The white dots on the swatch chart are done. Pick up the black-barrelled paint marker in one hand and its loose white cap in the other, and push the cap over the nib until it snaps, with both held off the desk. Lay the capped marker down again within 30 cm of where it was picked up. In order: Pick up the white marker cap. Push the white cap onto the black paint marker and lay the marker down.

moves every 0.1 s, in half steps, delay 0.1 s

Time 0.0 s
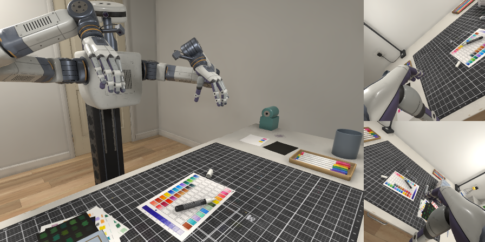C515 R448518393500600500568500427096t515488623i521606624m504606625r487607622l472604602e358503387 L524536441500600500432500573096t515512623i521394624m504394625r487393622l472396602e538519531

hold
Lm500502500
Li498500500m500519499r500511501l500502501
Li496500500m500544485r500542494l502524507
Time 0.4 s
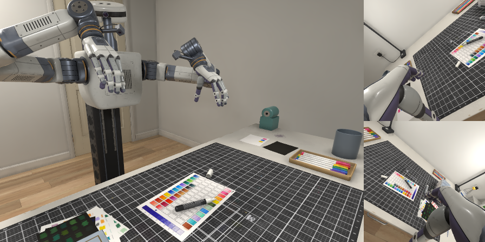C515 R448518393500600500568500427096t515488623i521606624m504606625r487607622l472604602e358503387 L524536441500600500432500573096t515512623i521394624m504395625r487393622l472396602e538519531

Li495500500m501555462r502564467l506554496
Lm502542456r503551448l507561468
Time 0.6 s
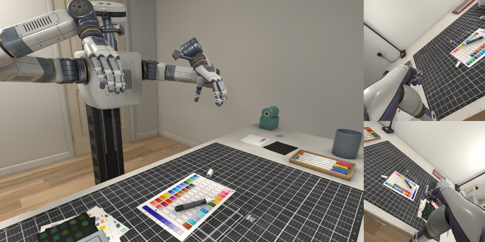C515 R448518393500600500568500427096t515488623i521606624m504606625r487607622l472604602e358503387 L524536441500600500432500573081t515512623i517394624m504438610r488437614l474422609e538519531

Li498500500m502518468r502522455l504538454
Lm501504487r501503476l502512463
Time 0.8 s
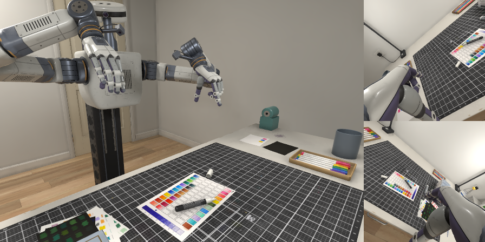C515 R448518393500600500568500427096t515488623i521606624m504606625r487607622l472604602e358503387 L524536441500600500432500573071t515512623i516396624m506456582r490460575l478462577e538519531

Lm501501494l500500483
Lm500500496r500501497l501500495
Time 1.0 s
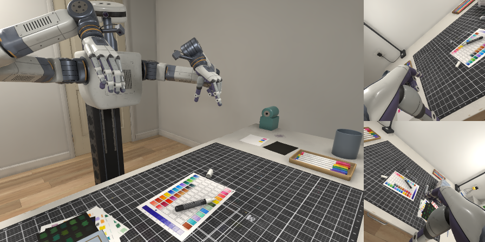C515 R448518393500600500568500427096t515488623i521606624m504606625r487607622l472604602e358503387 L524536441500600500432500573072t515512623i516395624m506456578r490460568l478461562e538519531

Rm500498500 Lr500500498
Ri498500500m500481499r500489501l500498501 Ll500500499
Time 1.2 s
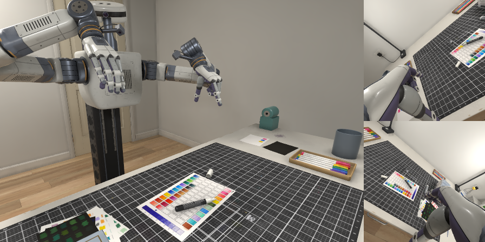C515 R448518393500600500568500427096t515488623i521606624m504606625r487607622l472604602e358503387 L524536441500600500432500573072t515512623i516395624m506456575r490460567l479461560e538519531

Ri496500500m500456485r500458494l502476507
Ri495500500m502445462r502437467l506446496
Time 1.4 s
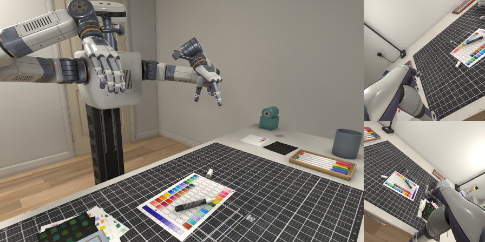C515 R448518393500600500568500427096t515488623i520606624m504594625r487600622l472602603e358503387 L524536441500600500432500573072t515512623i516394624m506456575r490460566l479461560e538519531

Rm502458456r503449447l507439468
Ri498500500m502482468r502476456l504462454
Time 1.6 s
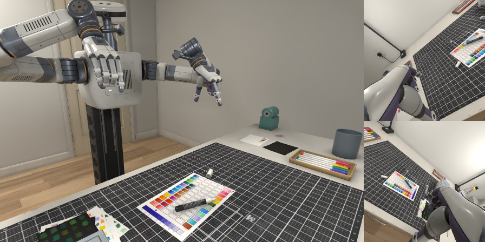C515 R448518393500600500568500427076t515488623i517605624m505553600r488551603l476563606e358503387 L524536441500600500432500573072t515512623i516394624m506456575r490460566l478461560e538519531

Rr501496479l502488463
Rm500499494l500500483
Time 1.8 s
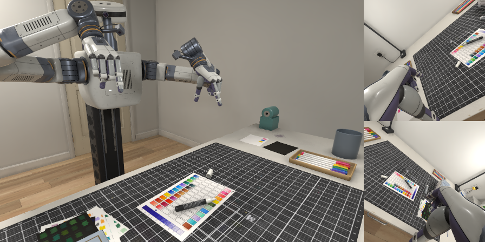C515 R448518393500600500568500427072t515488623i516605624m506544579r490540571l478539565e358503387 L524536441500600500432500573072t515512623i516394624m506456575r490460566l478461560e538519531

Rt500501500i500499500m500500496r500501495l501500494 Lt500499500i500501500
R505506495t500511501i500489501 L501502496t500488501i500511501
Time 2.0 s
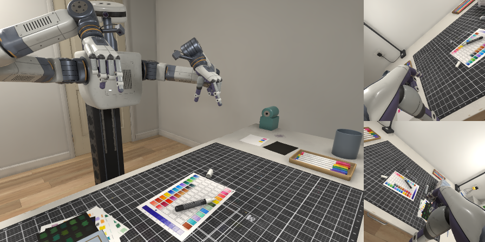C515 R448518393500600500568500427071t515488623i516605624m506544576r490540569l479539560e358503387 L524536441500600500432500573072t515512623i516395624m506456575r490460566l478461560e538519531

R513514487500504498500t500514501i500488501 L500508490498496502500i500512501
R529528474503508497500t500514499i499485495r500500499 L499516477497492503500t500487499i500515495
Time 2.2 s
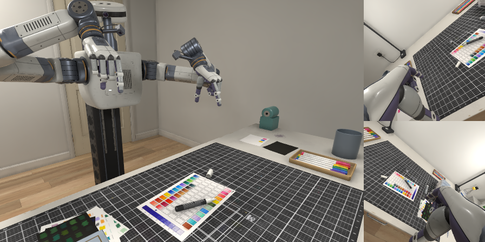C515 R449519392501600500568500426058t515497624i516596625m506544575r490540566l479539559e359504387 L524537441500600500431500572058t515503624i516404625m506456575r490460566l478461560e538520530

R544542461503510495500t500511493i500486488 L500524465495490503500t500489494i500514488
R554554451504512493500t500513485i500486483 L503532453495488503500t500487486i500514483
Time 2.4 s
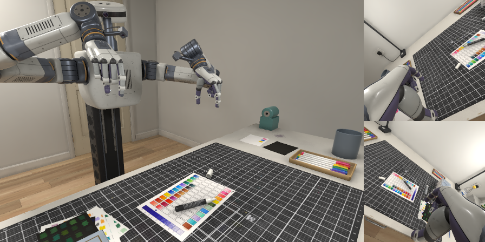C515 R453523389502600501565500424044t515505622i515585620m506544575r490540566l479539559e361506387 L524539437498600498428500570046t515496623i516415620m506456575r490460566l478461560e537521528

R560558446504516491500t500511485i501490488 L502540445493484505500t501488485i501511488
R562562444504516491500t501511489i501490494 L501542441490480506500t501489488i501510494
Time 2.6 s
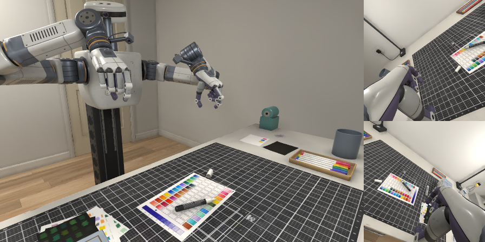C515 R459529383505600503561499421032t516514611i516577609m506544575r490540566l479539559e364509386 L524543432497600496425500566033t516487612i516423609m506456575r490460566l478461560e535523524

R562562443504516491500t501509496i501496499 L500544438490480506500t501489495
R562564443504516491500t501508497i501494498m500500498r500500499l500501499 L500544436490482506500t500491496i501506498m500500498r500500499l501499499
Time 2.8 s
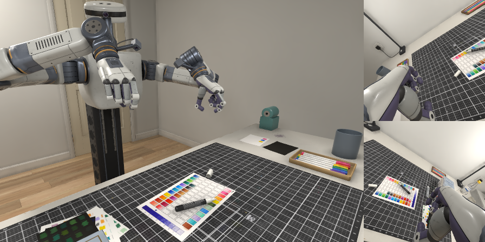C515 R464534379507600504558499418026t516518608i516573608m506544575r490540566l479539559e366510386 L524546427495600493421501562026t516483608i516427608m506456575r490460566l478461560e535524521

R562562443504516491500t501504499i501496500m500499500r500499500l500501500 L502546437490482506500t500496499i500503500m500500499r500501500l501500500
R562564444504516491500r500499500 L501548441491482504500r500500501
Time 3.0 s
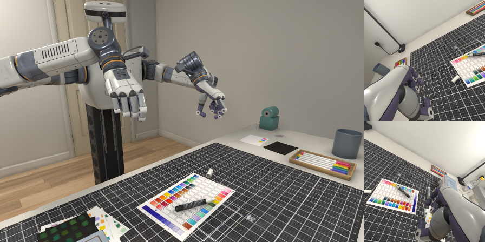C515 R472542372511599506552499414018t517523606i517570607m506544574r490540566l479539559e373515386 L524552419493599489417500555018t516476606i517431607m506456574r490460566l479461559e531528514

R562566446504516493500i500499501m500500501r500500501l500500501 L500550445491482504500i500501501r500500501
R557572449504514493500t500501500r500501500 L500556449491484504500t500499500i500502500r500499500e477522468
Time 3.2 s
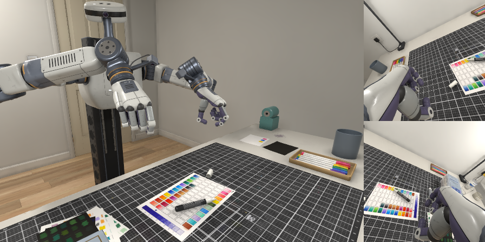C515 R477547368513599507548499412017t517524606i517569608m506543574r490540566l479540559e375516386 L524556414493599487414501551018t516476606i517431608m506456574r490460566l479461560e530530512

R554576453504514493500t500505498i501493497m500500498r500501498l500500499 L501562453493486505500t501492498i502509497m500500498r500500497l500499498
R549582456502514492500t500501500i500499500m501500500r500500499l500499500 L501564459493488503500t500499500i500501500m500500501r500500499l500499500
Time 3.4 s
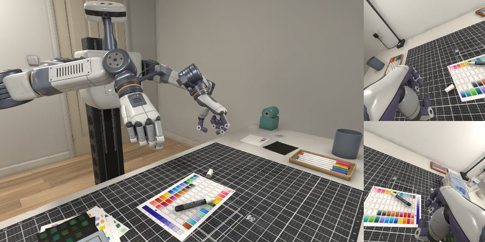C515 R483554363516598508544500410017t517524606i517569608m506544574r490540566l479539560e380519386 L524562409492598483411501547017t516476606i517432608m506456574r490460566l479461560e527532509

R546586459502512492500i500501500m501500500 L500566463493488503500t501500501i500498501
R541586464501510494500t500499501m500500501r500500501l500500501 L501562469495490503500t500503501r500500501l500500501
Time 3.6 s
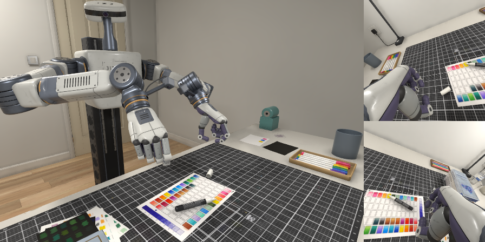C515 R488562358518598508540500408013t517526606i518566607m506543574r490540565l478539559e385523388 L524568405492598481410501543012t517473606i518435607m506456573r490460565l479461559e525535506

R536582467501510494500 L500554475495492503500
R529568474501508494500 L500542482496494501500
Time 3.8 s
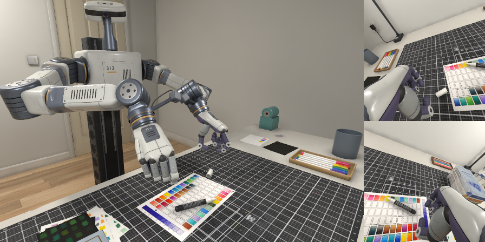C515 R493573354521597508536500407015t517525606i517568607m506543574r490540566l478539560e392528390 L524576401491597479408500539016t517475606i517432608m506456574r490460566l479461560e521539503

R521548482501506496500 L501528486
R510526490 L500516492500498500500
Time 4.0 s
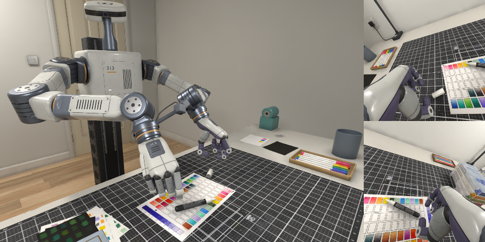C515 R495579352522597508534500406015t517526606i517568607m506543574r490540566l478539560e394531391 L524579399491597478407500538016t517475606i517432608m506456575r490460566l479461560e520541502

L498506498500498500500
R500502498
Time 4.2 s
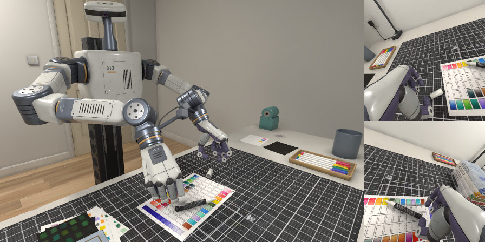C515 R496580351522597508534500406015t517526606i517568607m506543574r490540566l478539560e395531391 L524580399491597478407500537016t517475606i517432608m506456575r490460566l479461560e519541501

hold
R500500500
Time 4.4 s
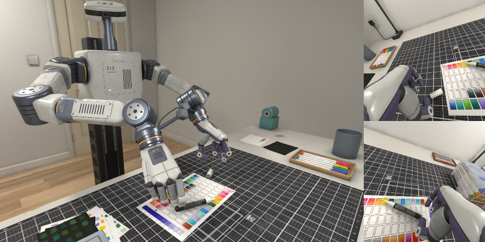C515 R496580351523597508533500406015t517526606i517568607m506543574r490540566l478539560e395531392 L524580399491597478407500537016t517475606i517432608m506456575r490460566l479461560e519541501

R500502500 L498502498
R505510503 L494510490
R511522507 L489520483
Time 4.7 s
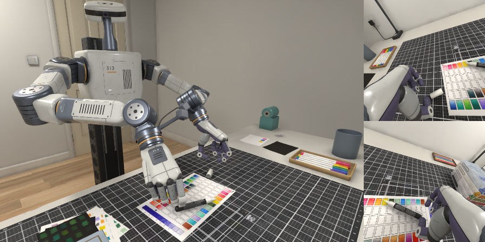C515 R496580351523597508533500406015t517526606i517568607m506543574r490540566l478539560e396531392 L524580399491597478407500537016t517475606i517432608m506456575r490460566l479461560e518541501

R512536509500498500500 L486534478500502502500
R511542507 L488542479e485510486
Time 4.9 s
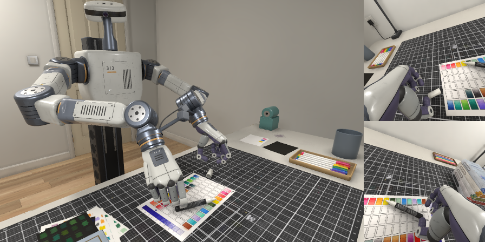C515 R497582352523597508533500406015t517526606i517568607m506543574r490540566l478539560e396532392 L523582397491597478407500537016t517475606i517432608m506456575r490460566l479461560e518542500

R507538504 L491540488e490508491
R504526501 L497528495
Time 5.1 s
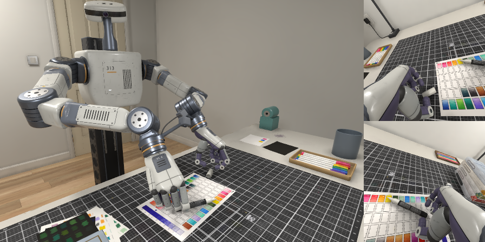C515 R498587353522597508534500406015t517526606i517568607m506543574r490540566l478539560e398535393 L521587395490597478407499538016t517475606i517432608m506456575r490460566l479461560e515543498

L500514500
R500504502
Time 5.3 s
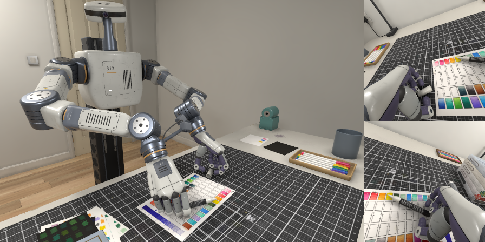C515 R498589353522597508534500406015t517526606i517568607m506543574r490540566l478539560e398535394 L521589394490597478407499538016t517475606i517432608m506456575r490460566l479461560e515543498

hold
hold
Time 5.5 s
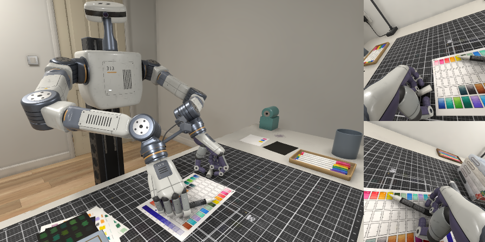C515 R498590353522597508534500406015t517526606i517568607m506543574r490540566l478539560e398535394 L521590394490597478407499538016t517475606i517432608m506456575r490460566l479461560e515544498

L500502500
R500502500 L500504500
R500504500 L500506500
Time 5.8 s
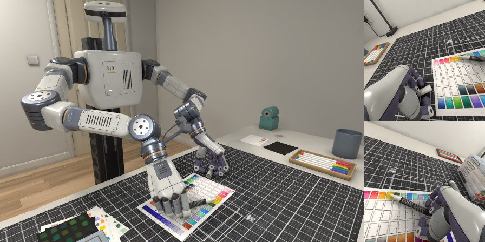C515 R498590353522597508534500406015t517526606i517568607m506543574r490540566l478539560e398535394 L521590394490597478407499537016t517475606i517432608m506456575r490460566l479461560e515544498

hold
R500504500
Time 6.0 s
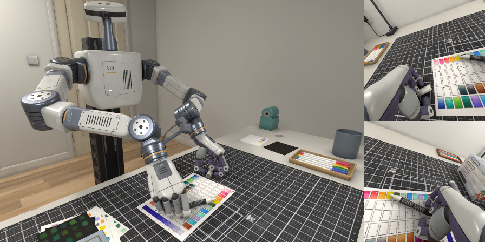C515 R498590353523597508534500406015t517526606i517568607m506543574r490540566l478539560e398536394 L521590394490597477407500538016t517475606i517432608m506456574r490460566l479461560e515544498

hold
hold
R500500500 L500502500m500501500
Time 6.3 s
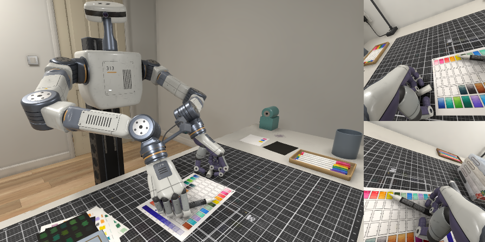C515 R498590353523597508534500406015t517526606i517568607m506543574r490540566l478539560e398536394 L521590395490597478407499538016t517475606i517432608m506456574r490460566l479461560e515544498

R500498500500500498500t500501500i500499500 L500500500498500500500t500498500
R500498498504500493500t500502500i500498500m500500499r500500499l501500499 L502500500493500503500i500503499m500500499r500500499l500500499
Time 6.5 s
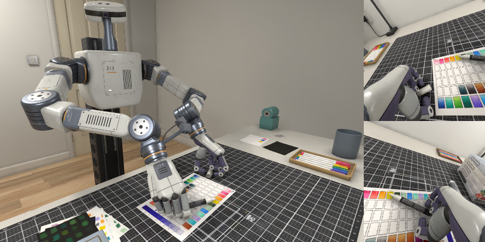C515 R498590353523597508534500406015t517526606i517568607m506543574r490540566l478539560e398536394 L521590394490597477407500538015t517475606i517432608m506457574r490460566l479461560e515544498

R500498498505500487500t500503499i500497499m500500497r500500497l501500497 L502502500487500505500t500497499i500504498m500500497r500500497l500500497
R500498498506500483500t500503500i500498500m500501500r500500501l501500500 L502502500482500506500t500497499i500504498m500500497l501500497
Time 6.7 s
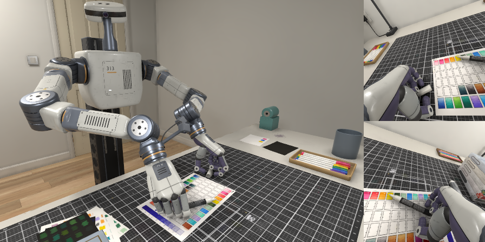C515 R498590353526596510534501406013t517527606i517567607m506543574r490540566l479539559e397536394 L521590394489596475407500538014t517473606i517433608m506457573r490460565l478461559e515545499

R500500498506500481500i500498500m500501500r499500500l501500500 L502500500482500508500i500502499m500500497r500500497
R500502498506500483500t500502501i500496501m500500502r500500502l500500502 L502500500484500507500t500498500i500502500m500500497r500500497l501499498
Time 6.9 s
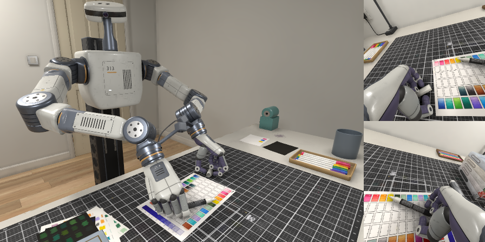C515 R499590353533594512534500406011t517529606i517566607m506544573r490540566l479539559e394537393 L521590394486593467407500538010t517471605i518436606m506457570r490460563l479461557e517547503

R500502498506500485500t500503501 L502500498486500507500t500498500i500502500m500500497l500500498
R500500498504500491500t500503500i500496500 L500500500491500504500t500498500i500502500m500500497r500500497l500500498
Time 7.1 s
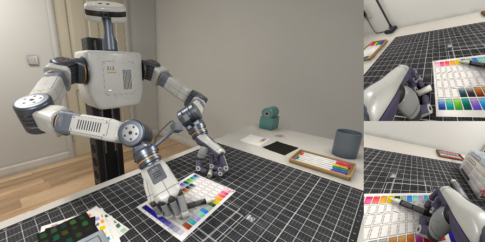C515 R499590353538591514534500406008t517530607i518563608m506543574r490540566l479539560e392538393 L521590394484591463407500538008t517470606i518437606m506457568r490460561l479460555e517548504

Rt500500499i500499500 Lt500497501i500502502m500500506r500500505l500501504
R500500500t500501499i500497499m500500499r500500498l500500499 Lt501500500i500500501m500500506
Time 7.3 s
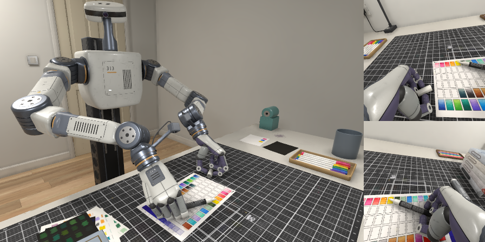C515 R499590353539591515534501406006t517532607i518562608m506543574r490540566l479539560e392539393 L521590394484591461407499538007t517469605i518438606m506457567r490460560l479460555e517549505

Rt500502500i501495500m500501500r500500499 Lt501498500i500502500m500500503r500499502l500500502
Rt500503500 Lt500497500i500505500m500499502r500500502l500500502
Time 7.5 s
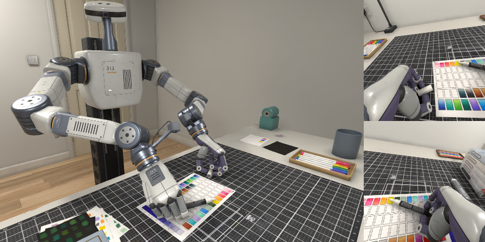C515 R499590353539591515534501406005t517532606i518560608m506543573r490540565l479539559e392539393 L521590394484591461407500538006t518468606i518438607m506457573r490460565l479461559e517549505

Rt500504500i500495500m500500501r500500501 Ll500500501
Rt500501499i500499499 Li500499500
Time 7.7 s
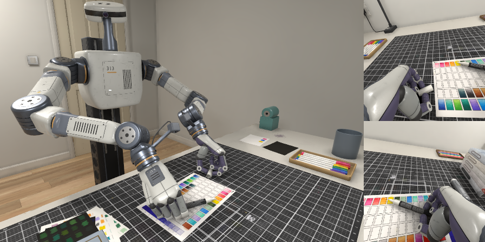C515 R499590353539591515534500406003t517533606i518558608m506544574r490540565l478539559e392539393 L521590394484591461407500538003t517467606i518440608m506456573r491460566l479461559e517549505

Rt501503498i501497498m500500497r500500498l500500498 Lt500499499i500501498r499500500
Rm500500497r500500497l501500497 Lt501497498i501503497m500500497r500500497l501500497
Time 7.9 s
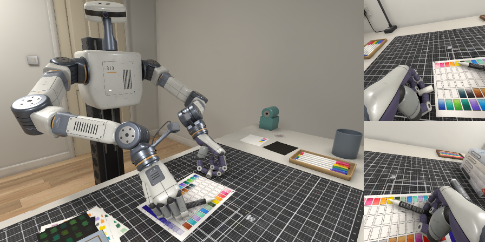C515 R499589353539591515534500406003t517533606i518558608m506543574r490540566l478539559e392539393 L521590394484591461407500538004t517466606i518440608m506456574r490460566l479461560e517549505

R500498500t501504498i501496498m500500497 L500500498i501504498
R500488500t500503499m500500497r500500497l501501498 L500488498m500500497r500500497
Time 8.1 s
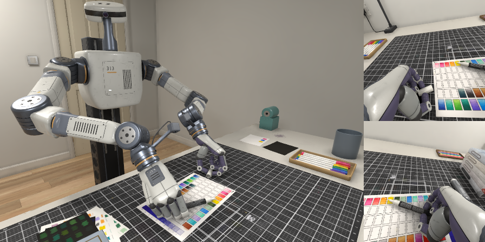C515 R499590353539591515534501406002t518534606i519558608m506544572r490540563l479539557e392539393 L521590394484591461407500538003t518466606i518440607m506456572r490460564l479461558e517549505

R500474500m500500497r500500497l500500498 L502472500m500500497r500500497l500500497
R501454504500496500500m500500497l500500498 L503450503498504500500i500504499m500500497r500500497
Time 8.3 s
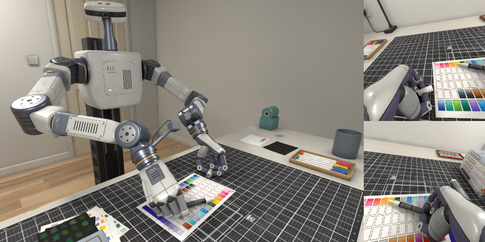C515 R499588353539591515534500406002t518534606i519558608m506544570r490540562l479540556e392538393 L521589394484591461407500538003t518466605i518440607m506456570r490460563l479461557e517549505

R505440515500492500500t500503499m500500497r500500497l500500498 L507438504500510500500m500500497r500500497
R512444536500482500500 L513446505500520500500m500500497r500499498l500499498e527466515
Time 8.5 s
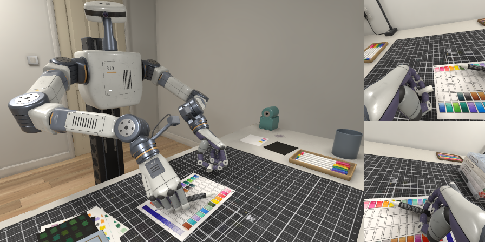C515 R499581354539591516537500407002t518534606i519558608m506544568r490540560l479540554e391535392 L522581394483591461409500541003t518466605i518440608m506456568r491461560l479461555e520546506

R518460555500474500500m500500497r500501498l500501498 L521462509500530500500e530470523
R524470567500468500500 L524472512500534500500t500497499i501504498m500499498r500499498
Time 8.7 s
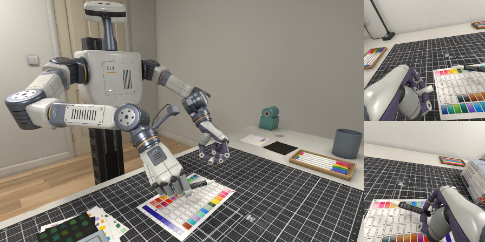C515 R500578358538591518542500409002t517534606i519558608m506544567r490540559l479540553e390534391 L523578395480591463411500546003t518466605i518440608m506456566r491460560l479460554e521544506

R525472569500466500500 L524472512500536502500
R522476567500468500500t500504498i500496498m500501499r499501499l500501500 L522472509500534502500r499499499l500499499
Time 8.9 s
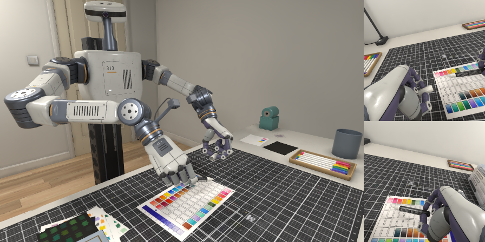C515 R504574367535591523555500416000t518535606i519556607m506544565r490541558l478541552e391533391 L526575396474591466420500560003t518466605i518440608m506455565r491459558l479460553e525541511

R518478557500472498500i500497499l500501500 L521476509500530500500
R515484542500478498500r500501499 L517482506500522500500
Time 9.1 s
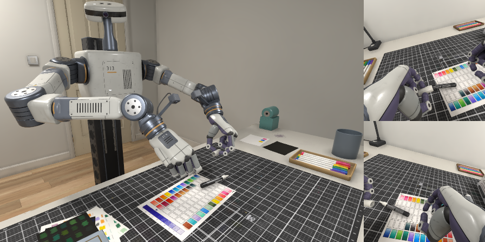C515 R505572372533591526561500421000t518537605i519554606m506544564r490541558l478541552e391532391 L527572397471590468425500566003t518466605i518440608m506455565r490459558l478459553e526540511

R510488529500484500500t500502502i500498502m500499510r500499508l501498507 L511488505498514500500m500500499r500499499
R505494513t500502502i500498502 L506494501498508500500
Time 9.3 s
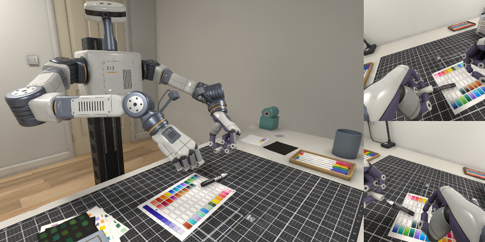C515 R506571376531591528568500426000t518538605i519553606m506544566r490541559l478541554e392532391 L529571398469590471431500572003t518466605i518440608m506455565r490459558l478459552e527538513

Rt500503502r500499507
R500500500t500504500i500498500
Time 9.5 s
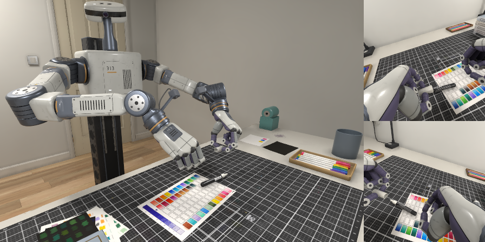C515 R507570377531591529568500427000t518539606i519552608m506543573r490540565l479539559e392531391 L529570398469590471432500573003t518466605i518440608m506455564r490458557l478459552e527538513

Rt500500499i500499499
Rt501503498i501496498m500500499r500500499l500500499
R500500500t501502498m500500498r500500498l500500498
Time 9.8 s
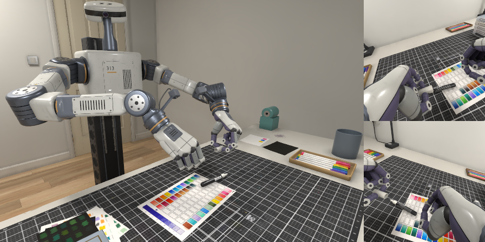C515 R507570377531591529568500427000t518540606i519552608m507543573r490540565l479539559e392531391 L529570398469590471432500573003t518466605i518440608m506455564r490458557l478459552e527538513

R502502500t500500499i500499499
R504506501498502502500t500494501i499507500m499500500l501500500 L500500500
R510512502497504505500t499488500i498515500m500500502r500500502l500500502
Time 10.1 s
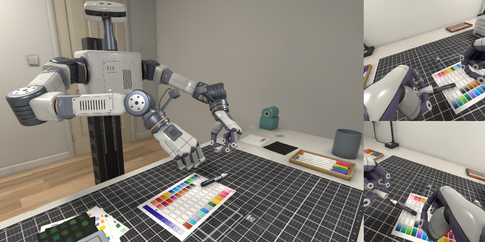C515 R507570377531591529568500427000t518540606i519551608m507543572r490540564l479539558e392531391 L529570398469590471432500573003t518466605i518440608m506455564r490458557l478459552e527538513

R514516501494506509500t500488500i498516500m500500502
R520522503491510510500t500490501
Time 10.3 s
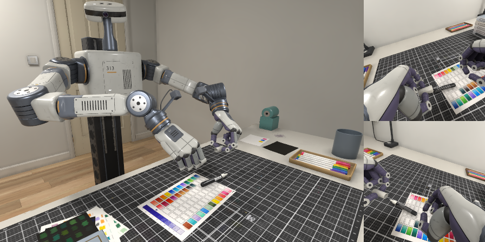C515 R508572377529592527567500426005t517532606i518561607m506543573r490540565l479539559e395531391 L529570398469590471432500573003t518466605i518440608m506455564r490458557l478459552e527538513

R524528503489512512500t500495500
R526532504489512514500
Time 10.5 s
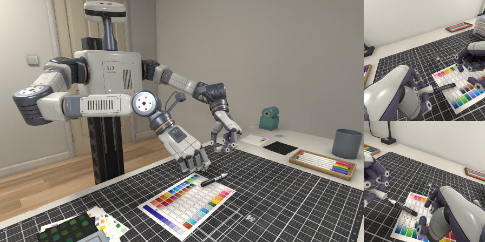C515 R510574377527594523564500423014t518526607i517568607m506543574r490540566l479539560e399531393 L529570398469590471432500573003t518466605i518440608m506455564r490458557l478459552e527538513

R528536504489512514500
R527542508491510510500
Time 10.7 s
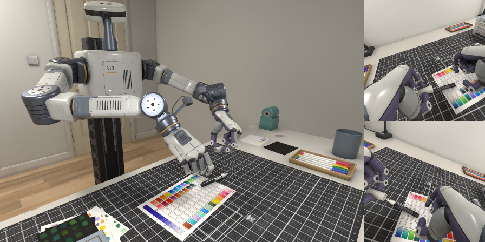C515 R512578377523596518561500421016t517525606i517569607m506543574r490540566l479539560e404532395 L529570398469590471432500573003t518466605i518440608m506455564r490458557l478459552e527538513

R524546512495506505500
R516546510
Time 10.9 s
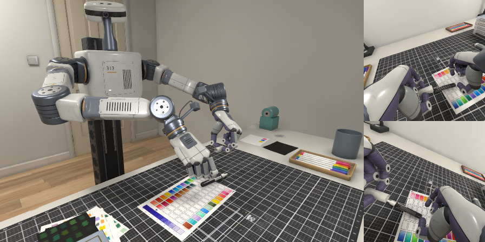C515 R514581378521597515559500419016t517525606i517569607m506543574r490540566l479539560e406532396 L529570398469590471432500573003t518466605i518440608m506455564r490458557l478459552e527538513

R507540504
R502530502
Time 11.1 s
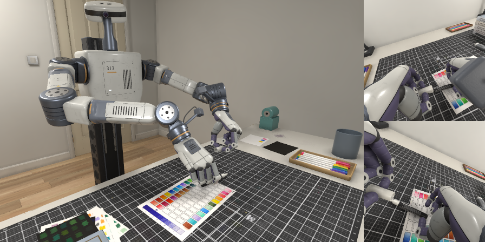C515 R516586379520597514558500418016t517525606i517569607m506543574r490540566l479539560e409534397 L529570398469590471432500573003t518466605i518440608m506455564r490458557l478459552e527538513

R500522500 Lt501498500i501505497
R500512500
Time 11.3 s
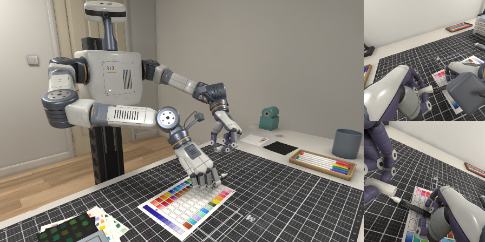C515 R516590379520597514558500419016t517525606i517569607m506543574r490540566l479539560e409536398 L529570398469590471432500573003t518466605i518440608m506455564r490458557l478459552e527538513

hold
R500504500500500502500t500500501
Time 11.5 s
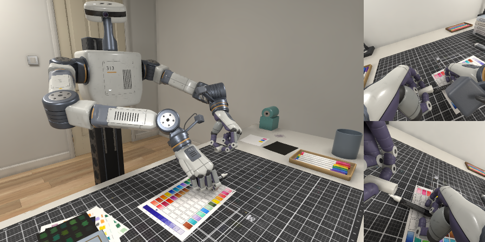C515 R517590379520597514558500419016t517525606i517569607m506543574r490540566l479539560e409536398 L529570398469590471432500573004t518467606i519441608m506455564r490458557l478459552e527538513

hold
hold
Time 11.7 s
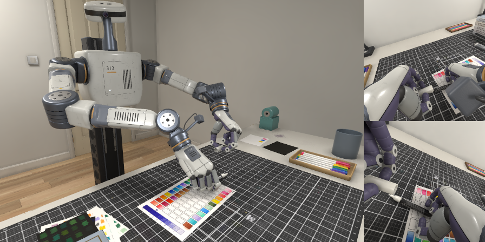C515 R517590379520597514558500419016t517525606i517569607m506543574r490540566l479539560e410536399 L529570398469590471432500573004t518467606i519441608m506455564r490458557l478459552e527538513

R500502500
R500498500500500498500t500502501i500499501
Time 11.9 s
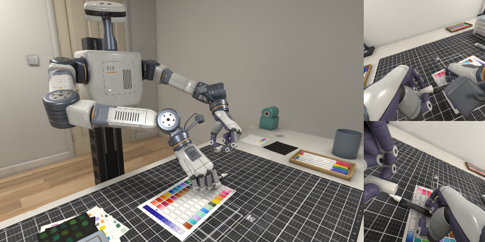C515 R517590379519597514558500419016t517525606i517569607m506543574r490540566l479539560e410536399 L529570398469590471432500573004t518467606i519441608m506455564r490458557l478459552e527538513

R500498500504500493500t500502500i500498500m500500499r500500499l500500499
R500500498509500488500t500503499i500497499m500500497r500500497l501500497
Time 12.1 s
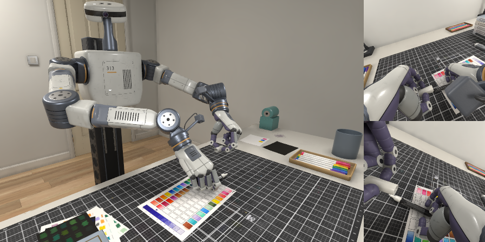C515 R517590379521597515558500419014t517527607i517568608m506543574r490540566l478539559e409536398 L529570398469590471432500573004t518467606i519441608m506455564r490458557l478459552e527538513

R498500498511500486500t500504500i500495500m500500501r500500501l501500500
R498500500512500484500m500500501r500500501l500500501
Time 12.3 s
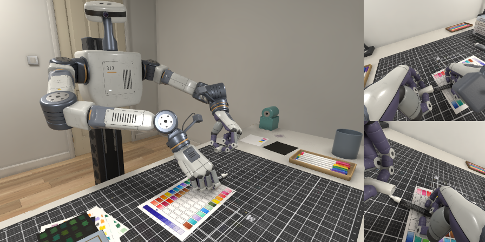C515 R517590379526595519558500419011t517528606i517566607m506543572r490540564l479539558e407537398 L529570398469590471432500573004t518467606i519441608m506455564r490458557l478459552e527538513

R500500500510500484500i500496501
R498500500509500486500t500502500i500497500
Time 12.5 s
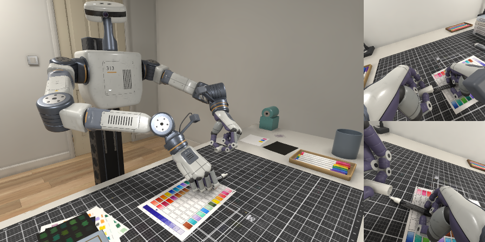C515 R517590379531592522558500419008t517530607i518563608m506543574r490540566l479539559e405539397 L529570398469590471432500573004t518467606i519441608m506455564r490458557l478459552e527538513

Rt500502500
R500500500t500499499
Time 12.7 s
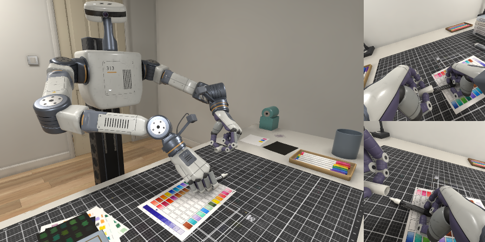C515 R517590379534591524558500419006t517532606i518562608m506543574r490540566l478539559e403539397 L529570398469590471432500573004t518467606i519441608m506455564r490458557l478459552e527538513

Rt501501499i501496499m500500499r500500499l501500499
Rm500500497r500500497l501500497
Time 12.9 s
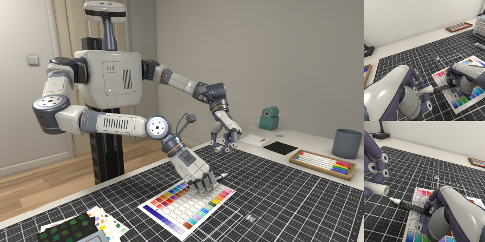C515 R517590379534591524558500419006t518531606i518561608m506543574r490540566l479539559e403539397 L529570398469590471432500573004t518467606i519441608m506455564r490458557l478459552e527538513

Rt500504501i501495500m500500501r500500501l501500500
Rt500501501i500500501r500500501l500500501
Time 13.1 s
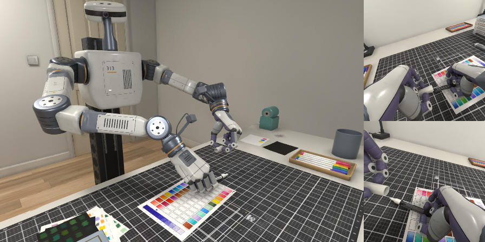C515 R517590379534591524558500419004t518532606i519559607m506543572r490540564l479539558e403539397 L529570398469590471432500573004t518467606i519441608m506455564r490458557l478459552e527538513

Rt500502499i500499499m500500501r500500501l500500501
R498498500t500503498i500497498m500500497r500500497l500500498
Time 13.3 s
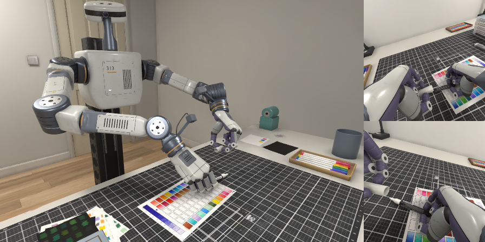C515 R517590379534591524558500419003t518533607i519559608m506543574r490540566l479539559e403539397 L529570398469590471432500573004t518467606i519441608m506455564r490458557l478459552e527538513

R497488497
R491474494t500503499i501496498m500500497r500500497l501500497
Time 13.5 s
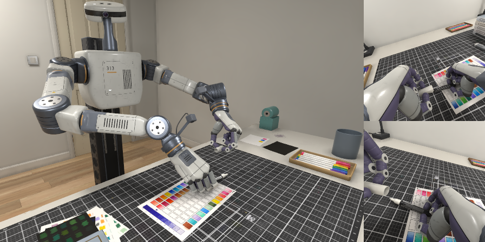C515 R517589379534591524558500419002t518534606i518558608m507543571r490540564l479539557e403539397 L529570398469590471432500573004t518467606i519441608m506455564r490458557l478459552e527538513

R478458487t500503499m500500497r500500497
R467448482500496500500m500500497l500500498
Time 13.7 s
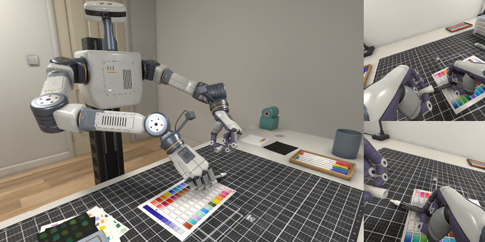C515 R516586379534591524558500419002t518534606i519558607m507543570r490540563l479539556e402538396 L529570398469590471432500573004t518467606i519441608m506455564r490458557l478459552e527538513

R462440485500488500500m500500497r500500497l500500498
R464438494500482500500m500500497l500501498
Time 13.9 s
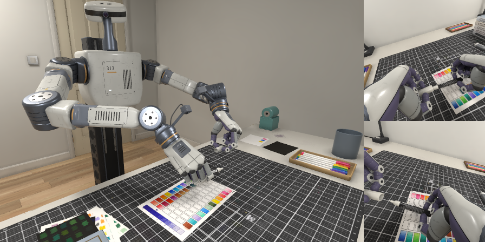C515 R512581377534591525559500420002t518534606i519558607m507543568r490540561l479539555e399536394 L529570398469590471432500573004t518467606i519441608m506455564r490458557l478459552e527538513

R473446502500482500500
R481460504502486500500m500501498r500501498l500501499
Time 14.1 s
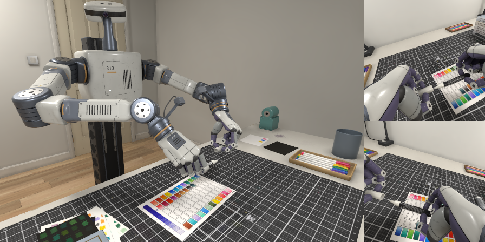C515 R508573376532591527566499425002t518534606i519558607m507543566r490540559l479540554e393532391 L529570398469590471432500573004t518467606i519441608m506455564r490458557l478459552e527538513

R491478504502492500500
hold
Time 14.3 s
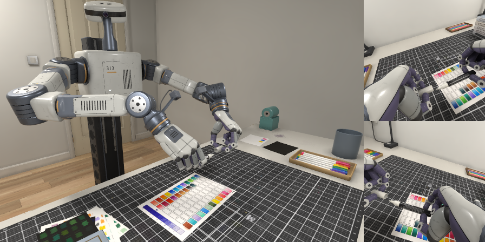C515 R507570377531591529568500427002t518534606i519558607m507544565r490541558l479540553e392530390 L529570398469590471432500573004t518467606i519441608m506455564r490458557l478459552e527538513

R500500500r499501499l500501499
hold
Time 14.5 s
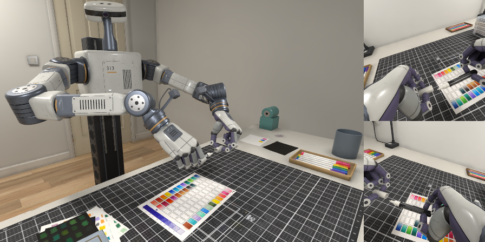C515 R506570377531591529568500427002t518534606i519558607m507544565r490541558l479541553e392530390 L529570398469590471432500573004t518467606i519441608m506455564r490458557l478459552e527538513

hold
R500500500500502498500 L498498500502502498500
R502500500503504497500 L498498498503504497500
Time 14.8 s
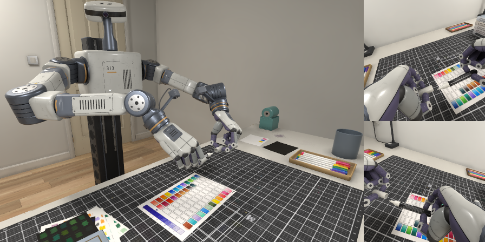C515 R507570377531591529568500427002t518534606i519558607m507544565r490541557l478541552e392530390 L529570398469590471432500573004t518467606i519441608m506455564r490458557l478459552e527538513

R502498500503504495500 L497496497503504495500
R502498502505504495500 L497498497505504495500
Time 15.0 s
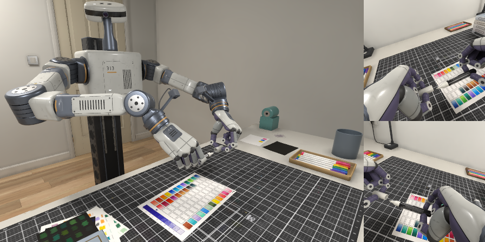C515 R507570377533590529567500426002t518534606i519558607m507544565r490541557l478541552e392531390 L529570398470591472433500574004t518467606i519441608m506455564r490458557l478459552e527537513

R503498505505504497500 L491498494
R509498506503504497500 L486500489
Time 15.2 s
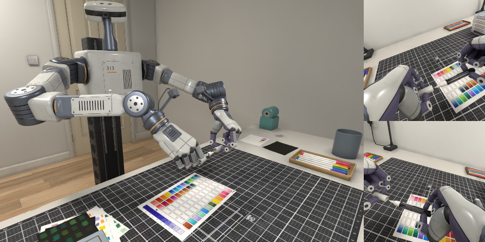C515 R507570377535589531566500425002t518534606i519558607m507544565r490541557l478541552e391531390 L528570397471592475434500575004t518467606i519441608m506455564r490458557l478459552e527536511

R514498511 L485500484498500502500
R515500514 L485500486495500503500
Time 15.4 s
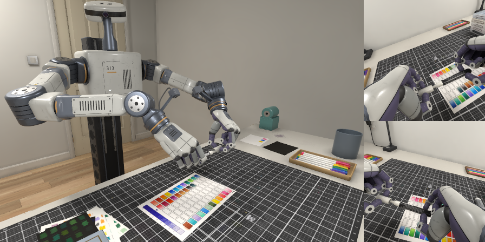C515 R508570378536588531565500424002t518534606i519558607m507544565r490541557l478541552e391531391 L527570396471592475434500575004t518467606i519441608m506455564r490458557l478459552e527536510

R512500511503500497500 L492500492489500512500
R508500508508500492500 L497502497483500521500
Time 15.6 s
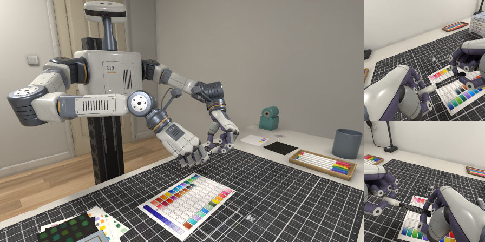C515 R510569380537588531565500424002t518534606i519558607m507544565r490541557l478541552e393532391 L525570394468590472434501576004t518467606i519441608m506455564r490458557l478459552e526538510

R505502505516500483500 L502502500477500528500
R502502502522500476500 L502502500475500529500
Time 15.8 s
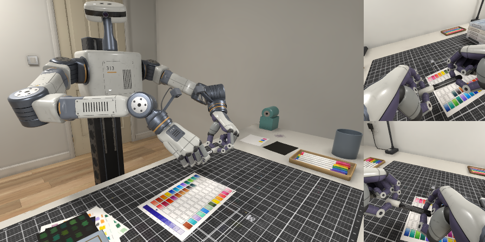C515 R510569380539585534565500424002t517534606i519558607m507544565r490541557l478541552e393532391 L525570394462586467434500575004t518467606i519441608m506455564r490458557l478459552e526539511

R500502500523500472500 L500500500472500531500
R500500500523500470500 L500502500472500531500
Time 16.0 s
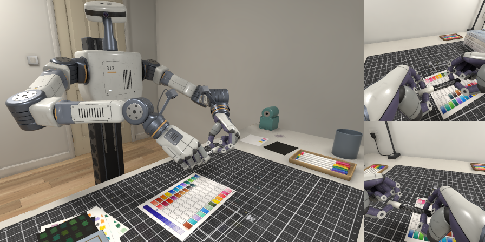C515 R511569381549577542565500424002t517534606i519558607m507544565r490541557l478541552e389537392 L525569394451576457434500575003t519467606i519442607m506455564r490458557l478459552e525544515

R500502500526500469500 L500502500472500531500t499496499
R500504500526500469500 L498504500474500531500
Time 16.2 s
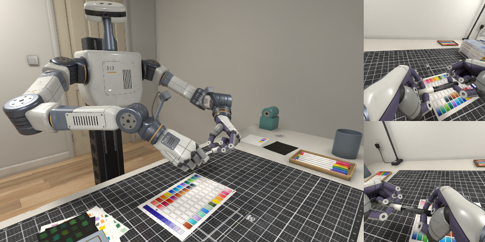C515 R511569381554570547565500424002t517534606i519558607m507544565r490541557l478541552e388538392 L525569394445569452434500575003t518467606i519442607m506455564r490458557l478459552e525547517

R500504500525500471500 L498504500474500531500
R500502500525500471500t501503498i500496499m500500499r500501500 L498504500472500531500
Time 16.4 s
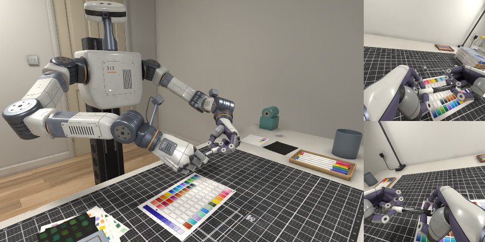C515 R511569381563556554565500424002t518534606i519558607m507544565r490541557l478541552e385544394 L524569394437555445434500575003t517467607i519442607m506455564r490458557l478459552e523553519

R500500500525500473500 L500502500473500529500
R500502500522500474500 L500502500477500528500
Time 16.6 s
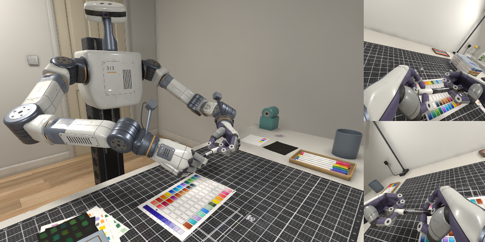C515 R512569381567548557565500424002t518534606i519558608m507544565r490542557l478541552e384546395 L524569393433546441434500575003t517467607i519442607m506455564r490458557l478459552e521555520

R500502500517500479500 L500500500483500521500e480528499
R502502500511500486500 L500502500487500513500
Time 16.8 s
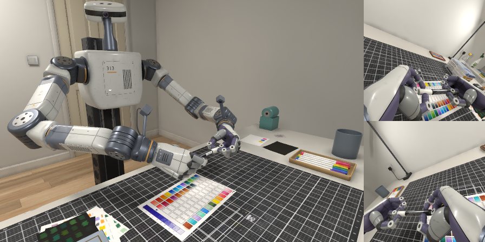C515 R512568381571536561565500424002t518534606i518558608m507544564r490542557l478541552e384554399 L524568393429533438434500575003t517467607i519442607m506455564r490458557l478459552e517560520

R502500500506500493500 L500500500492500508500
hold
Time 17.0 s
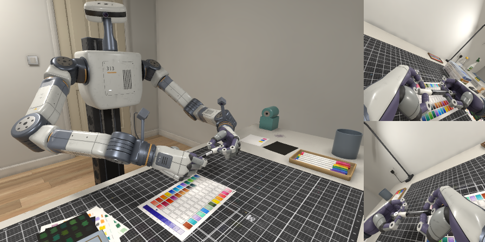C515 R512568381572532562565500424002t518534606i518558608m507544564r490542557l478541552e385556400 L524568393428529437434500575003t517467607i519442607m506455564r490458557l478459552e516562520

Lt502496498i500503499
hold
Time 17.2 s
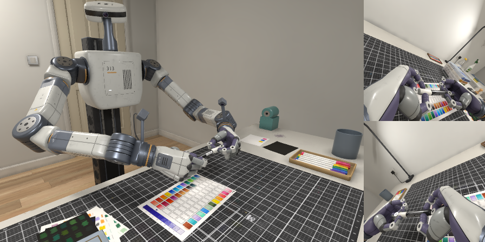C515 R512568381572532562565500424002t518534606i518558608m507544564r490542557l478541552e385556400 L524568393428528437434500575003t517467607i519442607m506455564r490458557l478459552e516562520

hold
R505500505 L495502497
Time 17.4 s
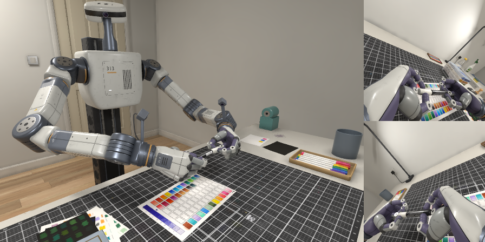C515 R512568381572532562565500424002t518534606i518558608m507544564r490542557l478541552e385556400 L524568393428528437434500575003t518467607i518442607m506455564r490458557l478459552e516562520

R510500510 L490502491
R513498513 L484500488
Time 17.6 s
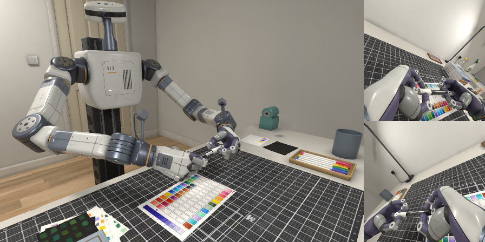C515 R512568382572532562565500424002t518534606i518558608m507544564r490542557l478541552e385556400 L524568393428528437434500575003t519466606i518441607m506455564r490458557l478459552e516562519

R515500516 L483500486
R520500521 L477500482
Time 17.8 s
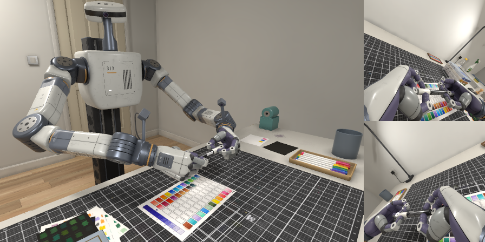C515 R513568382572532561565500424003t518534606i518558608m507545562r490542557l478541552e385555400 L524568392428528436434500575004t519467606i518442607m506454562r490458557l478459552e516562519

R521500525 L473500482
R521500525
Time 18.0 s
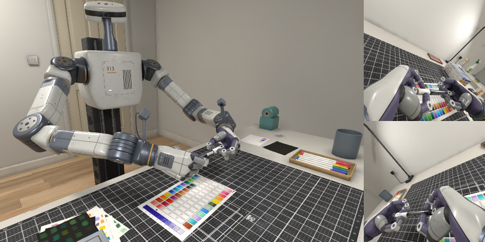C515 R513568382573532561564500423003t518533606i518557608m506546561r490542557l478541552e385555400 L524568392429528436433500574004t519467607i519442607m506454561r490458557l478459552e516562519

L473500484
hold
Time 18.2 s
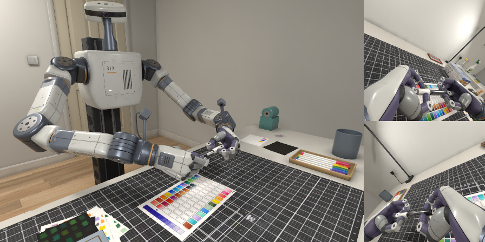C515 R513568382573532561564500423003t518533606i518557608m506546561r490542557l478541552e385555400 L524568392429528436433500574004t519467607i519442607m506454561r490458557l478459552e515562519

hold
L473500485
R515502524 L474500488
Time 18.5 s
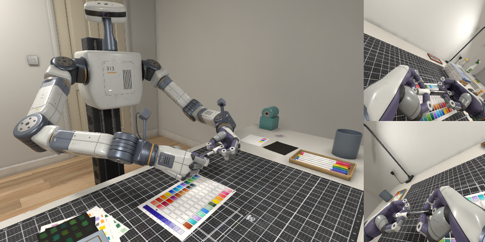C515 R513568382573532561564500423003t519533606i518557608m506546561r490542557l478541552e386555400 L524568392428528436433500575004t519467607i519442607m506454561r490458557l478459552e515562518

R512502521 L479500491
R507502514 L485500494
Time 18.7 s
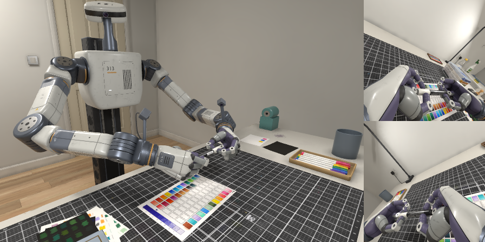C515 R513568382572532561565500424003t519533606i518557608m506546561r490542557l478541552e385555400 L523568392428528436434500575004t519467607i519442607m506454561r490458557l478459552e515562519

R502502509 L492500498
R499502504 L497502503
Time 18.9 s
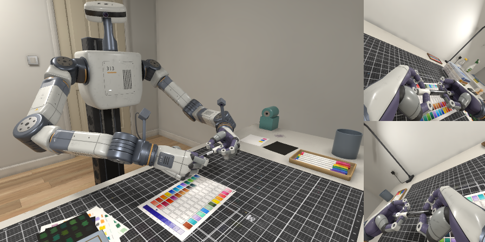C515 R513568382572532562565500424003t519533606i518557608m506545562r490542557l478541552e385556400 L523568392428528437434500575004t519467607i518442607m506454562r490458557l478459552e515562519

R496500499500500500500 L503502505
R495500495 L505500505
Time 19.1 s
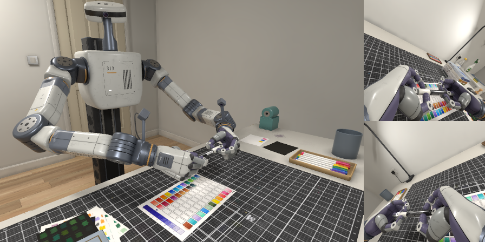C515 R512568382572532562565500424003t519534606i518558608m507544563r490542557l478541552e385556400 L523568393428528437434500575004t519467607i518442607m506455563r490458557l478459552e515562519

Rt499503499
Rt499502499i501497498m500500502r500500501l500499501 L503500503
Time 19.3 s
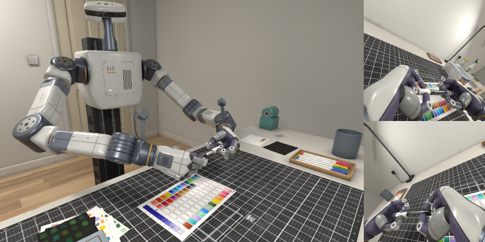C515 R512568382572532562565500424002t519534606i518558608m507544564r490542557l478541552e385556400 L524568393428528437434500575003t519467607i518442608m506455564r490458557l478459552e515562519

hold
hold
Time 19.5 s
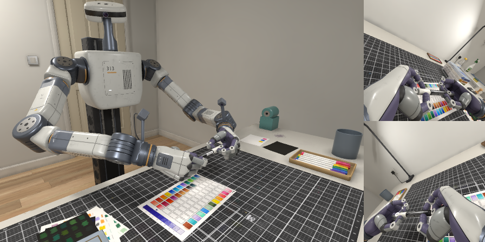C515 R512568382572532562565500424003t518533607i519558608m507544565r490542558l478541553e385556400 L524568393428528437434500575003t519467607i518442608m506455564r490458557l478459552e516562519

R498502500497500503500t500503499 L502502500505500495500
R498506500492500508500i500496498 L502506500509500490500
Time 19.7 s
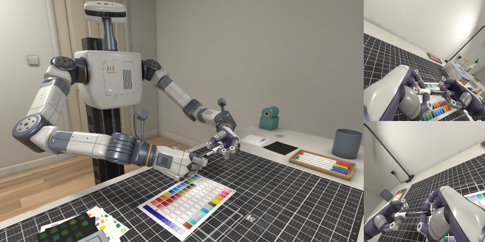C515 R512569382572533561565500424003t518533607i519558608m507544566r490542558l478540553e384555400 L524569393428530437434500575003t519467607i518442608m506455564r490458557l478459552e516562520

R500512500486498517500t500504498 L502510500514500483500e525470506
R500516500480498524500i501495498r500500499 L500516502522500476500t499496498i501504498e530462505
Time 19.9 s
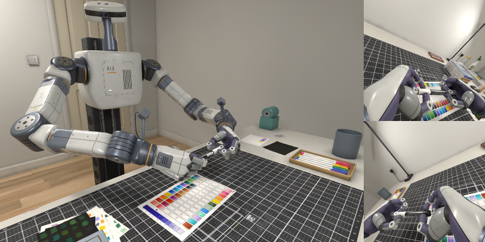C515 R512569382571537560565500424003t518533607i518558608m507544566r490542558l478540553e384554399 L524570393429534438434500575003t519467607i518442608m506455564r490458557l478459552e517561520

R500518498475498527500m500500499l501501499 L502518502525498471500e529460500
R498520500473498529500t500505498 L500520500527498471500e524462495
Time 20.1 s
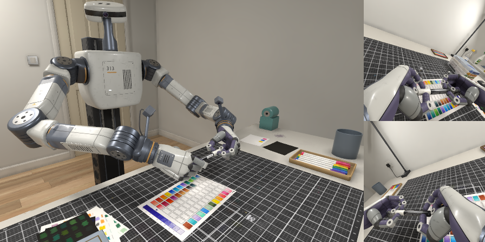C515 R512572381565550557566500425003t518533607i519557608m507544565r490542558l478541553e385548396 L524572393434548442434500575003t519467607i519442608m506455564r490458557l478459552e521556520

R498522500475498529500 L500520500528498469500
R498522498475500529500 L500520500528500469500
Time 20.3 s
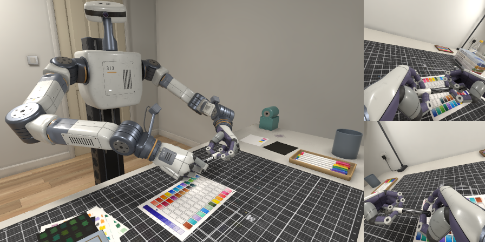C515 R511575381559561552566500425002t518533607i519557609m507544565r490542558l479541552e386544394 L524575394440560447433500574003t519466607i519442608m506455564r490458557l478459552e523552519

R500522500473500529500 L502522500528500469500
R502522500472498531500 L500522500528500469500
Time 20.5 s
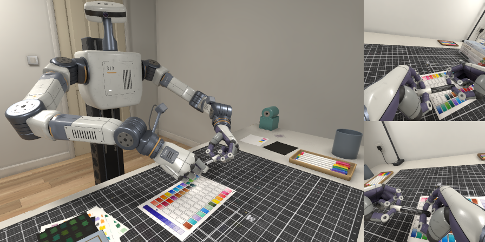C515 R511577381553572546566499425002t518533607i519557609m507544565r490542558l479541552e388541393 L525578394447571453433500574003t519466607i519442608m506455564r490458557l478459552e524549517

R502522500474498531500 L498522500528498469500
R502522500475498529500 L498522500525498471500
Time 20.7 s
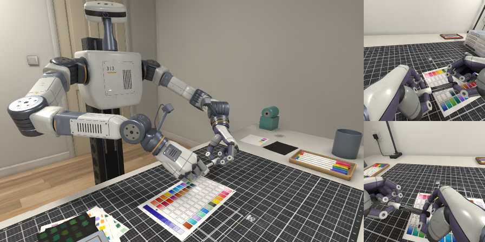C515 R511580381544581539567500426002t518534607i519557609m507544565r490542558l479541552e391538393 L525580394456580460433500574003t518466606i519442608m506455564r490458557l478459552e524547515

R500528500478498526500 L498528498522500474500
R500534502481498520500t500504498i500496497 L498534498519500478500
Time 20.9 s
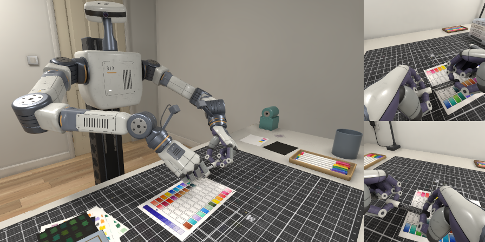C515 R511582381538586534567500426002t518534607i519557609m507544565r490542558l479541552e393537393 L525582394462586465432500574003t518466606i519442608m506455564r490458557l478459552e524546513

R500536500489500512500 L500534500511500486500
R500532500m500500501l500500501 L500532500505500495500
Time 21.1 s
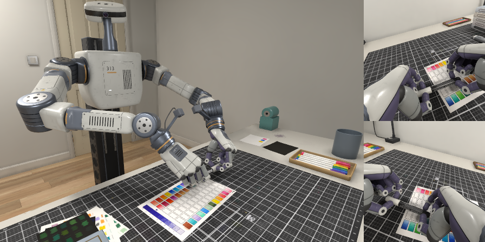C515 R511587380531591528568500426002t518533607i518557608m507544565r490542558l479541552e396537393 L525587394469591471433501574003t518466606i519442608m506455564r490458557l478459552e523545510

R500520502t501504498r500500501 L500522502
hold
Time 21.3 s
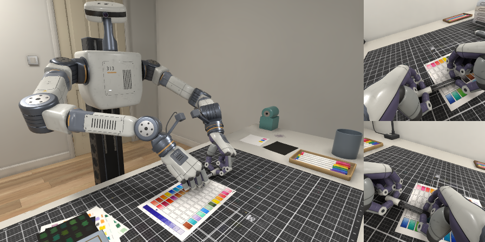C515 R511589380531591528567500426002t518534606i518557608m507544565r490542558l478541553e396538394 L525590394469591472432500574003t518466606i519442607m506455564r490458557l478459552e522546510

hold
Rr500500499l500500499
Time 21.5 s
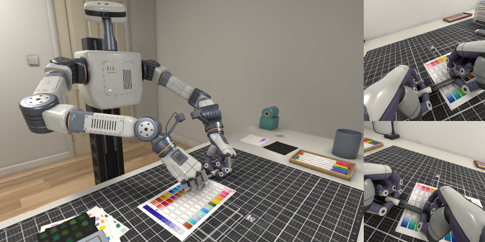C515 R511589380531591528567500426002t518534606i518557608m507544565r490542558l478541553e396538394 L525590394469591472432500574003t518466606i519442607m506455564r490458557l478459552e522546510

Rm500500499
Rt500502499i500498499 Lt500498500i500502499
Rt500500501i500499500m500500501r500500501l500500501 Lt500500501i500501500
Rt500497500i500502500m500500501 Lt500503500i500498500
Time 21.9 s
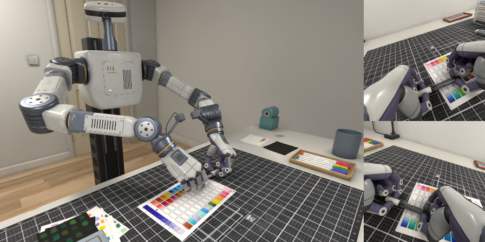C515 R511589380531591528567500426002t518534606i518558608m507544565r490542558l478541552e396538394 L525589394469591472433500574003t518466606i519442607m506455564r490458557l478459552e522546510

Rt500495502i499504500 Lt500504500i500496500
Rt500496500
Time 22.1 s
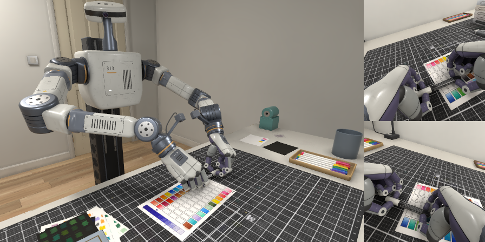C515 R510589380531591528567500426006t518531607i518559608m507544566r490542559l478541553e396538394 L525590394469591472433500574006t518468606i519440607m506455564r490458557l478459552e522546510

Rt500499500i500504500m500500501r500500501l501500501 Lt500501500i500497500m500500502r500500501l500500501
Ri500503500m500499504r500500502l500500502 Li499498500m500501505r500500502l500500503
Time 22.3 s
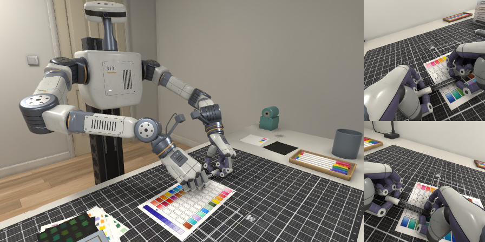C515 R510589380531591528567500426009t518529607i518562608m507544566r490542559l478541554e396538394 L525590394469591472433500574008t518470607i518438608m506455564r490458557l478459552e522546510

Rt499501499m500500506r500501503l501498503 Lt499500500m500501507r500501506
R500490498t499496500i499506500m500500506r500501503l501498503 L500492500t499505500i499494500m500501507l501502505
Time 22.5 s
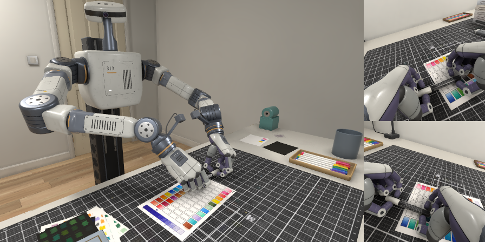C515 R510589381531591528567500426009t518530607i518563608m507544568r490542560l478541555e396538394 L525590394469591472433500574008t518470606i518437608m506456567r490458559l478459554e522546510

R500476498i499505500m500500504r500500502l501499503 L500476498r500500504
R492456498t499496500m500500503r500500502l500499502 L503454507m500500503r500500502e515476507
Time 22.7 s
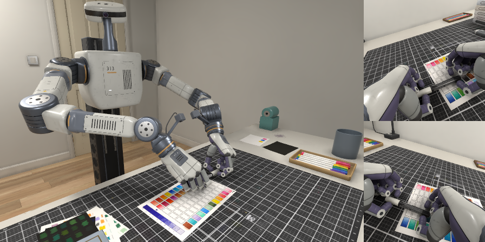C515 R511587380531591528567500426014t518527607i517567608m507544573r490543562l479539557e396537394 L525588394469591472433500574014t517473606i517433608m506457572r490459563l479461557e522545510

R478438497l500500502 L505438522r500500502l500500502e524470520
R457428492r500499501 L511428543
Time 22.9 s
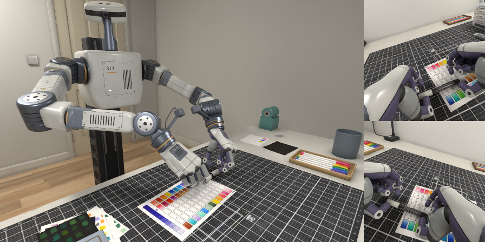C515 R509583380531591528567500426016t517525607i517568608m507544574r490542563l479539558e395536393 L526584395469591471432500574015t517474606i517432608m506456573r490459564l479461558e523544510

R435428487r500499501 L516428565
R421432486 L521432577r500501501
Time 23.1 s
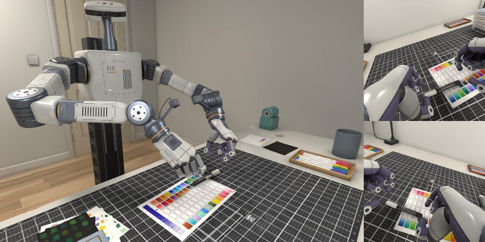C515 R503574379531591528567500426016t517525606i517569608m507544574r490542564l478539559e388531390 L527574402469591471432500574016t517474607i517431608m506456574r490459565l478461559e528540517

R420434484r500499501 L521436579
R433446487 L518444566
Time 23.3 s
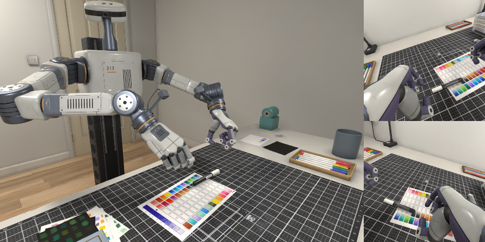C515 R496569378532591528567499426016t517525606i517569608m507544574r490541564l478539559e383530389 L529569408469591471432500574016t517474607i517431608m506456574r490460566l478461559e530539521

R453462491r500499501 L514462548
R472478496r500499501 L508478527
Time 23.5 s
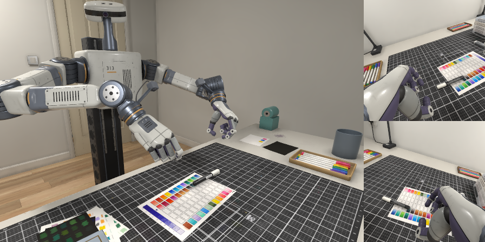C515 R489563376532591528567499426016t517525606i517569608m507544574r490541565l478539559e374526387 L531563416469591471432501574016t517474607i517431608m506456574r490460566l478461559e534536530

R488492497 L504492511
hold
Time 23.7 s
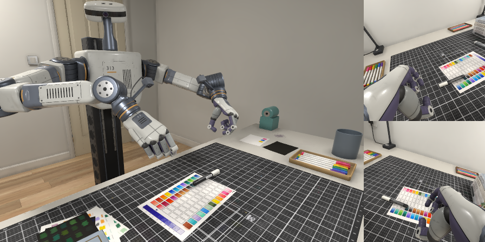C515 R487562376531591528567500426016t517525606i517569608m507544574r490540566l478539559e372525387 L531562417469591471432500574016t517474607i517431608m506456574r490460566l478461559e534536531

hold
hold
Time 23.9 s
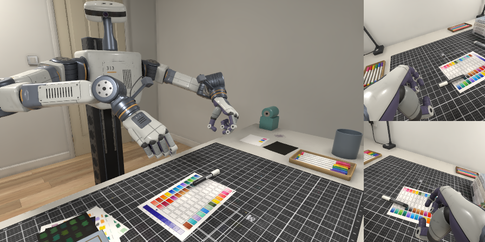C515 R487562376531591528567500426016t517525606i517569608m507544574r490540566l479539559e373525387 L531562417469591471432500574016t517474607i517431608m506456574r490460566l478461559e534536531

hold
hold
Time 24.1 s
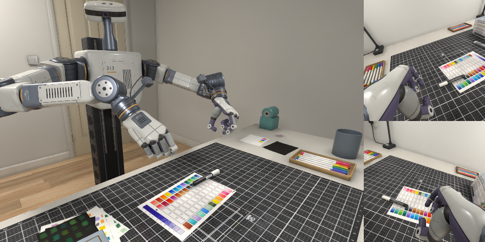C515 R487562376531591528567500426016t517525606i517569608m507544574r490540566l479539559e373525387 L531562417469591471433500574016t517474607i517431608m506456574r490460566l478461559e534536531

hold
hold
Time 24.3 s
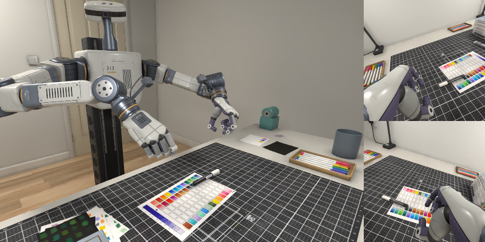C515 R487562376531591528567500426016t517525606i517569608m507544574r490540566l479539559e373525387 L531562417469591472433500574016t517474607i517431608m506456574r490460566l478461559e534536531

hold
hold
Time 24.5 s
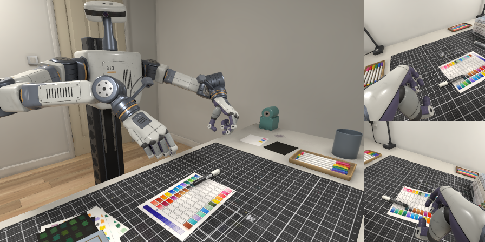C515 R487562376531591528567500426016t517525606i517569608m507544574r490540566l479539559e373525387 L531562417469591472433500574016t517474607i517431608m506456574r490460566l478461559e534536531

hold
hold
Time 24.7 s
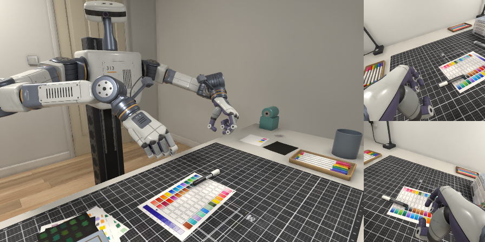C515 R487562376531591528567500426016t517525606i517569608m507544574r490540566l479539559e373525387 L531562417469591472433500574016t517474607i517431608m506456574r490460566l478461559e534536531

done
